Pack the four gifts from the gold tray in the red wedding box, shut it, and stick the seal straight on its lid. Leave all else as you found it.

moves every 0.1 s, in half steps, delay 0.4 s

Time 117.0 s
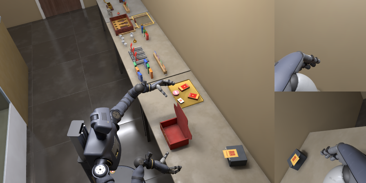C545 R506879463572531562558523422096t515488623i521606624m504606625r487607622l472604602e435889382 L512847589582532453446522419096t515512623i521394624m504394625r487393622l472396602e435901636

hold
R500496500 L500496500
R500490500e500490500 L500490500e500490500
R500478500e498478500 L500480500e498478500
R500468500e498468500 L498468500e498468500
R498460500e498460500 L498460500e500460500
R498452500e500454500 L500452500e504452501
R500450500e502456500 L500450500e508452500
R500462500e502466500 L500460500e504464499
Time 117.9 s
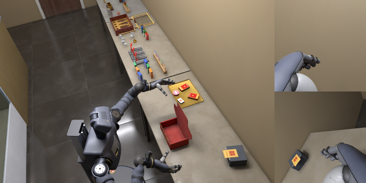C545 R506874463572531562558523422096t515488623i521606624m504606625r487607622l472604602e435884383 L512842589582532453446522419096t515512623i521394624m504394625r487393622l472396602e435896636

R500466500e500468500 L500466500e500466498
R500462500e500462500 L500462500e498462500
R500456500e500456500 L500456500e500456500
R500458500e500458500 L500458500e500458500
R500460500e500460500 L500460500e500460500
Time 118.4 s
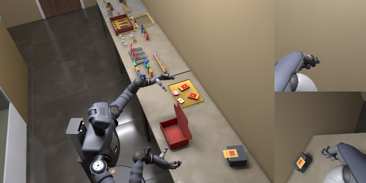C545 R506862463572531562558523422096t515488623i521606624m504606625r487607622l472604602e436873383 L512830589582532453446522419096t515512623i521394624m504394625r487393622l472396602e436885636

R500462500e500462500 L500462500e500462500
R500464500e500464500 L500464500e500464500
R500466500e500466500 L498464500e500464500
R500464500e500464500 L498464500e500464500
R498466500e500466500 L500466498e500466500
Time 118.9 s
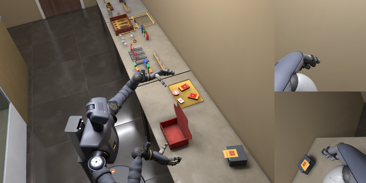C545 R506851463572531562558523422096t515488623i521606624m504606625r487607622l472604602e436862383 L512819589582532453446522419096t515512623i521394624m504394625r487393622l472396602e436873636

R498464500e500464500 L500464500e500464500
R500466500e500464500 L500466500e500466500
R500468500e500468500 L500468500e500468500
R500468500e500470500 L500468500e500468500
R500468500e500468500 L500468500e500468500
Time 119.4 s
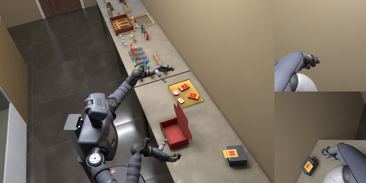C545 R506841463572531562558523422096t515488623i521606624m504606625r487607622l472604602e436852383 L512809589582532453446522419096t515512623i521394624m504394625r487393622l472396602e436863636

R500470500e500470500 L500470500e498470500
R500466500e498466500 L500466500e498466500
R500466500e498462498 L498466500e496464501
R498474500e496468497 L498474500e494472501
R498484500e498482500 L500484500e496484501
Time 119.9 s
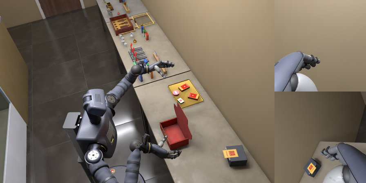C545 R506832463572531562558523422096t515488623i521606624m504606625r487607622l472604602e436843383 L512800589582532453446522419096t515512623i521394624m504394625r487393622l472396602e436854636

hold
hold
hold
hold
hold
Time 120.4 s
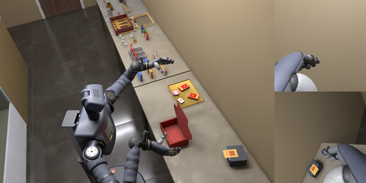C545 R506827463572531562558523422096t515488623i521606624m504606625r487607622l472604602e435836383 L512795589582532453446522419096t515512623i521394624m504394625r487393622l472396602e435848636

hold
Lr500504501
Li501500500m501500500r500524499l501512505
Li502500500m502500500r501557481l504543504
Li502500500r502559455l507562480
Lr503536450l505548456
Lr501510468l502520458
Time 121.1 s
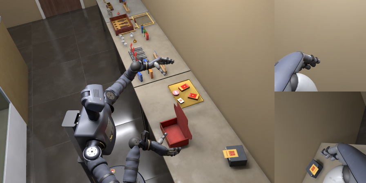C545 R506826463572531562558523422096t515488623i521606624m504606625r487607622l472604602e435836383 L512795589582532453446522419096t515512623i521394624m504394625r487402623l472399604e435848636

Lr501501489l500501477
Ll501500495
Lr500499496l501500497
Rr500497501
Ri501500500m501500500r500476499l501488505 Lr500500498
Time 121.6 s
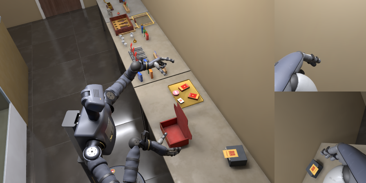C545 R506826463572531562558523422096t515488623i521606624m504606625r487607622l472604602e435836383 L512795589582532453446522419096t515512623i523394624m506394625r490460570l478461563e435848636

Ri502500500m502500500r501442481l505457504
Ri502500500r502441455l507438480
Rr503464451l505451456
Rl503480459
hold
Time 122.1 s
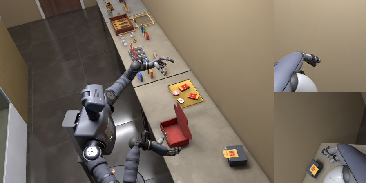C545 R506826463572531562558523422096t515488623i522605624m505606625r487576619l474586609e435836383 L512795589582532453446522419096t515512623i523394624m506394625r490460567l479461560e435848636

Rl500501492
Rr500500498 B502500502
Rr500501496l500500497 B510500513
B524501531
R509504504r500500498 L507504504 B536502549
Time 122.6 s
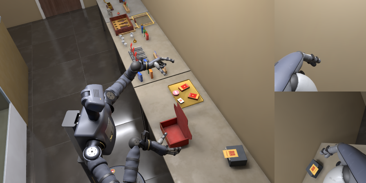C545 R506826463572531562558523422096t515488623i523606624m506606625r490540570l479539563e435836383 L512795589582532453446522419096t515512623i523394624m506394625r490460567l479461560e435848636

Rr500500499 B543502557
L510506507 B545502556
B540502551
B529501539
L489494495 B515501520
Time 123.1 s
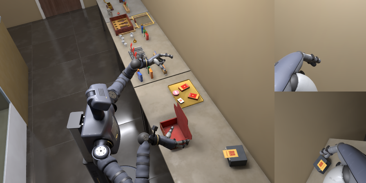C545 R525827480563531571568523430096t515488623i523606624m506606625r490540567l479539560e466836391 L514795605588532465457522413096t515512623i523394624m506394625r490460567l479461560e432848642

hold
R491496491 L493494492
hold
hold
hold
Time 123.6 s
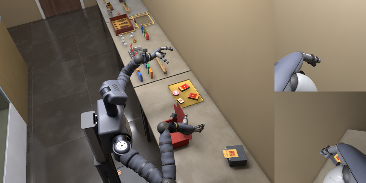C545 R542827498554531578576523439096t515488623i523606624m506606625r490540566l479539560e493836402 L516795621591532475467522408096t515512623i523394624m506394625r490460567l479461560e429848647

hold
hold
hold
hold
B500500500
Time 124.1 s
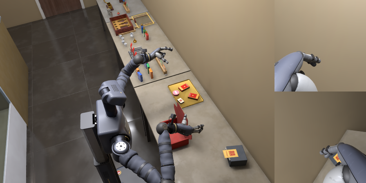C545 R541827497554531578576523439096t515488623i523606624m506606625r490540566l479539560e492836401 L516795621591532475467522408096t515512623i523394624m506394625r490460567l479461560e429848647

E491509
E472528
E453547
E449550
E464535
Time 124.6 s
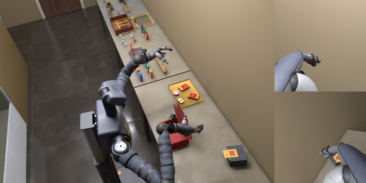C545 R541827497554531578576523439096t515488623i523606624m506606625r490540566l479539560e492836401 L515794620592532475467522408096t515512623i523394624m506394625r490460567l479461560e429848647

hold
hold
hold
hold
hold
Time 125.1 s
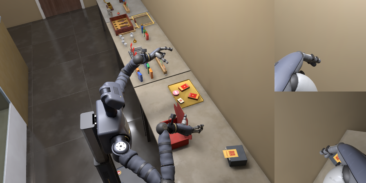C545 R541827496554531578576523439096t515488623i523606624m506606625r490540566l479539560e492836401 L515794620592532475467522408096t515512623i523394624m506394625r490460567l479461560e429848647

hold
R506514501508498510500t500505501i500492501m500495500 L507520504501500504500t500495501i500508501m500505500
R514532501518496522500t500512501i500485501m500488500 L517542508502500509500t500488501i500515501m500512500
R527554500535492538500t500512501i501486500m500488500 L522554511502500511500t500488501i501514500m500512500
R535572497554490555500t500513500i501489500m500488500 L526560512502500511500t500489500i501504500m500511500
R537578488570492564500t500512500i500488500m500488500 L528568512503500513500t500495500i500502500m500505500
R533574479584498567500t500513500i500487500m500488500 L528570512503500513500t500497500i500503500m500501500r500500499
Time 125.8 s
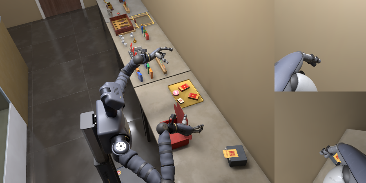C545 R541829497552530580575529441095t515491624i523600625m506603625r490540566l479539560e491838400 L516798621591534475467522408095t515509624i523400625m506397625r490460567l479461560e428850647

R529558470590506565500t500512500i500488500m500488500 L528570514501500515500t500489500i499508500m500504499r500499498l500499498
R524542464593512561500t500511500i500488500m500488500e440528464 L528572514501500515500t500499500i500501500m500502500r500499500l500500499e491516496
R521530462594518557500t500510500i500488500m501488500 L530572515503500513500i500498500e491514496
R517522461592522555500t500509500i500495500m501488500 L529572517503500513500r500500501l500500501e493518494
R510518461590524555500t500509500i500496500m500495500 L530570515503500515500e501516494
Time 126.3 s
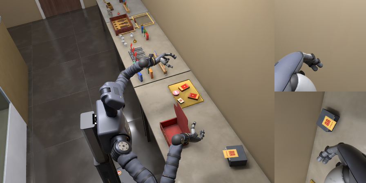C545 R550847494538499593543589483054t515512624i524578625m506583625r490540566l479539560e478851391 L524816624586545476464520409070t515496624i524412625m506409625r490460566l479461560e425857645

R506518464590524556500t500503500i500498500m500495500 L530572515503500515500e501518494
R502520470588526558500t500504500 L530572515503498513500e504516493
R499522475587528560500t500503499i500497499m500497499 L528572514503498513500
R496526481587530562500t501511497i499494498m500494498r500500497l500501498 L528570514503500513500
R494532482584530563500t500501500i500501500m499500500r499500500l500501500 L530572515503500515500
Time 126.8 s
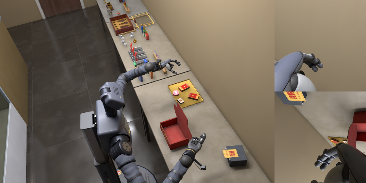C545 R556852483568456559498579561025t515526625i524566626m506567625r490540566l479539560e464860386 L532836629579557477461517409069t515495624i524411625m506411625r490459566l479461560e424862644

R495536485584530567500i500502501m500502501r500500501 L530572515501500515500
R497540485581530569500m500503501l500500501 L530570515501500513500
R497544485579530568500 L530570515503500513500
R499544487579532568500 L530572515503500515500
R503540486577534570500e518522520 L530572515503500515500
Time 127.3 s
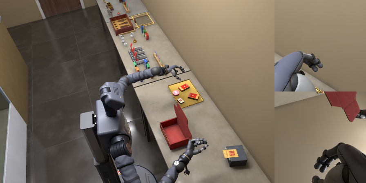C545 R556861474598482505496503600015t516532623i524563625m506563625r490540565l478539559e458870388 L540857633571567479459514410069t515495624i524411625m506411625r490459566l479461560e427867641

R507536485575536570500e524516522 L530570515503500513500e523514487
R511530486575536568500e527518526 L530572513503498513500e526514485
R511522486577538568500 L530572515503498513500
R509512486579538568500 L530572513503500513500
R508502490577534568500 L530570515503500513500
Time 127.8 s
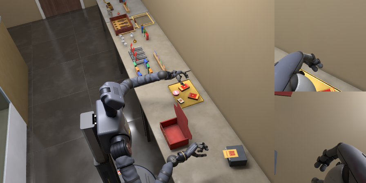C545 R556875469584553488544445571020t515529624i524564625m506565625r490540566l478539560e460877393 L547878637561577480457510410069t515495624i524411625m506411625r490459566l479461560e433872637

R503494497572528563500 L528566512503500513500
R498488502562522554500 L524562511503500513500
R495488503545514538500 L522554511502500511500
R495490503528506522500 L519544508500500508500
R498494502512502511500 L509524504
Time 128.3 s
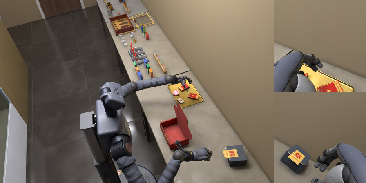C545 R557880467535591524592462508020t515529624i524564625m506565625r490540566l478539560e468881401 L555898641550585482456507410069t515495624i524411625m506411625r490459566l479461560e442877631

L502506502502498500500
hold
L498500500500500500500
hold
R500500500
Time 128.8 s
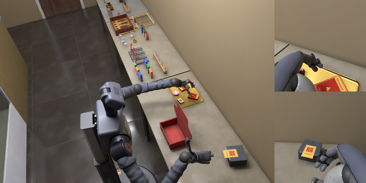C545 R555878469515586549599489491020t515529624i524564625m506565625r490540566l478539560e470881403 L560910643544588483456505410069t515495624i524411625m506411625r490459566l479461560e447878628

L502502500
L509524498500498500500
L516548493500496500500
L516558493500496500500e514514481
L511554494
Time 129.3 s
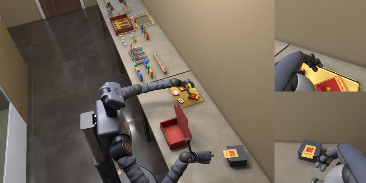C545 R555878469515586549599488491020t515529624i524564625m506565625r490540566l478539560e470881403 L560910643544588484456505410069t515495624i524411625m506411625r490459566l479461560e447878628

L507548497
L504542499
L502524498
L502508498
L500500500
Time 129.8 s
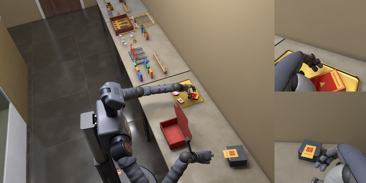C545 R555878469515586549599488491020t515529624i524564625m506565625r490540566l478539560e470881403 L563924642544588485458505409069t515495624i524411625m506411625r490459566l479461560e450882622

hold
Lt500495500i500504500m500504500
Lt500488500i500512500m500512500
Lt500488500i500512500m500512500
L500500500t500499500i500501500m500501500
Lt500495500i500501500m500500499r500500499l500500499
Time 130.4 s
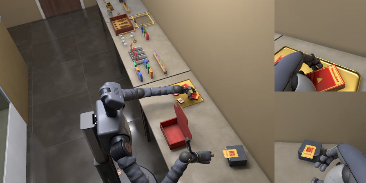C545 R555878469515586549599488491020t515529624i524564625m506565625r490540566l478539560e470881403 L564927642544588485458505409069t515495624i524411625m506411625r490459566l479461560e451883621

Lt500490499i500503500m500502499r500500497l501500497
L500494500t500489499i500505500m500505499
L498468500t501489498i499507499m500507499r500500497l501499497
L493442496500498502500t501489499r500500497l501500498
L469434481492498508500i499507499m500507499l500500498
L440442464484498515500t501488499r500500497l500500498
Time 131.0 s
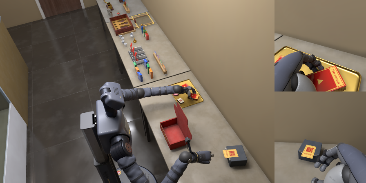C545 R555878469515586549599488491020t515529624i524564625m506565625r490540566l478539560e470881403 L564927642544588485458505409051t515486624i524419626m506419625r490459564l479461558e451883621

L420462456482502517500e451486536
L411478450484506515500m500505499r499500497l500499498e439488538
L407488449488514510500e424488539
L404492450489522504500
L402492452490526500500r500499498l500499498
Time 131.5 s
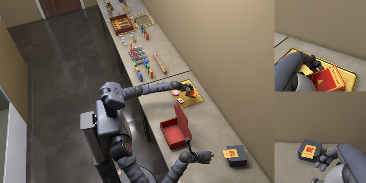C545 R555878469515586549599488491020t515529624i524564625m506565625r490540566l478539560e470881403 L555913636538590479460496409050t515486624i523421625m506421625r491460560l479460554e444880628

L402490450492528498500
L405490447493530496500
L408492441493532494500r500498499
L419492429495532493500
L432490418497532493500e453440518
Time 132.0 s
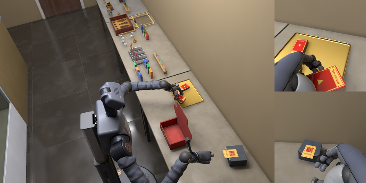C545 R555878469515586549599488491020t515529624i524564625m506565625r490540566l478539560e470881403 L528909622529589465445485418050t515486624i523421625m506421625r490459557l478459552e420873639

L451490405499530494500e480472508
L467492399502528492500e497516493
L484494394502524492500
L499494393504522493500
L511494392506520493500
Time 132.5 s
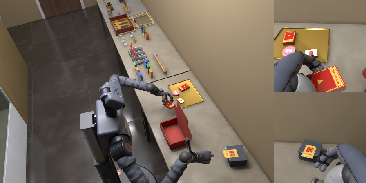C545 R555878469515586549599488491020t515529624i524564625m506565625r490540566l478539560e470881403 L506906603522586455423487438050t515486624i523421625m506421625r490457556l478458551e403859645

L520496392506516493500
L523494393506516493500
L523494393506516493500
L525494393506514493500
L525494397506514493500e577548427
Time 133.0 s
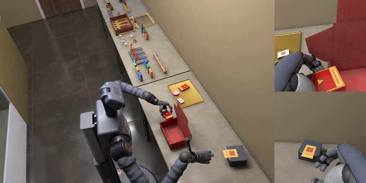C545 R555878469515586549599488491020t515529624i524564625m506565625r490540566l478539560e470881403 L505905573519587454411495455050t515486624i523421625m506421625r490457556l478458551e415881634

L521496412505512495500e565530438
L516498434503508497500e546520451
L508498465500504498500
L500498490500502498500
hold
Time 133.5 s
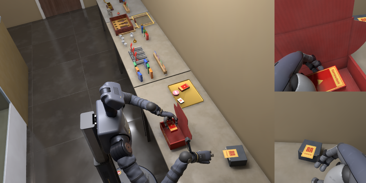C545 R555878469515586549599488491020t515529624i524564625m506565625r490540566l478539560e470881403 L511903544518588456405504468050t515486624i523421625m506421625r490457556l478458551e436897614

hold
L505524505
L510548508
L509562506
L503568503
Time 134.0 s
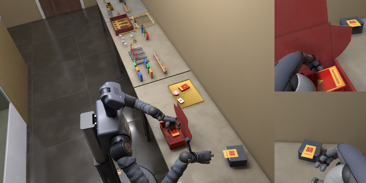C545 R555878469515586549599488491020t515529624i524564625m506565625r490540566l478539560e470881403 L513903537518589457404506471050t515486624i523421625m506421625r490457556l478458551e439898610

L500568502
L498562502
L498548500e484504501
L500534500
L502516500
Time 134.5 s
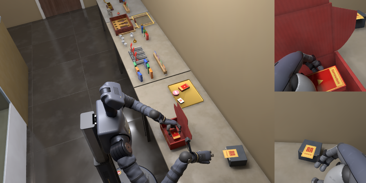C545 R555878469515586549599488491020t515529624i524564625m506565625r490540566l478539560e470881403 L515918538518588457404505471050t515486624i523421625m506421625r490457556l478458551e430900611

hold
hold
Lt500494500i500503500m500503500
Lt500501500i500501500m500501500
L500498500t500502500i500499500m500499500
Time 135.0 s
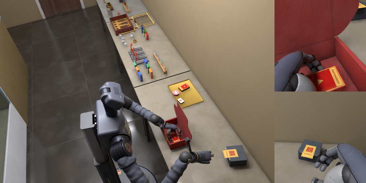C545 R555878469515586549599488491020t515529624i524564625m506565625r490540566l478539560e470881403 L515927538518588457404506471050t515486624i523421625m506421625r490457556l478458551e428901611

L500492500t500502500i500497500m500497500
L500468500t500503500i500496500m500496500
L500438502500502500500t500506500i500493500m500493500r500501502l500501501
L495416513506510501500i500495500m500495500r500503503l501503503
L490412528516520501500r500502506l501502505
L480438553528536502500r500501504l500501503
L471472576538550502500l500500502e507412592
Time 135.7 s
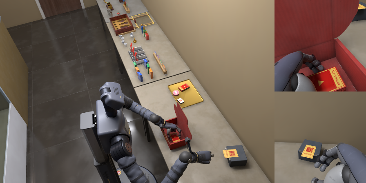C545 R555878469515586549599488491020t515529624i524564625m506565625r490540566l478539560e470881403 L514923538518588457404505471057t515490625i524417625m506417625r490457556l478458551e430900611

L467492585544556504500r500500502l500499503e490404592
L467498585544556504500e481406578
L469498587542556503500r500500502l500500503
L470496592543556501500r500500502
L475492597539552500500r500500502
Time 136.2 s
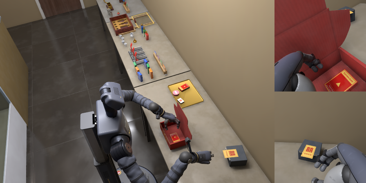C545 R555878469515586549599488491020t515529624i524564625m506565625r490540566l478539560e470881403 L509907553506597477400507504066t515494625i524413625m506413625r490460562l478461556e435882630

L480488600533546499500r500500502l501500501
L490480604525536497500
L500474604515528497500
L510468603507518495500
L519464602499510494500
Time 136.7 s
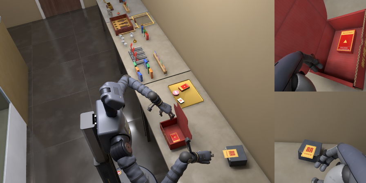C545 R555878469515586549599488491020t515529624i524564625m506565625r490540566l478539560e470881403 L501906580502599515416494553066t515494625i524413625m506413625r490460565l478461559e423857646

L525466602493506492500
L529472601492504490500
L536486600494504489500
L539500601498506489500
L543520595501510488500
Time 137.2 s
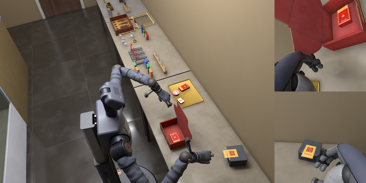C545 R555878469515586549599488491020t515529624i524564625m506565625r490540566l478539560e470881403 L503897609511597522427493568066t515494625i524413625m506413625r490460566l479461560e410837650

L544538589505514485500
L545550584510514484500
L543554577510514484500
L535550563509514486500
L529540547508510490500
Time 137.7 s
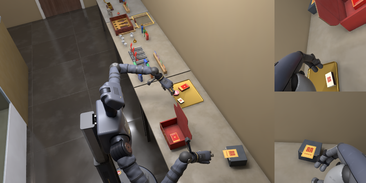C545 R555878469515586549599488491020t515529624i524564625m506565625r490540566l478539560e470881403 L514898636523596517431503573066t515494625i524413625m506413625r490460566l479461560e412840650

L515520526506506493500
L505504507
hold
L498498500502498500500
hold
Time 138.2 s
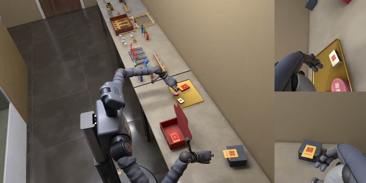C545 R555878469515586549599488491020t515529624i524564625m506565625r490540566l478539560e470881403 L525910653537591520441506580066t515494625i524413625m506413625r490460566l479461560e420852647

hold
L505528505t500503500i500496500m500496500
L508554508
L507560506500502500500
L507554506e519524490
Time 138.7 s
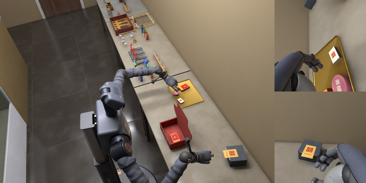C545 R555878469515586549599488491020t515529624i524564625m506565625r490540566l478539560e470881403 L525910654537590522441505580066t515494625i524413625m506413625r490460566l479461560e420852647

L505550505
L503542503
L502524500
hold
L500500500
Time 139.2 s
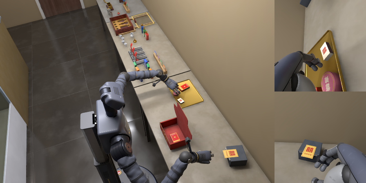C545 R555878469515586549599488491020t515529624i524564625m506565625r490540566l478539560e470881403 L527923656537590521441505581073t515497625i524409625m506409625r490460566l479461560e425860644

hold
Lt500496500i500504500m500504500
Lt500489500i500512500m500512500
Lt500489500i500512500m500512500
Lt500489500i500506500m500510500
Lt500502500i500505500m500501500
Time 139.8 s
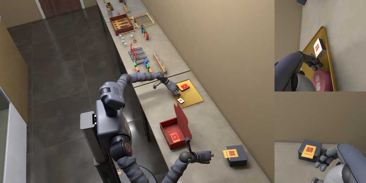C545 R555878469515586549599488491020t515529624i524564625m506565625r490540566l478539560e470881403 L527928656537590522441505581071t515497625i524410625m506410625r490460566l479461560e426862643

Lt500498500i500501500m500502500l500500499
Lt501493499i500502500m500504499r500500498l500500498
Lt501488499i500503500m500505499r500500497l500500497
L500496500r500500497
L500468500t500488498i500506499m500508498r500500497l501499497
L499434496500500502500t500488499i499507499r500500497
L492410482500498510500r500500497l501499498
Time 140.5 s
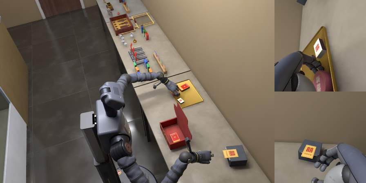C545 R555878469515586549599488491020t515529624i524564625m506565625r490540566l478539560e470881403 L527928656537590521441505581052t515488624i524422625m506420626r490460565l479461558e426862643

L485404464500498518500i499505500m500508499r500500497l500500498
L474416443504496521500
L465434425509496523500m500507499r500499497l500500498
L456454413514496519500
L451468405519496514500
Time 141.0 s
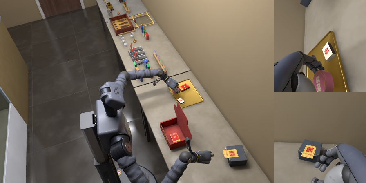C545 R555878469515586549599488491020t515529624i524564625m506565625r490540566l478539560e470881403 L526913653532592522441502580051t515488624i524423625m506421625r490460560l479460555e423853647

L448478401520496512500r499499499l500499499
L448486401520496511500
L452492400519494508500
L459494395515488505500i500505499r500498499l500499499
L468498393510482500500
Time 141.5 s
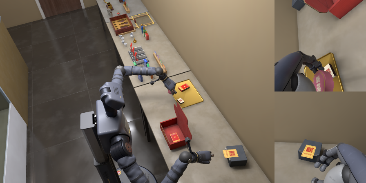C545 R555878469515586549599488491020t515529624i524564625m506565625r490540566l478539560e470881403 L514899631515592535439481577051t515488624i524423626m506421626r491459557l479459552e417843649

L479502391508478493500e563550483
L491506392503470488500
L501510392496464483500
L511516392491460477500
L521518396488456473500
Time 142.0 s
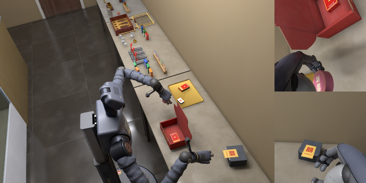C545 R555878469515586549599488491020t515529624i524564625m506565625r490540566l478539560e470881403 L502897603507586550432468566050t515488624i524423625m506421625r490457556l478458551e426851647

L524518399486454470500
L523518403488456473500
L519514420489464477500
L513510441492474482500
L507504469496486489500
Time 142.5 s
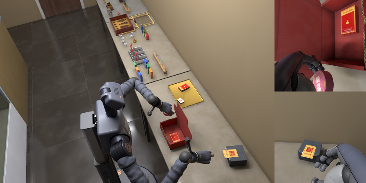C545 R555878469515586549599488491020t515529624i524564625m506565625r490540566l478539560e470881403 L505901574507588546408488537050t515488624i524423625m506421625r490457556l478458551e449874629

hold
L500500502500500500500
hold
hold
hold
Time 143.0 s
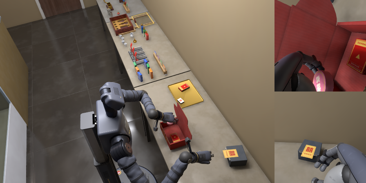C545 R555878469515586549599488491020t515529624i524564625m506565625r490540566l478539560e470881403 L509903557510590542401505513050t515488624i524423625m506421625r490457556l478458551e458885614

L508522502
L513548505
L509562506e478508507
L503566503e478510506
L500566500e477514503
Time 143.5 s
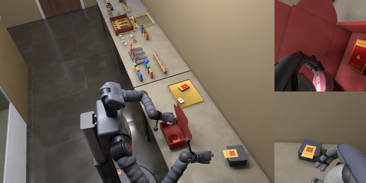C545 R555878469515586549599488491020t515529624i524564625m506565625r490540566l478539560e470881403 L509904557510590542401505513050t515488624i524423625m506421625r490457556l478458551e457885614

L500562500e480514500
L500548500t499487498e484510499
L498534500e488506497
L498516500
L500504500
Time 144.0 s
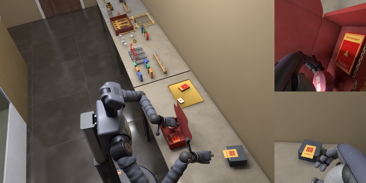C545 R555878469515586549599488491020t515529624i524564625m506565625r490540566l478539560e470881403 L511922558510590542401505513050t515488624i524423625m506421625r490457556l478458551e451888616

hold
hold
Lt501491500i499504500m500506499
L500498500t500497500i500501500m500502500
Lt500501500i500499500m500499500
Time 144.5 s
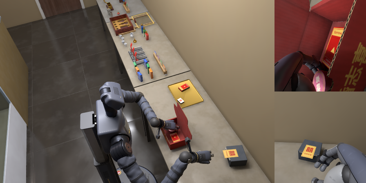C545 R555878469515586549599488491020t515529624i524564625m506565625r490540566l478539560e470881403 L511928558510590542401505513050t514488624i524423625m506421625r490457556l478458551e449889615

L500498500t500502500i500498500m500498500
Lt500503500i500497500m500497500
Lt500504500i500496500m500496500
Lt500506500i500490500m500492500r500502504l501502503
Lr500501503l501503504
Lt501502500r500502507l500501504
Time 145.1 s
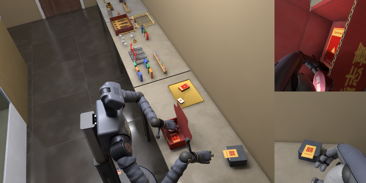C545 R555878469515586549599488491020t515529624i524564625m506565625r490540566l478539560e470881403 L511928558510590542401505513056t514490624i524421626m506418626r490457556l478458551e449889615

Lr500500504l500501502
Lr500500504l500500502
L500498500r500500502
Lr500500502l500500502
L500498500
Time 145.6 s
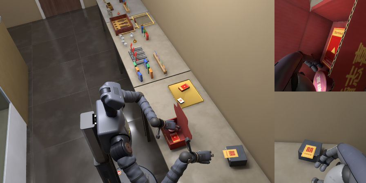C545 R555878469515586549599488491020t515529624i524564625m506565625r490540566l478539560e470881403 L511928558510590542401505513069t515495624i524411626m506411626r490459562l478460555e450889615

L500492500r500501502l500500502
L500464500
L498434502500498498500
L490416518497490495500l501500501
L481414539494480490500e504480521
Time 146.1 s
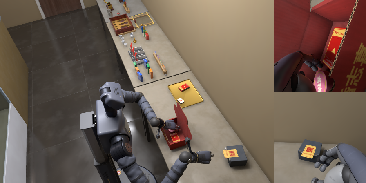C545 R555878469515586549599488491020t515529624i524564625m506565625r490540566l478539560e470881403 L511927558510590542401505513069t515495624i524411626m506411626r490459565l478460558e450889615

L471442569489464483500l501501501e471482539
L461476594486450479500e438488552
L466496607484444478500
L480500612482442478500
L498498612484442478500
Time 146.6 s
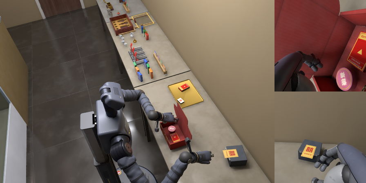C545 R556878469515586549599488491020t515529624i524564625m506565625r490540566l478539560e470881403 L507908566511592539401513497069t515495624i524411626m506411626r490460566l479461559e449885621

L515494612484442480500e460474532
L527492610483442482500e476476524
L534492608483444484500e487484514
L539494605485446484500e497492505
L543494605485446482500e506498499
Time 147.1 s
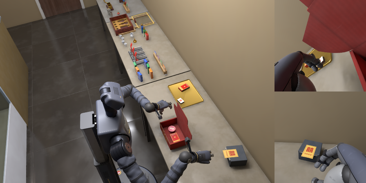C545 R555878469515586549599488491020t515529624i524564625m506565625r490540566l478539560e470881403 L503906597512595529423527443069t515495624i524411626m506411626r490460566l479461560e431879633

L547496602486448481500e515504495
L550498599486448479500e523508489
L555502596489448477500e533512481
L557506594491448474500e542514476
L560510591492448472500
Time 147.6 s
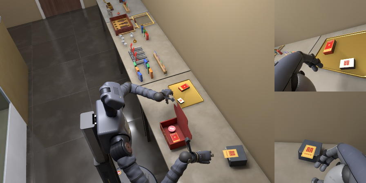C545 R555878469515586549599488491020t515529624i524564625m506565625r490540566l478539560e470881403 L514905626515597520467524409069t515495624i524411626m506411626r490460566l479461560e431877635

L563512587494450472500
L566514584494450472500
L563514577496454472500
L552512562497462477500
L537508545498472481500
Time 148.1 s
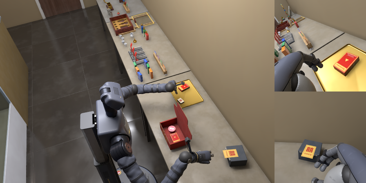C545 R555878469515586549599488491020t515529624i524564625m506565625r490540566l478539560e470881403 L531907652528594521521516403069t515495624i524411626m506411626r490460566l479461560e443881628

L520504521500486490500
L507500504
hold
hold
hold
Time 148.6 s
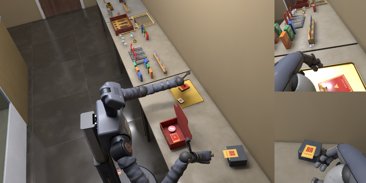C545 R556878469515586549599488491020t515529624i524564625m506565625r490540566l478539560e470881403 L543910668537589528552505415069t515495624i524411626m506411626r490460566l479461560e459878620

hold
L506526510500506500500
L511552517500512500500
L509560514500512500500
L508554510500508500500
L507550506e508502492
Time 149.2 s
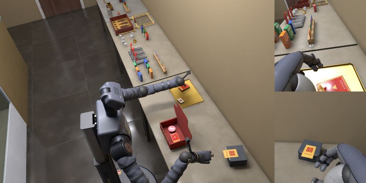C545 R555878469515586549599488491020t515529624i524564625m506565625r490540566l478539560e470881403 L544912668538588527550505414069t515495624i524411626m506411626r490460566l479461560e459878619

L505542503e510500492
L502524502
hold
L500500500
hold
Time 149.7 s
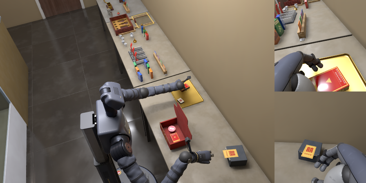C545 R555878469515586549599488491020t515529624i524564625m506565625r490540566l478539560e470881403 L546927671539588525545505411069t515495624i524411626m506411626r490460566l479461560e460880617

Lt500495500i500504500m500504500
Lt500487500i500512500m500512500
Lm500512500
Lt500499500i500502500m500504500
Lt500497500i499500500m500499499r500500499l500500499
Lt501491500i499502500m500501499r500500497l500500498
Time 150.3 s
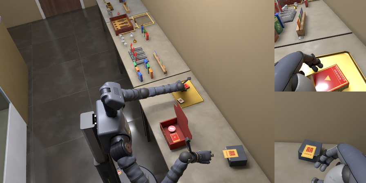C545 R555878469515586549599488491020t515529624i524564625m506565625r490540566l478539560e470881403 L546928671539588525545505411059t515490624i524416626m506415626r490460566l479461560e460880617

L500494500t501489499i499505500m500504499l501500497
L498464498i500505499r500500497
L496434491498504502500t500489499i500508499m500507499r500500497l501500497
L483424466490514506500i500508499m500507499r500500497
L469430438483522511500r500500497l500500498
L458444419479532514500r500500497l500500498e448502534
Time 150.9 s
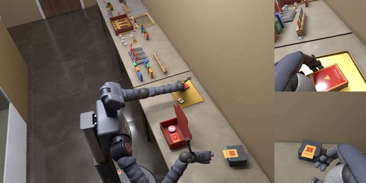C545 R555878469515586549599488491020t515529624i524564625m506565625r490540566l478539560e470881403 L546926671539589525545505411051t515485625i523419626m506420625r490460563l479461557e460880618

L452460410477540513500e441502534
L444474408479546510500t501488498m500505499r500499498l500499498
L436482408483552504500
L431490411486558499500
L429496413487562495500r499499499l500499499
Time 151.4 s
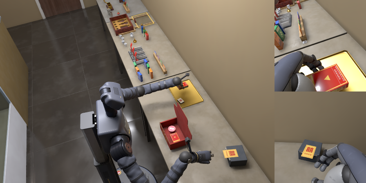C545 R555878469515586549599488491020t515529624i524564625m506565625r490540566l478539560e470881403 L539908656535593506526496404050t515486625i524420625m506421625r491460559l479461554e447880626

L427500412487564493500
L427502410490564492500e391470531
L435502406490562490500r500499499l500499499
L442502401492560488500
L455502396494554489500
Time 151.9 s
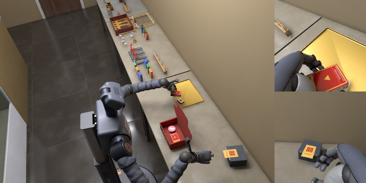C545 R555878469515586549599488491020t515529624i524564625m506565625r490540566l478539560e470881403 L521905630530592476474484405050t515486624i524420625m506421625r490459557l479460552e421880635

L469502391496548489500r500499499
L482502386498542489500
L495500384500536490500
L506496387502528490500
L514496386505522489500
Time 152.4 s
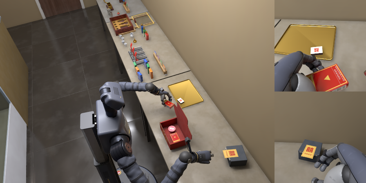C545 R555878469515586549599488491020t515529624i524564625m506565625r490540566l478539560e470881403 L505905602520588457427484434050t515486624i524420625m506421625r490458556l478458551e403875637

L521496386505518489500
L525496387504516491500
L527496387506514489500
L528496389506514489500
L523496405504512491500
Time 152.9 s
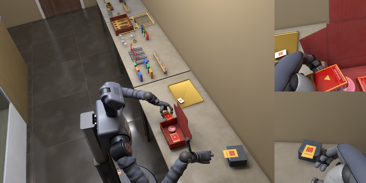C545 R555878469515586549599488491020t515529624i524564625m506565625r490540566l478539560e470881403 L505905570516588454410494458050t515486624i524420625m506421625r490457556l478458551e416890627

L518498426504510493500t502488499
L509498459
hold
hold
L500500502
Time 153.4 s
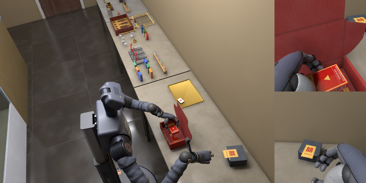C545 R556878469515586549599488491020t515529624i524564625m506565625r490540566l478539560e470881403 L512904541518588457405505470050t515486624i524420625m506421625r490457556l478458551e434902607

L502504500
L508526502e490496510
L511550505498502500500e477498513
L507566506
L502568502500500500500
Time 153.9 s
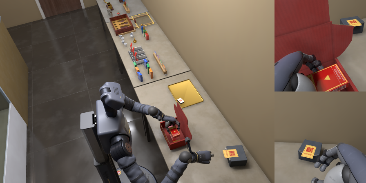C545 R555878469515586549599488491020t515529624i524564625m506565625r490540566l478539560e470881403 L513904538518588457405506471050t516486624i524420625m506421625r490457556l478458551e435902606

L498556500
L498538500
L500518500
L500506500
hold
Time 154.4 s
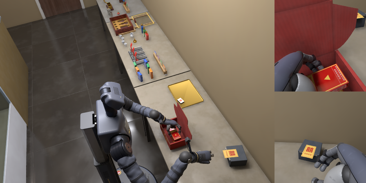C545 R555878469515586549599488491020t515529624i524564625m506565625r490540566l478539560e470881403 L515918539518588457404505472050t516486624i524420625m506421625r490457556l478458551e427903607

hold
L500498500t500491499i499505500m500504499
L500496500t500497500i500502500m500501500
Lt500501500i500499500m500499500
L500492500t500502500i500498500m500498500
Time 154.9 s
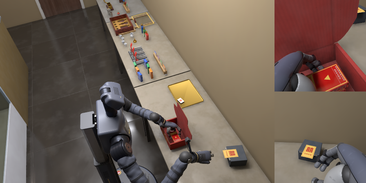C545 R555878469515586549599488491020t515529624i524564625m506565625r490540566l478539560e470881403 L515922538518588457404505472050t516486624i524420625m506421625r490457556l478458551e426904607

L500462500t500503500i500497500m500497500
L499434506502504500500t500504500i500496500m500496500
L487430532514522501500t500506500i500494500m500494500r500500503l500501504e538458551
L473442558528540502500i500496500m500495500r500501503l500501503
L465464578536554504500r500502507l501502505
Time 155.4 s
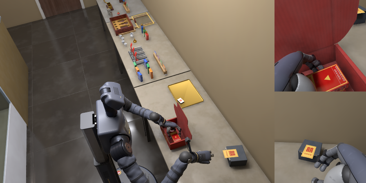C545 R555878469515586549599488491020t515529624i524564625m506565625r490540566l478539560e470881403 L515918538518588456404505471055t515488625i524418625m506419625r490457556l478458551e427903607

L460484590540562505500r500501504l500500503
L457494593540564503500l500500503
L459496593540564503500r500500502l500500502
L466498599538560502500
L475502607533554499500r500500502l500500501
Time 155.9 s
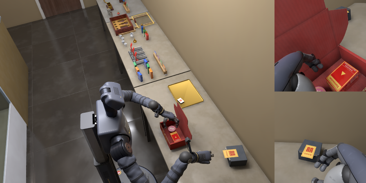C545 R555878469515586549599488491020t515529624i524564625m506565625r490540566l478539560e470881403 L507906555503597477401506512066t515494625i524413625m506413625r490459562l478460556e432885629

L488504612524542495500r500500502l500500501
L502506613516532493500
L519508611506518491500
L533510610496508489500r500501501l501501501
L546512608488500487500
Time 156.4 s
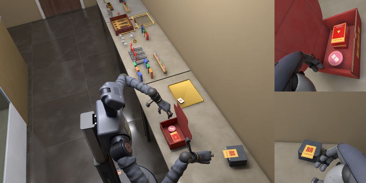C545 R555878469515586549599488491020t515529624i524564625m506565625r490540566l478539560e470881403 L499906585500599510420494560066t515494625i524413625m506413625r490459564l478460558e418856646

L553512604487496485500
L561512597489498483500
L568510591493506484500
L577506570506522483500
L582502547518536481500
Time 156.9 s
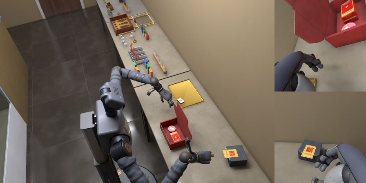C545 R555878469515586549599488491020t515529624i524564625m506565625r490540566l478539560e470881403 L509909615512599506424505565066t515494625i524413625m506413625r490460566l479461559e412845649

L571500524523538487500
L552496507523530491500
L527496500513518495500
hold
L498500502
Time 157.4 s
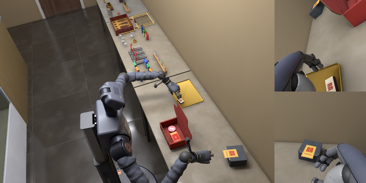C545 R555878469515586549599488491020t515529624i524564625m506565625r490540566l478539560e470881403 L530910632528596507442511581066t515494625i524413625m506413625r490460566l479461559e427862644

hold
hold
hold
L504528501500498500500i500499500m500499500
L510554502
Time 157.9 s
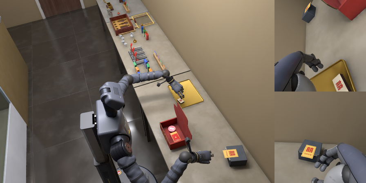C545 R555878469515586549599488491020t515529624i524564625m506565625r490540566l478539560e470881403 L533910632531595510449507586066t515494625i524413625m506413625r490460566l479461559e431863642

L510562500500498500500
L508556502
L504550501e508514490
L504542501
L502524500
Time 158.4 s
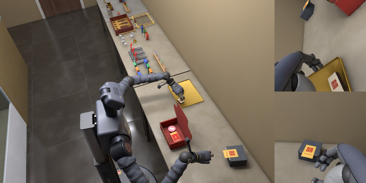C545 R555878469515586549599488491020t515529624i524564625m506565625r490540566l478539560e470881403 L535919633531595511448507585067t515494625i524412626m507412625r490460566l479461559e433868640

hold
L500502500
hold
Lt500496500i500504500m500504500
L500500500t500488500i500512500m500512500
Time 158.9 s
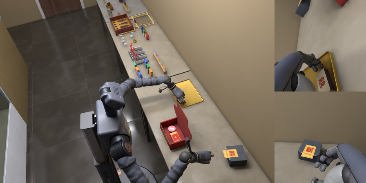C545 R555878469515586549599488491020t515529624i524564625m506565625r490540566l478539560e470881403 L536928633531594511448507585067t515495624i524412626m507412625r490460566l479461559e435871638

Lm500512500
Lt500489500i500506500m500506500
Lt501501500i500501500m500500499
Lt501496499i499502499m500502499r500499499l500500499
Lt501492499i499505499m500505499r500500497l500500497
Lt501489499m500505499l501500497
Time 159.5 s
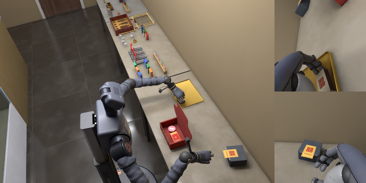C545 R555878469515586549599488491020t515529624i524564625m506565625r490540566l478539560e470881403 L536928633531595511448507585050t514487625i524422626m507421626r490460566l479461559e435871638

L500494500i500505500r500500497
L498466500t501488499i500506500m500506499r500500497l501499497
L495434495i500507499
L475418474500502500500t500488499r500500497l500500498
L451422451500506500500i499506499r500500497l500500498
L432442434500508500500
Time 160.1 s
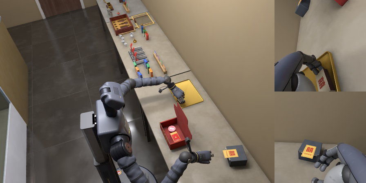C545 R555878469515586549599488491020t515529624i524564625m506565625r490540566l478539560e470881403 L536927633531595511448507585049t515486624i524422625m507422625r490460563l479461556e434869638

L422466426500510500500
L417484421500510500500r499499498l500499499
L417494419498510500500
L432498409498510502500
L448500399498510502500m499506499r500498499l500499499
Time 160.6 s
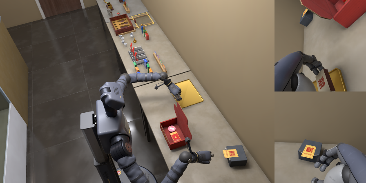C545 R555878469515586549599488491020t515529624i524564625m506565625r490540566l478539560e470881403 L524908621532594511451507587048t514486624i524423625m507423625r491460558l479460553e420857646

L471500391500510500500
L488498387500510500500e536550487
L505496384498508500500
L514494386498506500500
L521494386500506502500
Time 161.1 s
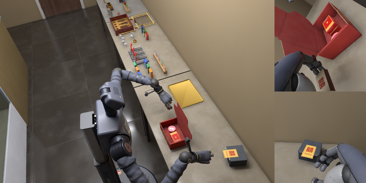C545 R555878469515586549599488491020t515529624i524564625m506565625r490540566l478539560e470881403 L506907596532594507460507591048t514486624i524423625m506423625r490458557l478459551e413851648

L525494387500506500500
L527494387500506500500
L524494389500506500500
L521494402500506500500
L516496426
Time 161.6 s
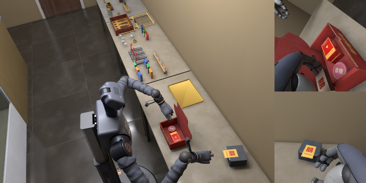C545 R555878469515586549599488491020t515529624i524564625m506565625r490540566l478539560e470881403 L509905564533594505466507594048t514486624i524423625m506423625r490458556l478458551e433873637

L509498459498502500500
hold
hold
hold
L505532503
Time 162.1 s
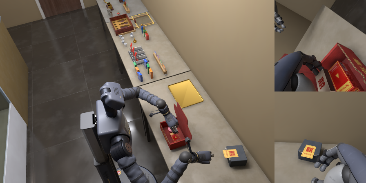C545 R556878469515586549599488491020t515529624i524564625m506565625r490540566l478539560e470881403 L514904538532595504471506595048t514486624i524423625m506423625r490458556l478458551e451883621

L511560505500502498500
L509560504
L503546503500500500500
L500526500
hold
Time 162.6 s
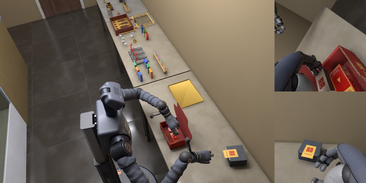C545 R555878469515586549599488491020t515529624i524564625m506565625r490540566l478539560e470881403 L515909538533594503471507595048t514486624i524423625m506423625r490458556l478458551e448885621

hold
R500500502 Lt500491499i500504500m500504499
Lt500497500i500501500m500501500
R500500502 L500498500t500501500i500499500m500499500
L500492500t500502500i500498500m500498500
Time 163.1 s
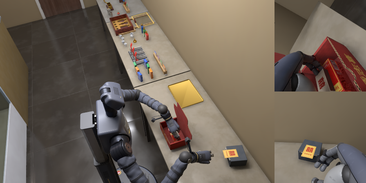C545 R555878469515586549599488491020t515529624i524564625m506565625r490540566l478539560e470881403 L516917538533594503471507596048t514486624i524423625m506423625r490458556l478458551e446887621

L498466500t500503500i500497500m500497500
L499436496498496502500t500504500i500496500m500496500
L497414487489484506500t500505500i500493500m500493500r500501502l500500503
L497400477480472508500t501503500r500502506l500501503
L501396469473462511500r500500505l501502506
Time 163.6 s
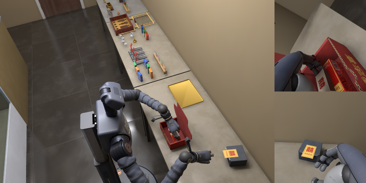C545 R555878469515586549599488491020t515529624i524564625m506565625r490540566l478539560e470881403 L516914538533594503471507596053t514489625i524421625m506420625r490458556l478458551e447886621

L507396467470456514500r500501503
L520398465468454516500r500500502l500500503
L534402466466452515500r500500502l500500502
L546408469466452515500r500500502
L557414474466452515500r500500502
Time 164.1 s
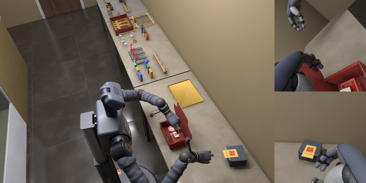C545 R555878469515586549599488491020t515529624i524564625m506565625r490540566l478539560e470881403 L516887532526596492445521581064t515493625i524414625m506413625r490459562l479460557e457885615

L574426479468452516500r500500502l500501501
L587440486468454514500r500500502
L596458492471460510500e538472459
L598474499476464509500e533464481
L585484504480472508500e527458500
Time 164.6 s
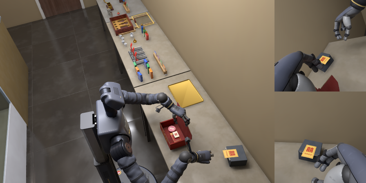C545 R555878469515586549599488491020t515529624i524564625m506565625r490540566l478539560e470881403 L530862523519594471413530539064t515493625i524414625m506413625r490459565l479461559e474881598

L565488504485480505500e520466502
L534494503493488503500
hold
hold
hold
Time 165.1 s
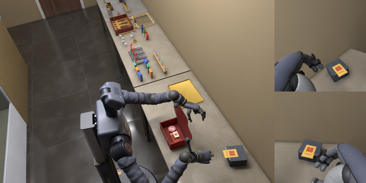C545 R555878469515586549599488491020t515529624i524564625m506565625r490540566l478539560e470881403 L554854522522588458403526504064t515493625i524414625m506413625r490459566l478461559e483871592

hold
hold
B498500504
B492500517
B484500535
R495496505 L495496505 B477499551
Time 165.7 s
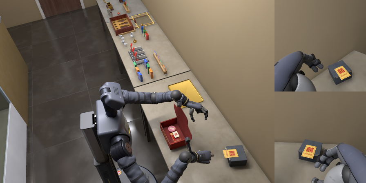C545 R555878469515586549599488491020t515529624i524564625m506565625r490540566l478539560e470881403 L555854522522588458403525502064t515493625i524414625m506413625r490459566l478461559e483871592

B472498560
R496496505 L494498506 B470498563
R499500502 L497500501 B472498558
B476499550
L504500495 B482499536
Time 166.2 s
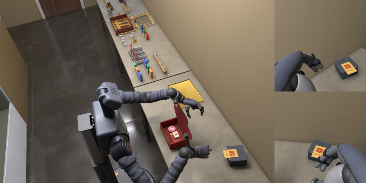C545 R552878486509586551599488503020t515529624i524564625m506565625r490540566l478539560e476881412 L545854538527588461404525491064t515493625i524414625m506413625r490459566l478461559e461871600

R502502496 L505502496500500500500 B490500520
R502502497
R505502496 L506502497
hold
hold
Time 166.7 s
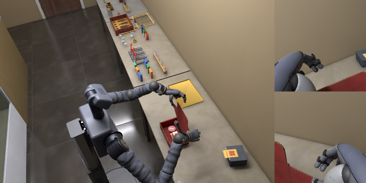C545 R540878511499586551597488522020t515529624i524564625m506565625r490540566l478539560e480881422 L524854561534588466407526473064t515493625i524414625m506413625r490459566l478461559e433871606

R497498501
hold
hold
hold
hold
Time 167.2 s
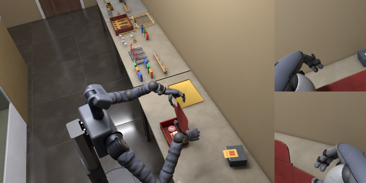C545 R540878511499586551597488522020t515529624i524564625m506565625r490540566l478539560e480881422 L524854561534588466407526473064t515493625i524414625m506413625r490459566l478461559e434871606

hold
L504516498t500492500i500508500m500508500
L508534493t500488500i500512500m500512500
L513540489t500489500i500512500m500512500
L513536489t500490500i500512500m500512500e492508502
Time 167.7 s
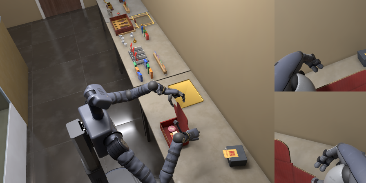C545 R540878511499586551597488522020t515529624i524564625m506565625r490540566l478539560e480881422 L524854561534588466407526473064t515493625i524414625m506413625r490459566l478461559e434871606

L511532488t500490500i500511500m500511500e493496512
L510528490t500490500i500505500m500505500e496500507
L506516494t500496500i500504500m500504500
Lt500500499i500501500m500501500
L501500498t500496499i499504499m500504499r500500499l501499499
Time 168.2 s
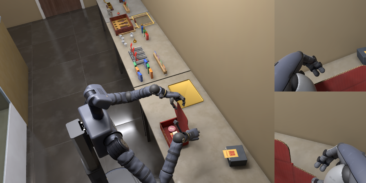C545 R540878511499586551597488522020t515529624i524564625m506565625r490540566l478539560e480881422 L527863558534588466407526473034t515479625i524430626m506429625r490459566l478461559e432873605

Lt500498500i500501500m500501500r500501500l501500500
Lt500496500i500502500m500502500
Lt500497500i500504500m500504500
Lt500496500i500505500m500505500
Lt500496500i500505500m500505500
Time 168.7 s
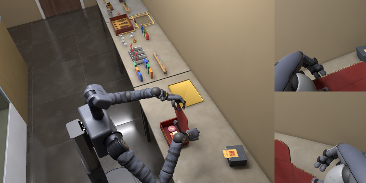C545 R540878511499586551597488522020t515529624i524564625m506565625r490540566l478539560e480881422 L528866557534588466407526472020t515471624i523436625m506436625r490459566l479461559e432874605

Lt500496500i500505500m500505500
Lt500496500i500505500m500505500
Lt500496500i500505500m500505500
Lt499496500i500505500m500505500
Lt499496500i500503500m500504500
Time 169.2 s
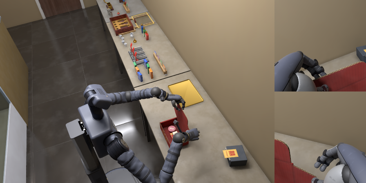C545 R540878511499586551597488522020t515529624i524564625m506565625r490540566l478539560e480881422 L528866557534588466407526472009t515466624i524442625m506442625r490460566l479461560e432874605

Lt500495499i499503499m500501499
Lt501488495i498506497m500504497r500500498l500499498
Lt502481492i497510495m499507495r500500497l500500497
Lr500500497
Lt502482493i498511496m499508496r500500497l501500497e496478523
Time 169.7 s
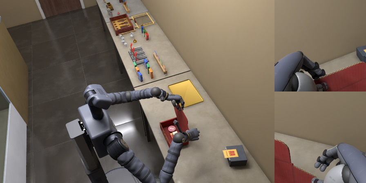C545 R540878511499586551597488522020t515529624i524564625m506565625r490540566l478539560e480881422 L528866557534588466407526472000t515463625i524447626m506448626r490460566l479461560e432874605

Lr500500497e496454544
L499498502r500500497l501499498e495444548
Lr500500497l500500498e496442544
Le494442538
Lr500499497l500500498e494440534
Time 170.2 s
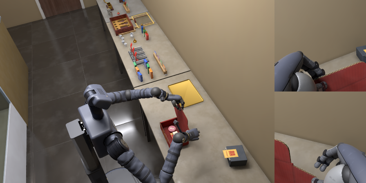C545 R540878511499586551597488522020t515529624i524564625m506565625r490540566l478539560e480881422 L528866557534588466407526472000t515461624i524447626m505448624r490460562l479461555e432869610

L497498501500500496500e495440529
L491502499507500476500e478486526
L483506497514500452500r499499499l500499499e463542516
L474510492517500443500e455574506
L468512491519500439500e448582502
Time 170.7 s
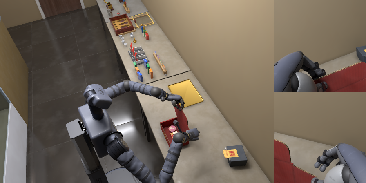C545 R540878511499586551597488522020t515529624i524564625m506565625r490540566l478539560e480881422 L528866557536587467408527472000t515461624i524447626m505449624r491460558l479460552e431853620

L467518490516500440500i496512495m500507497r500498499l500499499e442592492
L467522490515500442500e437600477
L469528489517500447500i496514494
L471534490516500452500
L476540493513500454500e443582455
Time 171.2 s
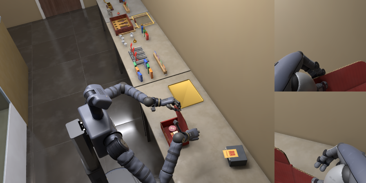C545 R540878511499586551597488522020t515529624i524564625m506565625r490540566l478539560e480881422 L523867556575563478434572480000t516461624i524445626m506449625r490458556l478459551e418870622

L482544494512498459500e454562460
L489546496511498465500t500485494i497516494m499508495
L494542499508500470500
L497534498507500476500
L500524500505500484500
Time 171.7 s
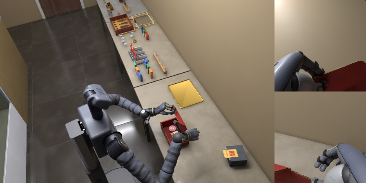C545 R540878511499586551597488522020t515529624i524564625m506565625r490540566l478539560e480881422 L515872553595526484472596492000t516459623i523445626m506447626r490457556l478459551e403891612

L502516501502500492500i498512495m500510496
hold
hold
hold
L504502500t501491497i498506498m500505498
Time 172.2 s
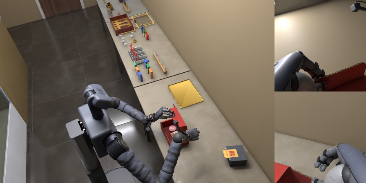C545 R540878511499586551597488522020t515529624i524564625m506565625r490540566l478539560e480881422 L513878553598507484492600497000t515460624i523447626m505447625r490457556l478459551e402894610

Lt500499500i499500500m499500500
L503498502t500501500i500498500m500498500
L502494501500498504500t500502500i500497500m500497500
L498484503496498519500t500504499i500497499m500497499
L490476506490498533500t500508500i501489500m500492499r500501502l500501501
L484468507488498537500i500489499m500490499r500503503l500502505e482498511
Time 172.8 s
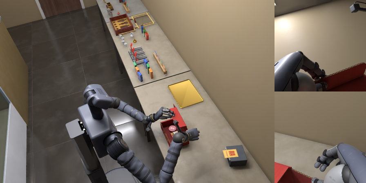C545 R540878511499586551597488522020t515529624i524564625m506565625r490540566l478539560e480881422 L513877553598508484492600497001t515461624i524445626m505446626r490457556l478459551e402894610

L484464504488498537500t500505501i499492499m501492500r500502506e501478526
L485466503489500540500i499499499m501497500r500501504e522454543
L489476524487500543500t500502500i500503500m501501500l501500502e525430561
L490488557484500548500r500500502l501500502
L493494584479500548500
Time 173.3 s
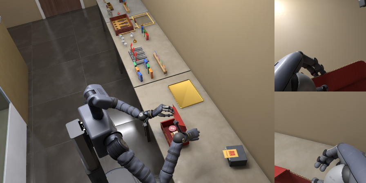C545 R540878511499586551597488522020t515529624i524564625m506565625r490540566l478539560e480881422 L511871554593533484465593489020t515469624i524433625m506434625r490460560l478461555e399892613

L495502596479498544500m500501500r500500502l500500502
L498506598481498540500r500500502l500500502
L503510599479498541500r500500502e469410549
L519518587477498547500r500500502
L540530567476498553500
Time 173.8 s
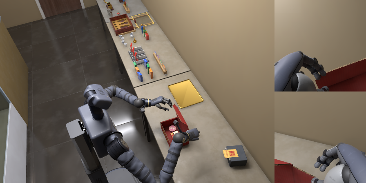C545 R540878511499586551597488522020t515529624i524564625m506565625r490540566l478539560e480881422 L507869570572565476431568475020t515471624i524435625m507435625r490460563l479461558e398871631

L548532541478498550500
L542528520484498539500
L527518506490500524500
hold
L498500499499500502500
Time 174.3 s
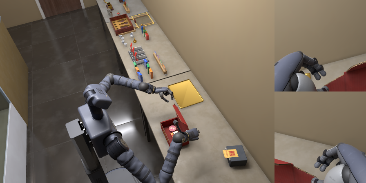C545 R540878511499586551597488522020t515529624i524564625m506565625r490540566l478539560e480881422 L513876590540583462411526464020t515471624i524435625m507436625r490460566l478461559e401850638

hold
hold
R500508504501500498500 L503508495
R496520511502502492500 L507520488501502498500
R494528518502502492500 L509528484
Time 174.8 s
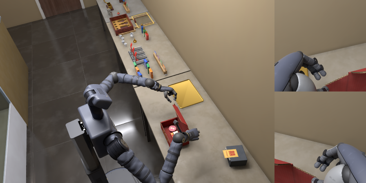C545 R540878511499586551597488522020t515529624i524564625m506565625r490540566l478539560e480881422 L516878591531585458408515463020t515471624i524435625m507436625r490460566l478461559e406849636

R498528520 L509530484499502497500
R501530519 L511528485
R502528517501500498500 L510528487
R500520512 L506520490
L503508495
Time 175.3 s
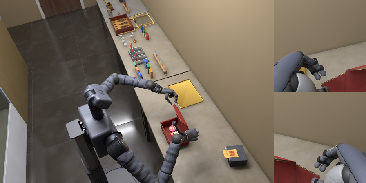C545 R540883514503585552596484521020t515529624i524564625m506565625r490540566l478539560e477885423 L518883588531585458408516464020t515471624i524435625m507436625r490460566l478461559e408852635

hold
hold
Rt500501500i500499500m500499500 Li500501500
Rt500505500i500495500m500495500 Lt500496500i500505500m500505500
Ri500495500
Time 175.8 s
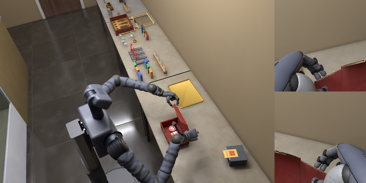C545 R540887517504585553596483521020t515529624i524564625m506565625r490540566l478539560e476887425 L520888586531585457408516465020t515471624i524435625m507436625r490460566l478461559e409854633

Rt500505500i500494500m500495500 Li500505500m500505500
Rt500504500i500494500m500495500 Lt500497500i500505500m500505500
Rt500504500i500494500m500495500 Lt500497500i500505500m500505500
Rt500504500i500494500m500495500 Lt500497500i500505500m500505500
Rt500504500m500495500 Lt500496500i500506500m500505500
Ri500499499m500496500 Lm500505500
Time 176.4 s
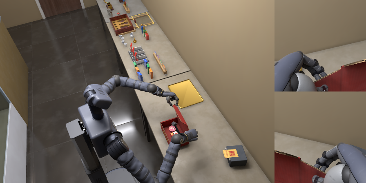C545 R540887517503585553596483521007t515535624i524557626m506558625r490540566l478539560e476887425 L520888586531585457408516465010t515467624i524442626m507442625r490460566l478461559e409854633

Rt500504498i499497498m500499498r500500499 Lt500496501m500503500
Rt501509497i499495498m500497498r500500497l501500498 Lt500498499m500501499
Rt501512495i498493498m499496497 Lt501493497i498504498m499503498r500500498l500500499
R500500500t501511496r500500497l501500497 Lt501489495i498506497m499505496r500500497l501500497
R496500500501508503500t501511496m499495497r500500497 L497500498499492502500m499505497e502496501
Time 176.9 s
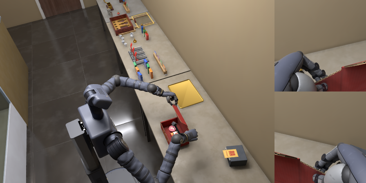C545 R540887517504585553596483521000t515538625i524553626m506553626r490540566l478539560e476887425 L520887586531585457408516465001t515464625i524448626m507448626r490460566l478461559e409854633

R489500498500522507500m500495498r500500497l501500498 L490500497497482505500r500500497l501499497
R480502498503536511500r500500497l500500498 L482500492493466508500m500505498r500500497
R471502497505550515500 L476500486488450509500r500500497l500500498
R465502501509560517500r500500497l500500498 L473502479484440507500t502490497m500506497r500500497l500500498
R464504507513564514500 L474502473481434505500
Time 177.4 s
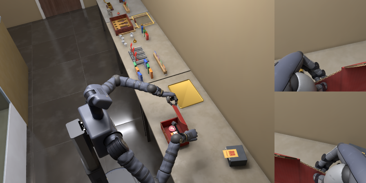C545 R539887517505585553598486513000t515539624i524552626m506553625r490540562l479539556e476889426 L519888586533585459410514458000t515462624i524449625m506448625r490460563l479460556e409854633

R462506513517564514500m499492496r500501498l500501498 L475504467476436502500i499503499m499508496r500499497l500499498e536532465
R461506519522562518500 L478506462472440500500
R463508525528556516500t505509497r499501499l500501498 L482508459467444497500t505492498i499504499m498510496l500499498
R467510525532552512500e466530570 L485510459466446492500i499506498m498509496r499499499
R473512523534548508500t503510497m500494498r500501499l500501499e460526558 L490512462468452488500
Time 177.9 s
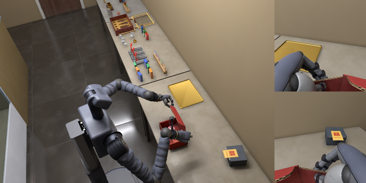C545 R531888516524581553591501458000t513540623i523551625m506555626r491540558l479540553e471899443 L512888582549581468446499416000t512461623i524449625m507446626r490460558l479460553e414863628

R477514524535542504500e453526549 L494512466469458486500t504489496i498505498m500505497r499499499
R480514523530536501500t503512496m500496498r500501499e456522544 L496512470474462485500
R484512523521534496500e465514540 L498512471483466486500
R483516518516526488500 L493516475492476482500
R475526507513512478500 L482526480501488475500e471548478
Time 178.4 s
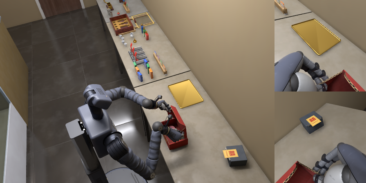C545 R524889522545566560560527425000t515537624i524552626m506553625r490542557l478541551e461907461 L509889573570567474490473404000t514464624i524449625m506449625r490458556l478459551e420874616

R469536498512500472500 L473534482505498468500e445560484
R468542495511494469500 L471540486507504467500e429560491
R472544496507490467500 L474544489511510469500e424550495
R480546495505486468500 L477544491513514470500e424540500
R484544495502486473500 L482542494514514476500e428532500
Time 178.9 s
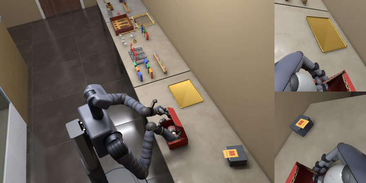C545 R518893523566548558549531419001t516537624i524553626m507554625r490542556l478542551e448911458 L505893569587548487503469405001t515464624i523449626m507447624r490458556l478459551e416886609

R489538496499486478500 L488538497514514480500e438526496
R492530498498488483500 L492530498512512486500e452520495
R495524501497492489500 L496522495508508493500e470516492
R498516503497494494500 L500514496504504498500e483510493
hold
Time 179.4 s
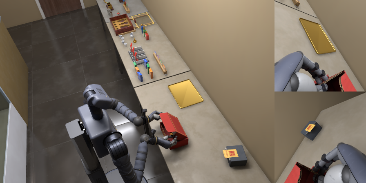C545 R512902520571526565563518424001t515537624i524553626m507554625r490542556l478542551e438910437 L498902568595526483488482402001t514464624i524448626m507447625r490458556l478459551e397897608

hold
Lm499506498r500499500
Rt502512497r500501499 L503504495t501494498i500502499m500503499
Rt502511497i499494498m499495498 Lt500501500i500499500m500499500r500501500e492506493
Rt502510497 L502502497t500502500i500498500m500498500r500501500
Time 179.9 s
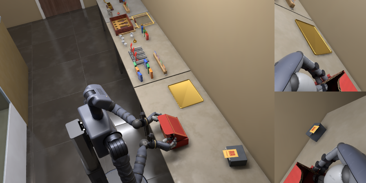C545 R512904519571522567566513426001t515537624i524553626m507555625r490542556l478542551e437909433 L497904568596523482485487402001t514464624i524448626m507447625r490458556l478459551e392899607

L502502497t500503500i500497500m500497500
Ri498495498 Lt500504500i500497500m500496500
Rt502509497m500496498r500500501 Lt500508500i501490499m500489499r500501502l500501501
Lt501514500i500480499m500483499r500501504l500501503
Rm500496499 Lt501510500i499481499m499484500r500499505l501502504
R500504504 Lt501505500i499491500m500492501r500500506l501501505
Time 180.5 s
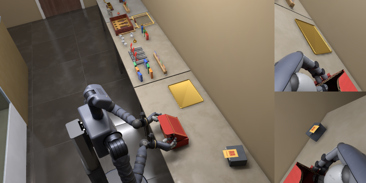C545 R512904520571522567566513426001t515537625i525553626m506555625r490543556l478542551e437909433 L497904568595523481484486402008t514467624i524444626m507443625r490459556l478459551e391900606

Rl501500501 Li499500500m500499500
Lm500502500r500501503l500500503e493504496
L499500502r500500502
L481496505r500500502l500500502e468512491
L456490512e437518489
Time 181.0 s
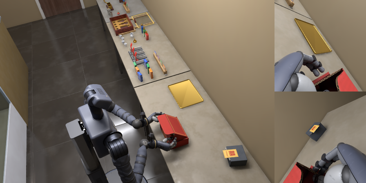C545 R512904520570522567566513426001t515537625i524553626m506554626r490543557l478542551e437909434 L498905568595524481484486402038t515479624i523426625m507426625r490460563l479461557e391900606

L445484535502502501500e417510500
L448480569503504502500e407494518
L471458566515514511500e438474538
L503424532534532525500
L526402499545546533500
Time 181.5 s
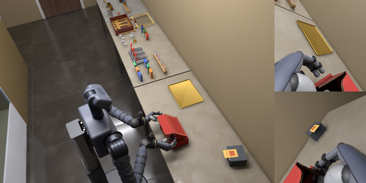C545 R512904520570522567566513426001t515537625i524553626m506554626r490543557l479542552e437909434 L490902571595524480483487402036t515479624i523427625m506428625r490460566l478461559e379902604

L533400482550550538500e594412585
L534414462551552539500e615414560
L535436439551552539500e632422528
L537460415550548538500e641436496
L539484398544546535500e640446466
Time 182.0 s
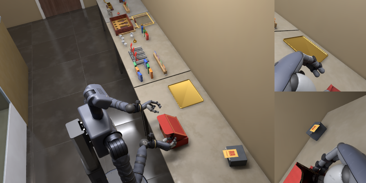C545 R512904520570523568567513427001t515537625i524553626m506554626r490543557l479542552e437909433 L490883578577553465454509412036t515479624i523427625m506428625r490460566l478461559e384887622

L538500390541542533500e633446450
L536506389540540530500e626438439
L529512401535536527500e602448436
L522520422527528521500e571468442
L512530451516518512500
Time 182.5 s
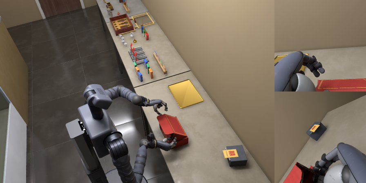C545 R512904520570523568567513427001t516537625i524553626m506554626r490543557l479542552e437909434 L498875555537589472416518449036t515479624i523427625m506428625r490460566l478461559e421869619

L500538479506506506500
L497530498
L497514501
hold
hold
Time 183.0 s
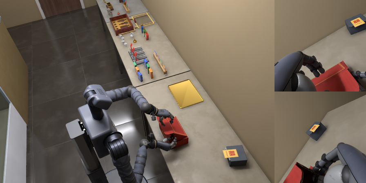C545 R512904520570523568567513427001t516537625i524553626m506554626r490543557l479542552e437910434 L502882537516598487405512472036t515479624i523427625m506428625r490460566l478461559e438863607

Ri499496499
R500500500t500504499i500498500m500499500
Rt500499500i500500499m500501500
R498500499t500498500i500502500m500502500
R496498495t500498500i500503500m500503500
R477490475496498500500t500497500i500504500m500504500
R466484455487496499500t500492500i500511500m500509500r500499502l500499502 Lt499500500
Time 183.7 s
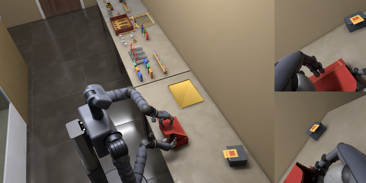C545 R512904520570523568567513427003t515536625i524553626m506554626r490543557l479542552e437909433 L502884537516598487405512472036t515479624i523427625m506428625r490460566l478461559e437864607

R492486458463484497500t500483499i499515500m500516500r500500504l500500503e526468439
R528490475437472493500t500478499i499518500m500522500r500498505l500499504e574456444
R551492488423468493500t500476499i500525499m500524499r500500504e591452458
R557496494422468492500t500482500i500523499m500520499e592450468
R555498497421466493500t500490500r500500502l500500502e593444475 Lt501500500
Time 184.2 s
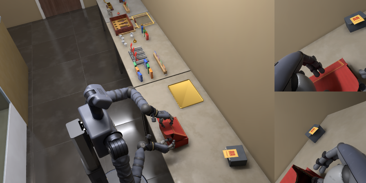C545 R507902513566532568571502430024t515526625i524564626m506565626r490542559l479541553e438905424 L501884537516598487405512472036t515479624i523427625m506428625r490460566l478461559e437864607

R554498499421464496500i500506500e589440482
R554500499426460501500r500500502l500500502e584434486
R556506500427456506500r500499502
R557514505431452515500
R557518510435450525500l500499501
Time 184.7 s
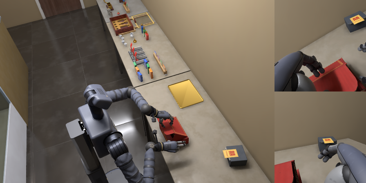C545 R521903510550573547587458473077t515501624i523593625m507592625r490542564l478540557e463891415 L502884537516598487405512472036t515479624i523427625m506428625r490460566l478461559e437864607

R553524512440448535500l501499501
R549528519448448542500
R546532529459444548500 Lt500501500
R538534538474440549500 Lt500501501
R520526549509444544500
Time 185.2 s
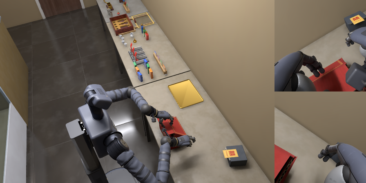C545 R536908510521598507590478538077t515500624i524593625m507593625r490541566l478539559e484874419 L502884537516598487405512472036t515478624i523427625m506428625r490460566l478461559e437864607

R503520555541454537500
R496512544548468528500 L498500499t499501500
R492508530542480520500
R494504518524490510500
hold
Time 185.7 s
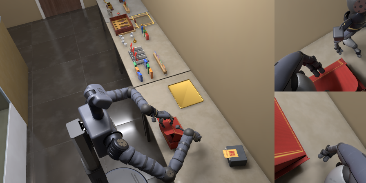C545 R543916522480598500559512580077t515500624i524593625m507593625r490541566l479539559e495870435 L502884537516598487405512472036t516479625i523427625m506428625r490460566l478461559e437864607

R499500502502500501500
R498502499
Lt500500499
hold
hold
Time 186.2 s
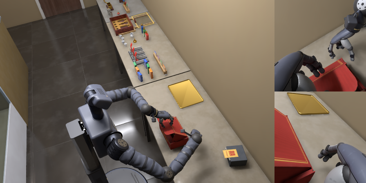C545 R541917527470594517550500587077t515500624i524593625m507593625r490541566l479539559e493874437 L502884537516598487405512472037t515480625i523427625m506428625r490460566l478461559e437864607

R481504496
R466506492500498500500 L498502499502500497500t500499500
R461506491 L492508498506496482500
R465506493 L489516496510492467500t500499501
R479504497 L487524495512494459500
L489530496513498457500e481526505
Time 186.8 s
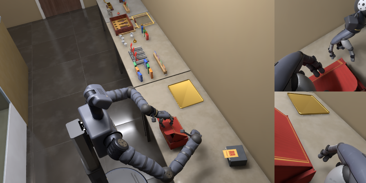C545 R539918526470594517550500587077t515500624i524593625m507593625r490541566l479539559e492875434 L502884537516598487405512472037t515480624i523427625m506428625r490460566l478461559e437864607

R498502499i501498500 L494532499514500460500
L500532500512500463500t501501500
L506532501510500467500
L511532504510500471500
Ri502495501 L518530506508500479500t501498500m500496503
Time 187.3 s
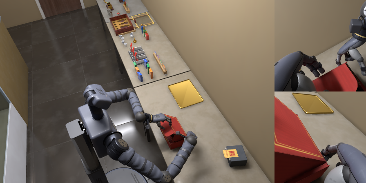C545 R533918525470594517549500587078t515500624i523594625m507593625r490541566l479539559e490875431 L500889537548588498415545471036t514478625i523427625m506428625r490460566l478461559e432871608

R498502503 L519526507505500487500m500494504e496504500
Ri503492501 L520522505502502492500t502497500m501491505
R494502503499496502500i503490501 L519518504501502494500t502497500m501489505
Ri505489502 Lm501487505
Ri506487502 L512512503m501485506
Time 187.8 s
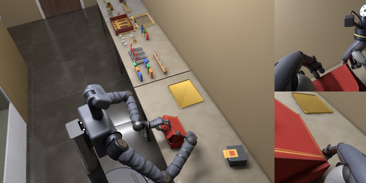C545 R533918524471594517550500586080t515500624i521598624m507593625r490541566l479539559e490875431 L502894538569572505431568476035t514481625i523427625m506434622r490460566l478461559e429875607

Ri507486502 Lt502499500m502484506
Ri507485502 Lm502483506
Ri507484502 Lt503503500i501497501m502478506
R494502503i507482502 L506504501t503506500i501496501m502475505
R495502501i507481502 L503498502500500500500t502508500m502474505
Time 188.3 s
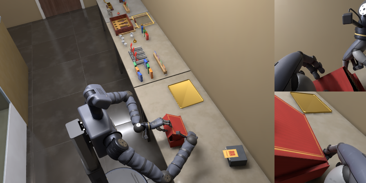C545 R534918524471594517551500586080t515500624i520599624m506593625r490541566l479539559e490875431 L503895538572569506433571478032t514478624i523427625m506434622r490460566l478461559e429875607

Ri506481501 L507498504500502500500t501508500i500498500m501478503
Ri505484501 L513504505501506503500t500507500m501486502
R491502504 L516512505500508504500t500506500m501495501
Ri504490500 L516520505500508504500t499496500i500501500m499501498
L519524504500510504500t499490499i500502500m499507497r500500497l501500498
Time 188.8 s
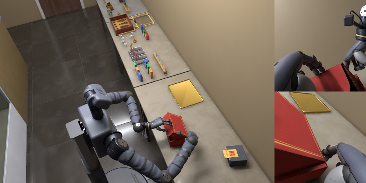C545 R535918524471594517551500586077t515500624i523592626m506593625r490541566l479539559e490875431 L503893538573568507434572477046t517481624i524423626m507416626r490460566l478461559e429875608

Ri504491500 L523528504501510505500
L526530503501510505500r500500497l501500497
Ri505490500 L526532503500510507500m500502500r500500497
Ri506489501 L524530502r500500497l500500498e506488506
Ri507487501 L521528500501504510500r500500497l500500498e508490502
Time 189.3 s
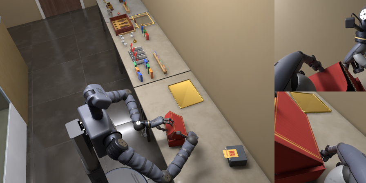C545 R535918524471594517551500586076t515500624i524591626m506593625r490541566l479539559e490875431 L504893539574567500434573482048t516480624i522424624m507411625r490460565l479461558e427873611

L518526501502504508500r500500497l500499498
Ri507485501
Ri508484501
Ri508483501 Lr500499499l500499498
hold
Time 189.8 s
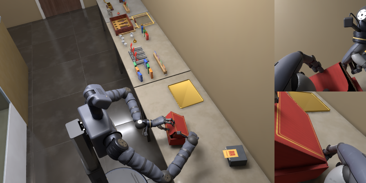C545 R536918524471594517553501585079t515500624i521596625m506593625r490541566l479539559e490875431 L507894539574567496433573486042t516477623i522426624m507414625r490460560l479461555e427871613

Ri508482501 L510522499501502505500
L501518498501504503500r500499499
Ri509482501 L497512498503506499500
Ri508483501 L494506499502506497500
L489504498502506497500t499496500i501498502m500503500r499499500
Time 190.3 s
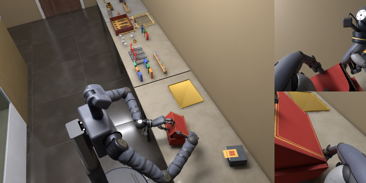C545 R536918524471594517553501585078t515500624i521595625m506593625r490541566l479539559e490875431 L507894539574567496433573487041t516477623i522428623m506414625r490459558l478459552e426871614

L489504498503508495500
Ri504490500 L492502498503506495500
Ri503495500 L492500498502506497500t500497500i501502500m500502500e496494507
Ri502500500 L492500498500504496500e496496507
Ri501503500 L493498500500502496500t501497500m500502500
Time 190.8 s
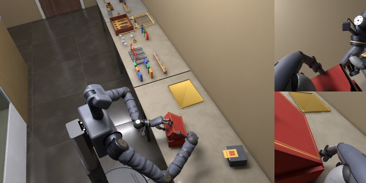C545 R535918524471594517551501586073t515500624i528585626m506593625r490541566l479539559e490875431 L503893538578563492437577491037t516475623i522429624m506415625r490458557l478459552e423872616

Ri500506499 Lt501497500i500502500
Ri500507499 Lt500497500i500502500m500502500
Ri499507499 Li500502500
Ri499507500 Li500502500m500502500
Ri498506500 Lm500502499
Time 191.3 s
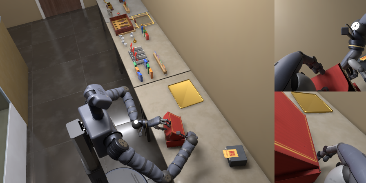C545 R534918524470594517550501587072t515501624i530582626m506593625r490541566l479539559e490875431 L500893538580559490440580494032t515472623i523431625m506418625r490458558l478459552e422872618

R500500500i498504500 L500500500m500502499
Ri498502499 Lm500502500
Ri497500500 Lt500501500
hold
Lt500505501i500498500m500499500r500500501l500500501
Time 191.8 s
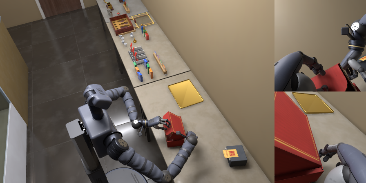C545 R534918525470594517549500587077t515501624i527593626m506593625r490541566l479539559e490875431 L500892538580559490440580494025t515468623i523434625m506421625r490458558l478459552e422872618

R500500500 L502502501499500502500t500513502i500491501m500497500r500500503
L503502502500500504500t500521502i500485501m500495500r500502506l500501504
L504500500500500504500t499520501i500486500m500495500r500501503
L504500500500500504500t499517500r500500502
L504500500500500504500t499513500r500500502l500500502
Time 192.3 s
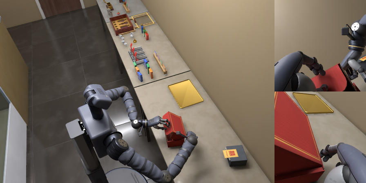C545 R534918525470594517549500587077t515500624i524593625m506593625r490541566l479539559e490875431 L500892538580559490440580494026t515468622i523432625m506422625r490458558l478459552e422872618

L504500500500500504500t500510500
L504500500r500500502
L504500500501500503500t500503500r500500502l501500502
L503500502500500504500t500501500
L503500502t500499500r500501501
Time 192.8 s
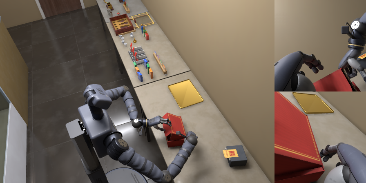C545 R534918525470594517549500587077t515500624i524593625m506593625r490541566l479539559e490875431 L501892538577563490436577494060t515492624i523417625m506416625r490459564l478460557e422870618

L503500502499500502500t500498500l500501501
Lt499497500
Lt499496500
Ri500499500 L500500500500500500500l501500500
Lt499495500
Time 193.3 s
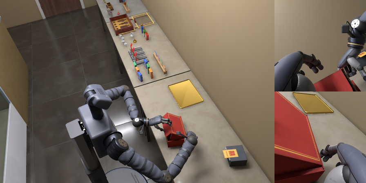C545 R534918525470594517549500587077t515500624i524593625m506593625r490541566l479539559e490875431 L502892538575565490434575494063t515495624i523417625m506416625r490459566l479460559e423869618

R497500501
Lt500496500
L504504500501500503500
L509508501500500507500t500496500
Ri500498500 L513510501499500509500t500497501
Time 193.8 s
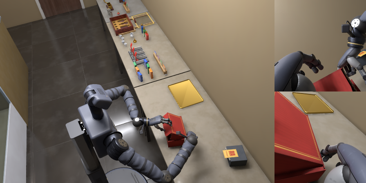C545 R534918525470594517549500587077t515500624i524593625m506593625r490541566l479539559e490875431 L502892538574566489433574493060t515492624i523417625m506416625r490460566l479461559e423869618

L515512502499500509500t500497501
L517512503499500506500
Ri501498500 L518512501499500506500e512490495
L518512501499500509500
L516510500500500507500t500499500
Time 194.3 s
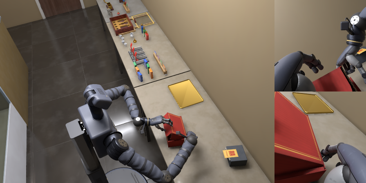C545 R533918525470594517549500587077t515500624i523593625m506593625r490541566l479539559e490875431 L503894539571570490429570493058t515490625i523417625m506416625r490460566l479461559e424868618

L513508501500500504500
R500500500 L511506502t500500499
L506504501499500502500t500501499
Ri501497501
Lt500502500
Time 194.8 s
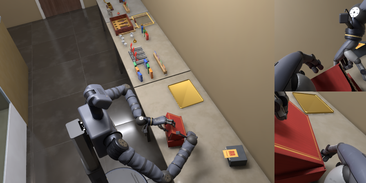C545 R533918525470594517549500587077t515500624i523593625m506593625r490541566l479539559e490875431 L507897539565575489424565493056t515488625i523417625m506416625r490460566l479461559e427866617

hold
Lt500500501i500502500m500501500
L497504501500500496500i500505500m500505500
L493506500502500492500t500499500i500505500
L491512499502500489500t499500500i500505500m500505500
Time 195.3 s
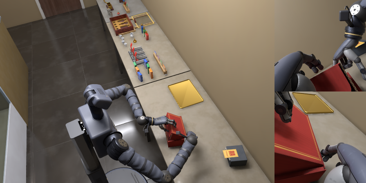C545 R533918525470594517549500587077t515500624i524593626m506593625r490541566l479539559e490875431 L508897539564576489423564493057t515489624i523417625m506416625r490460566l479461559e427866617

L491514499502500489500t500501500i500505500m500504500
L489516498501500491500m500504500
L492516498501500491500t500495500i501500500m500501500
L489518498501500491500t500490500i500502500m500502500r500500498l500500498
L489518498500500493500t500491500m500501500r500500497
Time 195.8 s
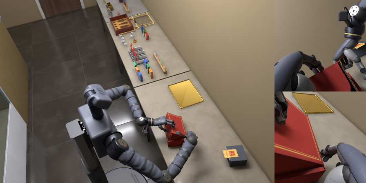C545 R534918525470594517549500587077t515500624i524593626m506593625r490541566l479539559e490875431 L507899539568572489427568493051t515489624i523423625m506422625r490460566l479461559e425869617

L489520498i499505499m500504499l500500497e495510497
L489520498m500505499r500500497
L492516498500500504500t500495499l500499498
Ri500498499 L494512499500500512500r500499498l500499498
L496504500500498528500i500503500r500499498
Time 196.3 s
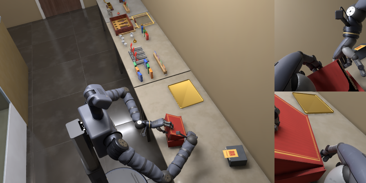C545 R533918525470594517549500587077t515500624i524592626m506593625r490541566l479539559e490875431 L504903539574567490432573493047t515486625i524423625m506423625r490460564l479461558e422874616

L497500498501496547500e531460502
R512484491499500497500i500500501 L497502498500496551500t500495500i500504500m500504500r500499499
R528464479497500494500 L494508499499498546500m500505500
R532454477489498482500i500501500 L494512499497500537500i500503500e519470499
R518470489489498482500i500501500 L496508500t499503501i500497501m499501500r500501505l501501504e512480500
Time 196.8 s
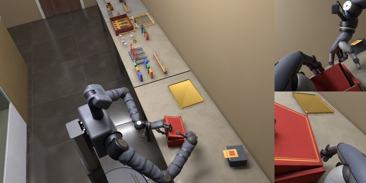C545 R533918525470594517549500587076t515500624i524591625m506593625r490541566l479539559e490875431 L502906539563577490422562492040t516481624i523426625m507425625r490459561l478460555e425870616

R504490498
Lr500501505l500501504
Lt500501500r500500502l500500502
R503498499499500497500 Lm500502500
R509484496491498483500 L498506499499500509500
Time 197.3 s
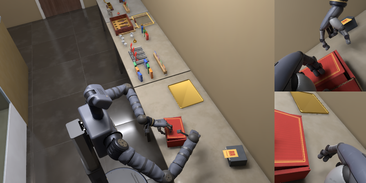C545 R539911521479597511548501588077t515500624i524592625m506593625r490541566l479539559e492871430 L500908538536593490407535491037t515479624i523428625m507425625r490459563l479460557e429863616

R519466490482498467500 L497512501497500517500
R534464478479520456500 L498514499497500517500
R546472464484546452500 L498514499498500511500m500503499
R549480459493564457500 L498514499499500506500
R549490459499574465500 L498514499m500504499
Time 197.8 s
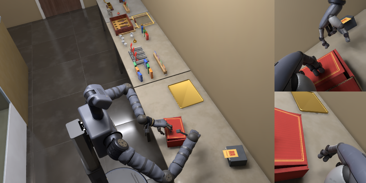C545 R541908520488599506548500588077t515500624i524592626m506593625r490541566l479539559e493868429 L500909538532594490405531491040t515481625i523426626m506424626r490460566l479461559e430862616

R548496461506578469500 L497510501
R548502461510578471500 L499504502
R550504457512578468500 L499476502
R552504454513574461500 L501448505500502500500e506464513
R552506449516556452500 L513444533502518497500m500499501
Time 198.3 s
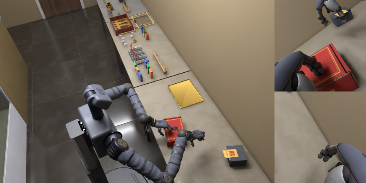C545 R555902509525596491583483553077t515500624i524592626m506593625r490541566l479539559e491871427 L499912538525596488403524491039t515481625i523426626m506426625r490460566l479461559e430863616

R554508446517534438500e477528496 L524458562506534494500
R546508453514502432500e469514461 L528470579504544493500
R533506463506474434500e465502440 L530480584504548493500m500499500
R521508473502466445500e472498449 L531484583505548491500
R514508480500472461500 L530486575505546491500
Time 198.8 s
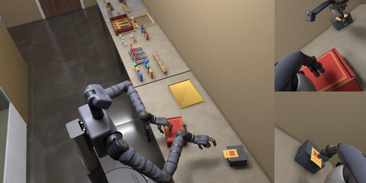C545 R570902496552584483584446492077t515500624i524592626m506593625r490541566l479539559e487881433 L501903543525596487403526500039t515481625i523426626m506427625r490460566l479461559e426853623

R509506489500484477500 L526488563502538492500
R504502498501494491500 L520490549501528494500
L517490542500520496500
L517490542502520497500e543404442
L517490542503522495500e529450459
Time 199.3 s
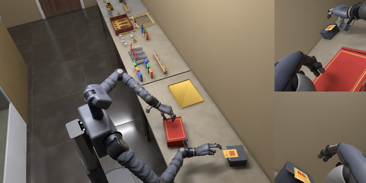C545 R579902489587549501549413501077t515500624i524592626m506593625r490541566l479539559e481881423 L509899564525595481415531542039t515481625i523426626m506426626r490460566l479461559e420828631

L515492546502526497500e514490483
L511496541503522499500e506508497
L503502523e503506499
L501500503500502500500
hold
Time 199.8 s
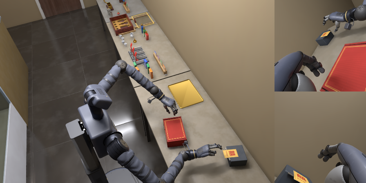C545 R579903489588547503547412501077t515500624i524592626m506593625r490541566l479539559e481881423 L514896576526594477428535560039t515481625i523426626m506426626r490460566l479461559e428808620

L499500497
hold
L499502502500500500500
L497502501
hold
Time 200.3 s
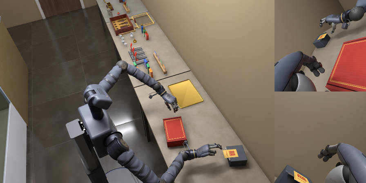C545 R579902489588547502547412502077t515500624i524592626m506593625r490541566l479539559e481881423 L515895580524594476433534566039t515481625i523426626m506426626r490460566l479461559e429809620

hold
hold
hold
R513516501t500508500i500494500m500492500
R527532502t500513500i500489500m500488500
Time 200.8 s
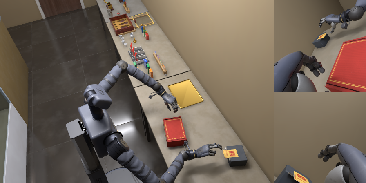C545 R579902489588547502547412502077t515500624i524592626m506593625r490541566l479539559e481881423 L515896581524594476433534566039t515481625i523426626m506426626r490460566l479461559e429809621

R531538502t500512500i500489500m500488500
R534536501t500511500i500489500m500488500
R534528501t500510500i500488500m500488500
R532518500t500509500i500488500m500488500
R531508499t500509500i500494500m500495500
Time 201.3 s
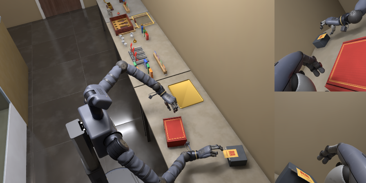C545 R584908489588547502547412502056t515511624i524582626m506582625r490541566l479539559e482883427 L515896581524594476433534566039t515481625i523426626m506426626r490460566l479461559e429809621

R528504500t500508500i500494500m500495500
R518502501t500503500
Rt500499500i500498500m500499500
Rt500505499i499496499m500497499l500500499
Rt500502500i500499500m500499500l500499500
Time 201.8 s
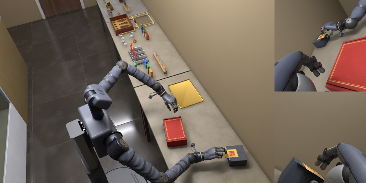C545 R593913489588547502547412502028t515525625i524568626m506568625r490541566l479539559e485884435 L515896581524594476433534566039t515481625i523426626m506426626r490460566l479461559e429809621

Rt500504499i500498499m500498499l500499500
Rt499499500i500501500m500501500l500500501
Rt499504500i500495500m500496500
Rt500503501i500496501m500497501
Rt500504500i500495500m500496500
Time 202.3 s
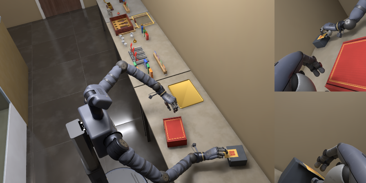C545 R594913489588547502547412502020t515529624i524564625m506565624r490541566l479539559e485884436 L515896581524594476433534566039t515481625i523426626m506426626r490460566l479461559e429809621

Rt500504500i500494500m500496500
Rt500505500i500494500m500495500
Ri500494500
Rt500504500i500494499m500495500
Rt500505500m500495500
R500490500t500505500i499499500m500495500
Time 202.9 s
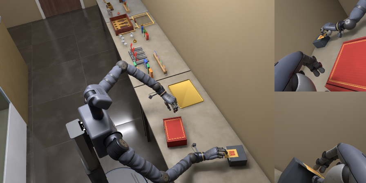C545 R594913489588547502547412502007t515535624i524556626m506559625r490541566l479539560e485884436 L515896581524594476433534566039t515481625i523426626m506426626r490460566l479461559e429809621

R500472500t500502499i499498499m500500499
R502446501t501505497i498495498m500499498r500500499l500500498e508478479
R504420500t501508497i498494498m499497498r500500497e512470472
R494406506t500505498i499497499m500499500l501500497e508470470
R477410519t500503499i500498499r500500497e504476472
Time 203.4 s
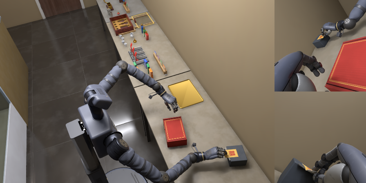C545 R594910489588547502547412502000t515539625i524553626m506553625r490541566l479539560e485884434 L515896581524594476433534566039t515481625i523426626m506426626r490460566l479461559e429809621

R457432535t501505499i500497499m500499500r500500497l501501497e500488484
R434468550503498499500t501506498i499496499m500498499e493508496
R420492558t501507498r499500497l500500498e488520505
R416502562t501508497i499494498m500497498r499500497l500500498e489524515
R416500562t501508497l500500498
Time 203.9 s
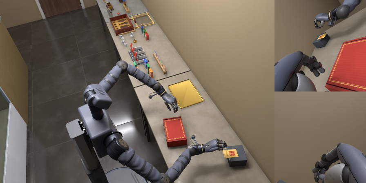C545 R589888493588547502547412502000t515542623i524550625m506552624r491540562l479539556e487877428 L515896580524594476433534566039t515481625i523426626m506426626r490460566l479461559e429809621

R416500562t500501500i500498499m500500501r500501497l500501498
R416500562500498500500r500502499l500501499
R416502562r500501501l500501501e489528535
R417500560503498499500r500500502l500500502e489528540
R417500560r500500502e485532547
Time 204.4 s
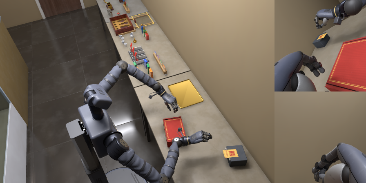C545 R566887510588547504547412501000t515542623i524550625m506552624r490541558l479540553e483884432 L515896581524594476433534566039t515481625i523426626m506426626r490460566l479461559e429809621

R416500562e483532553
R416500562r500500501e481532556
R417500560e480530558
R417500560500498500500e477528560
R416500562e473526563
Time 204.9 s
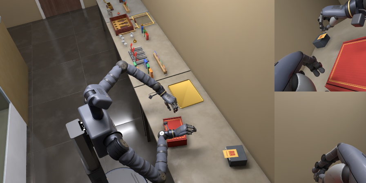C545 R542887527588547506547412500000t515541624i524550625m506552625r490542559l478541554e479893444 L515896580524594476433534566039t515481625i523426626m506426626r490460566l479461559e429809621

R416500562e470524568
R429508551503500499500e470520556
R452524535
R476526518
R490514506
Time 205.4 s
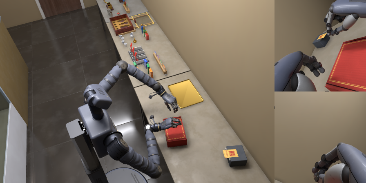C545 R519887544588547506547412501000t515541624i524550625m506552625r490541560l478541554e472900461 L515896581524594476433534566039t515481625i523426626m506426626r490460566l479461559e429809621

hold
hold
hold
R527502477t501501500i499500500m500501500r500500501l501499501
R555504449t500495500i500506501m500506500r500500502l501499502
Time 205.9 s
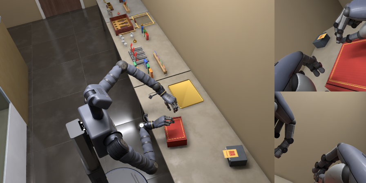C545 R512892549588547507547412500000t515541624i524550625m506552625r490541560l478541554e468903466 L515896580524594476433534566039t515481625i523426626m506426626r490460566l479461559e429809621

R574506428499500502500t500489501i500512501m500511501r500498503l501499504e532478424
R585508417497500501500t500488501i500512500m500512501r500498504l500499504e535470416
R591506414498502499500t500491500i500510499m500508500e529466415
R591506414i500505500r500500502e522464418
R589506415e517462422
R589508415497502501500i500501500r500501501e515460430
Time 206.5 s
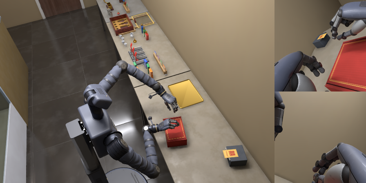C545 R524893537588547506547412500010t515534624i524558626m506560625r490540563l479539557e474898451 L515896581524594476433534566039t515481625i523426626m506426626r490460566l479461559e429809621

R589508415e514458436
R589506415e510458443
R589506415e507460451
R589508418498502499500e509464461
R587520430e509476480
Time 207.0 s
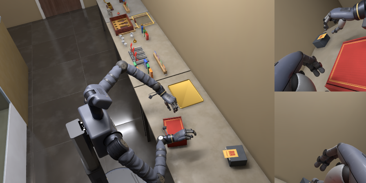C545 R550895514588547504547412501022t515528624i524565625m506566625r490540566l478539559e479888430 L515896581524594476433534566039t515481625i523426626m506426626r490460566l479461559e429809621

R580534445
R569548468
R557556489
R550554501
R546546504
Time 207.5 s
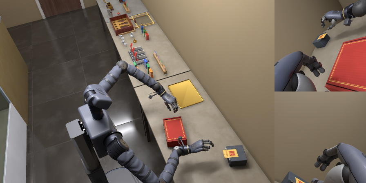C545 R575899492588547503547412501022t515528624i524565625m506566625r490540566l479539559e481880422 L515896580524594476433534566039t515481625i523426626m506426626r490460566l479461559e429809621

R544528504
R536512502
R521502500
hold
R500498500
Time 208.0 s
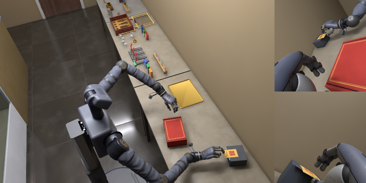C545 R590912489588547503547412501022t515528624i524565625m506566625r490540566l479539559e485884434 L515896581524594476433534566039t515481625i523426626m506426626r490460566l479461559e429809621

hold
Rt500504500i500496500m500496500
Rm500495500
Rt500504500i500496500m500495500
Rt500504500i500495500m500495500
Rm500495500
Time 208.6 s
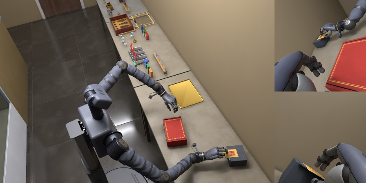C545 R594913490588547503547412501022t515528624i524565625m506565625r490540566l479539559e486883436 L515896581524594476433534566039t515481625i523426626m506426626r490460566l479461559e429809621

Rt500503500i500495500m500495500
Rt500504500i500495500m500495500
Ri500495500m500495500
Rt500504500i500495500m500496500
Rt500504500i500496500m500499500
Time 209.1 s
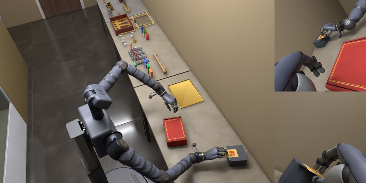C545 R594913490588547503547412501008t515534624i524558625m506557625r490540566l479539559e486884436 L515896581524594476433534566039t515481625i523426626m506426626r490460566l479461559e429809621

Rt500501500i499499500m500498499
Rt500505498i499497498m499496498r500500499l500500499
Rt501509497i498495498m499494497r500500497l501500497
Rt501510496i499495497m499493496
Rt501510497i498494498r500500497l501501497
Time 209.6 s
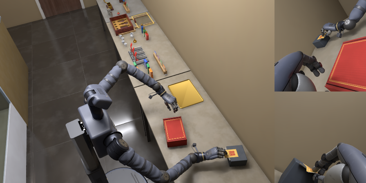C545 R594913490588547503547412501000t515538625i524552626m507553626r490540566l479539559e486883436 L515896581524594476433534566039t515481625i523426626m506426626r490460566l479461559e429809621

Rt501509497r500500497l501501497
Rr500500497
Rr500500497l500500498
Rr500500497l500500498
hold
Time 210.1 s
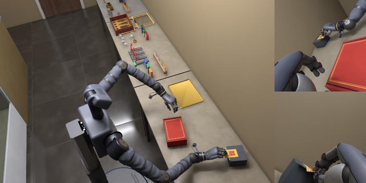C545 R594913490588547503547412501000t515540624i524552625m506552625r490540562l479539556e486883436 L515896581524594476433534566039t515481625i523426626m506426626r490460566l479461559e429809621

Rr500501498l500501498
R498498499
R500484500
R500466500m500493497r499501499l500501499
R501448498e508478479
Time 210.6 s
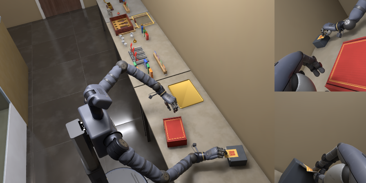C545 R594913490588547503547412501000t515540624i523552626m506552625r491540558l479540552e486883436 L515896581524594476433534566039t515481625i523426626m506426626r490460566l479461559e429809621

R503438499e510474478
R502422501m499495498r500502499e510474475
R497414505e508474474
R469432526e502484480
R438456547e494500490
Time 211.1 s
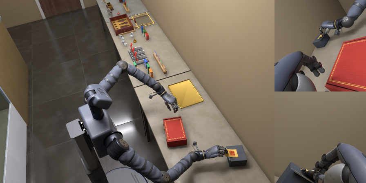C545 R595905489588547503547412501000t515540624i523552625m507551625r490541556l478542551e487880432 L515896581524594476433534566039t515481625i523426626m506426626r490460566l479461559e429809621

R419480560e491514499
R412494564e490522510
R409500565502498501500e487528518
R411500566e488530525
R411502566e490532533 L500500500
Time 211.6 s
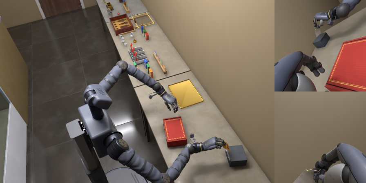C545 R586888497588547503547412501000t515540624i523552625m506551625r490543556l478542550e487877428 L515896580524594476433534566039t515481625i523426626m506426626r490460566l479461559e429809621

R409500565e490532538
R409500565e487534543
R411500566501498498500e485534549
R411500566e482534554
R410500563502500501500e479534560
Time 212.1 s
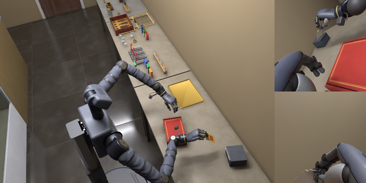C545 R560888515588547504547412501000t515540624i523552625m506551625r490543556l478542550e484886435 L515896581524594476433534566039t515481625i523426626m506426626r490460566l479461559e429809621

R409500565e479532564
R411500566e477530568
R411500566500498500500e472528569
R414502561e468524567
R433516547e470520552
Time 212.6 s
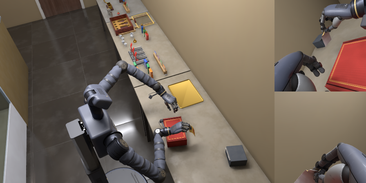C545 R535888533588547505547412500000t515540624i523552625m506551625r490543556l478542550e478895451 L515896581524594476433534566039t515481625i523426626m506426626r490460566l479461559e429809621

R457528530e476514530
R480522514
R496508502502500501500
hold
hold
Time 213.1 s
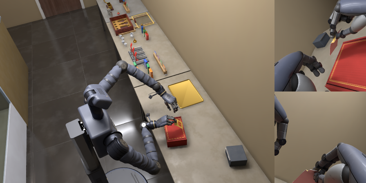C545 R513890549588547506547412501000t515540624i523552625m506551625r490543556l478542550e471901466 L515896581524594476433534566039t515481625i523426626m506426626r490460566l479461559e429809621

R509502501496496491500
R520506502492492482500
R525510501491490479500
R526510499492490477500
R523508500492492477500
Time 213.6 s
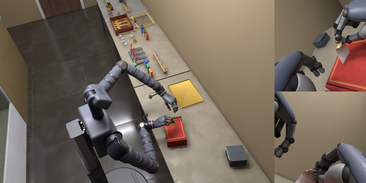C545 R512892550588547507547412500000t515540624i523552625m506551625r490543556l478542550e471901466 L515896581524594476433534566039t515481625i523426626m506426626r490460566l479461559e429809621

R521506500493492480500
R512504500495494488500
hold
R500500500
hold
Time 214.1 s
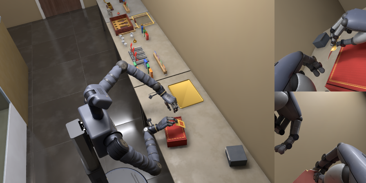C545 R519893550595528511527404511000t515540624i523552625m506551625r490543556l478542550e475898461 L515896581524594476433534566039t515481625i523426626m506426626r490460566l479461559e429809621

R497500501 L501500498t500495500i500505500m500505500
R482506499499504502500 L503502490498502499500t500494500i500506500m500506500
R467512497499506502500 L505506480498506499500t500494500i500506500m500506500e503516502
R462516499498506503500 L505508471498508496500t500495500i500506500m500506500e505524503
R463518500497506505500 L508510466496508495500t500495500i500505500m500505500e508532502
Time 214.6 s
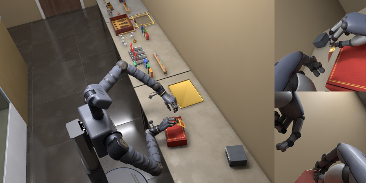C545 R520894550596525512523404513000t515540624i523552625m506551625r490543556l478542550e476898460 L515896581524594476433534566037t515480625i523427626m506427626r490460566l479461559e429809620

R473522498499504509500 L510512459496510495500t500497499i500503499m500502499e512536500
R482526499499502513500 L512512456496510495500t500492498i500505499m500504499r500500498l500500498e514534496
R487526499499500518500 L513512454495510497500t500499500i501500500m500501500r500500501l501500500e516534493
R485526498499500518500 L512512456495510497500r500500501l500500501e517536491
R485526498500500516500 L510512459496510495500i500498500m500499500r500500501
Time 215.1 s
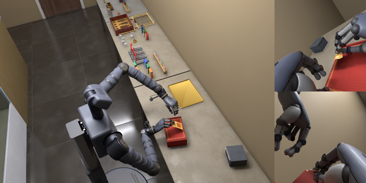C545 R511899550595530507528405513000t515540624i523552625m506551625r490543556l478542550e470902463 L517898572525593472439538569020t515471625i523436626m506436625r490460566l479461559e431816621

R487524499501500514500 L508510466498508496500m500499500
R489524498501500510500t500508497m500496498 L505508471497508498500
R491522499500502507500e494504503 L506506478
R494514499501502505500e498500503 L503504488498502499500
R497504501501500503500
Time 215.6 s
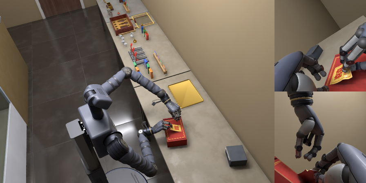C545 R507906549590544507543411513000t515540624i523552625m506551625r490543556l478542550e466904462 L520901560525591466447542573018t515470624i524436625m506437625r490460566l478461560e436824618

hold
hold
L500500500
hold
L501498498
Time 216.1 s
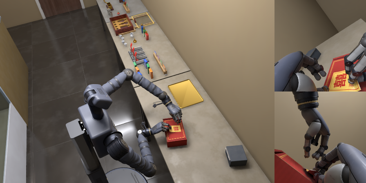C545 R506910549588548507547412512000t515540624i523551625m507551625r490543556l478542550e465904463 L521902557525590464449544574018t515470624i524436625m506437625r490460566l478461560e437826616

L501498498
hold
hold
L501510475
L500520452
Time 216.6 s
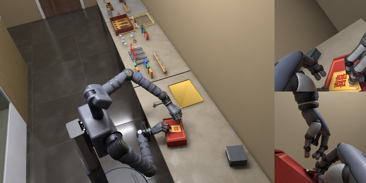C545 R506910549588548507547412512000t515540624i523551625m507551625r490543556l478542550e465904463 L521902557525590464449544574018t515470624i524436625m506437625r490460566l478461560e437826616

L499528458501502498500
L500530477
L500530493500500500500
R500500500 L500526500
L498518499
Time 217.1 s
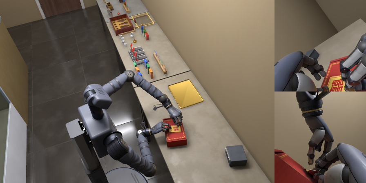C545 R506910549588548507547412512000t515540624i523551625m507551625r490543556l478542550e465904463 L521906550525590464449544574018t515470624i524436625m506437625r490460566l478461560e440830614

L499516497
Lt499507502
Lt499508502
R502498501499500502500t500506498i500496498m499497498 Lt498510502
R504496500499500513500t500502499i500499499m500499499 Lt498512503
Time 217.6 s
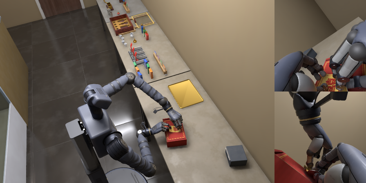C545 R506910549588547507546412512000t515540624i523552625m507551625r490543556l478542550e465904463 L521910549525590464449544574012t516464623i524436625m506437625r490460566l478461560e440833613

R509492501499500525500t500499500i500501500m500501500 L500516500t498513503
R511492502497500529500t500498500i500502500m500502500 Lt498514503
R512492503496500530500t500496500i500504500m500504500 Lt498515503
R513494501498500531500t500495500i499505500m500505500 Lt498517503
R513496501498500531500t501488500i500512500m500513500r500498504l500499503 Lt498518503
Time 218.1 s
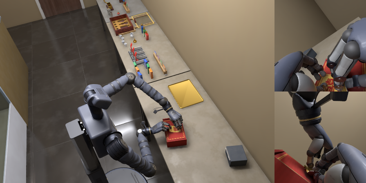C545 R506909549583556506555417513000t515539624i524552625m507551625r490543556l478542550e465904462 L521910549525590464450544574012t516464623i524436625m506437625r490460566l478461560e440833613

R511498502499500530500t501487500 Lt498519503
R508498502498500527500t500488500r500498507l501498506e507496511 Lt498520504
R502498501497500517500t500492500l500499503 Lt498520504
R493498500499500506500r500500504 Lt498521504
R486498501t499495501r500500502l500500502 Lt497521503
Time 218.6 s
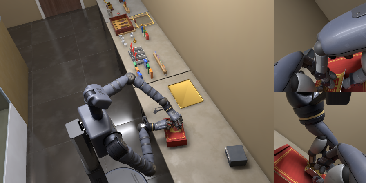C545 R508908549563577505576437514020t515528624i523563625m507563625r490541559l478541553e465904464 L521910549525590464450544574013t515465623i524436625m506437625r490460566l478461560e440833613

R481498501r500500502 Lt496522503
R481498501r500500502 Lt495522502
R481498501t499495501l500500502 Lt494522502
R493502500t499499500 Lt493523502
Rt500506500l501500501 L502522504
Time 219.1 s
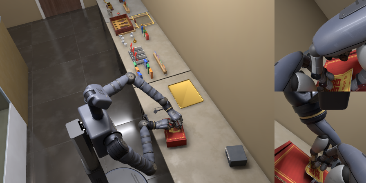C545 R507908549557582504581443515026t515525624i524565625m507566625r490540565l478539557e466904465 L521909549525590463450544574015t518467624i524436625m506437625r490460566l478461560e440833613

Rt500507500 Lt493523502
Rt501506500
Lt493523501
Lt493524501
R506504501 Lt492524501
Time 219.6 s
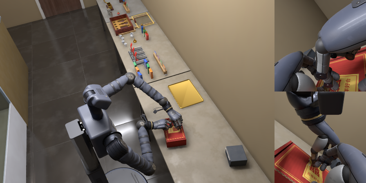C545 R504908549557582504581443515025t515525625i524565625m507566625r490541566l479539559e464905466 L521909548525590463450544574016t517468624i524436625m506437625r490460566l478461560e440833613

R508504502
hold
hold
R477504500502500492500 L503502506
R448504498505502484500 L505486507t492523501
R424506495506504478500e468516500 L514492504500498500500
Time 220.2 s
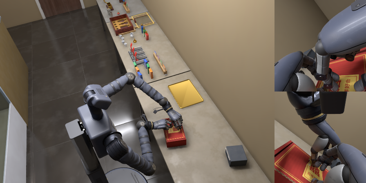C545 R504908549558582504580443515023t515528625i524565625m507566625r490541566l479539559e465905465 L521909548525590463450544574017t516469624i524436625m506437625r490460566l478461560e440833613

R416514493506504473500e466516499 L522506499t497509500
R444544493508504470500e470514492 L515520497501498498500t498501500
R483574493509504473500e478508490 L505532499t498497500
R511574497506504482500 L489534498t499494500
R519556499503502490500 L474532497t501494500
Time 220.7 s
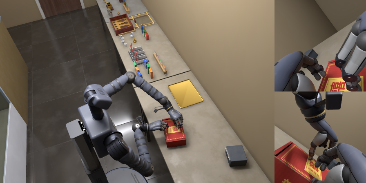C545 R492909548568573506572432511023t515528625i524565625m507566625r490541566l479539559e458908465 L523907548525590464449544574035t511487625i524436625m506437625r490460566l478461560e442831611

R513530501 L465526493t503497501
L459522490t506500501
R503500499 L456516488t506504502
L455514490t507506502
L455512490t509507503
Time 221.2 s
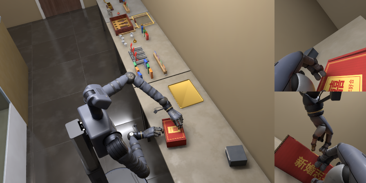C545 R489924547581559507558419505023t515528625i524565625m507566625r490541566l479539559e454910463 L520909549526590466448543574020t506471623i524436625m506437625r490460566l478461560e439832615

Rm500501501 L457512491t510507503
L456512488t512508503
L458512489t514508503
Rm500502501 L471512490t515508503
Lt517508502
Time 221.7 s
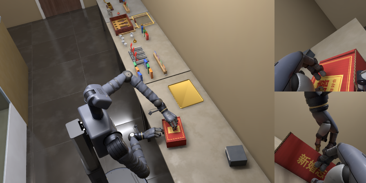C545 R489924547581559508558419505022t515528625i524565625m506564624r490541566l479539559e454910463 L510910547527590465449544574015t505466623i524436625m506437625r490460566l478461560e433834621

Rm500503501 Lt518508502
Lt519508502
R499500497t500496500i500504500m500508501 L492508491t522513502i500496500m500495500
R483494486t500488500i500512500m500519501 L491486492t522523501i500487500m500487500
R469484470t500482500i500518500m500528500e469512470 L494462499t518533498i500480500m500480500
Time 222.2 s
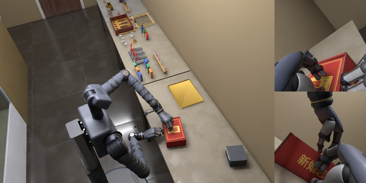C545 R489924547581559508558419505022t515528625i524565625m506564625r490541566l479539559e454910463 L504910547527590465449544574016t508468623i524436625m506437625r490460566l478461560e429834624

R465468452498504499500m500517499e452514456 L504446533497498501500t502524498
R471454439500508496500m500504499e441512447 L510448563497496501500t489504500
R481446433501510494500m500496500e432510442 L515460582498494499500t486493501
R488444433499510495500e442506445 L517470591498494499500t489492501
R491444432499510495500e464498451 L519474592498496499500t494495500
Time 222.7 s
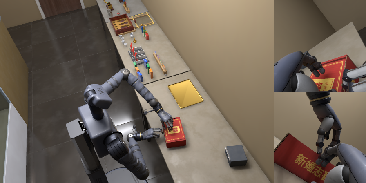C545 R484921543580559507559419505054t515514625i524580625m506586626r490541566l479539559e448912458 L504904547526590465449544574060t531495624i524420625m506420625r490460566l478461560e428828625

R491446435501510494500e462496455 L520474590498496499500
R492454442501510494500e465496464 L516478576498496499500e479500513
R493462457500508496500 L512484560498496499500e479514516
R497478477499504497500 L505492535
R500496493
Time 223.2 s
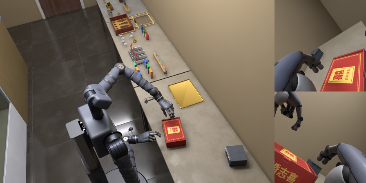C545 R480906524583555500555417500060t515509625i524584625m506585625r490541566l479539559e434912443 L508894571528589464446546570061t516492625i524416625m506415625r490460566l478461560e421819629

hold
hold
hold
hold
R499498502
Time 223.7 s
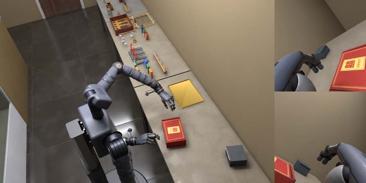C545 R479899516584553496553415498060t515509625i524584625m506585625r490541566l479539559e432912439 L510891582530588464444547568060t515491625i524416625m506415625r490460566l478461560e418821631

R496498500
R496498500
hold
hold
hold
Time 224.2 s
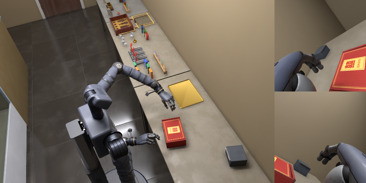C545 R479899516585553496553415498060t515509625i524584625m506585625r490541566l479539559e432912439 L510891582530588464444547569060t515491625i524416625m506415625r490460566l478461560e418821631

hold
hold
hold
hold
hold
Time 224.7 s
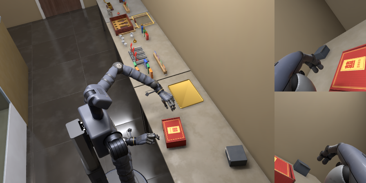C545 R478899516585553496553415498060t515509625i524584625m506585625r490541566l479539559e431912439 L510891582530588464444547569060t515491625i524416625m506415625r490460566l478461560e418821631

hold
hold
hold
hold
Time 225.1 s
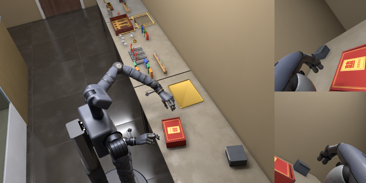C545 R478899516585553496553415498060t515509625i524584625m506585625r490541566l479539559e431912439 L510891582530588464444547569060t515491625i524416625m506415625r490460566l478461560e418821631

hold
hold
hold
hold
hold
hold
hold
hold
hold
L500500500
done
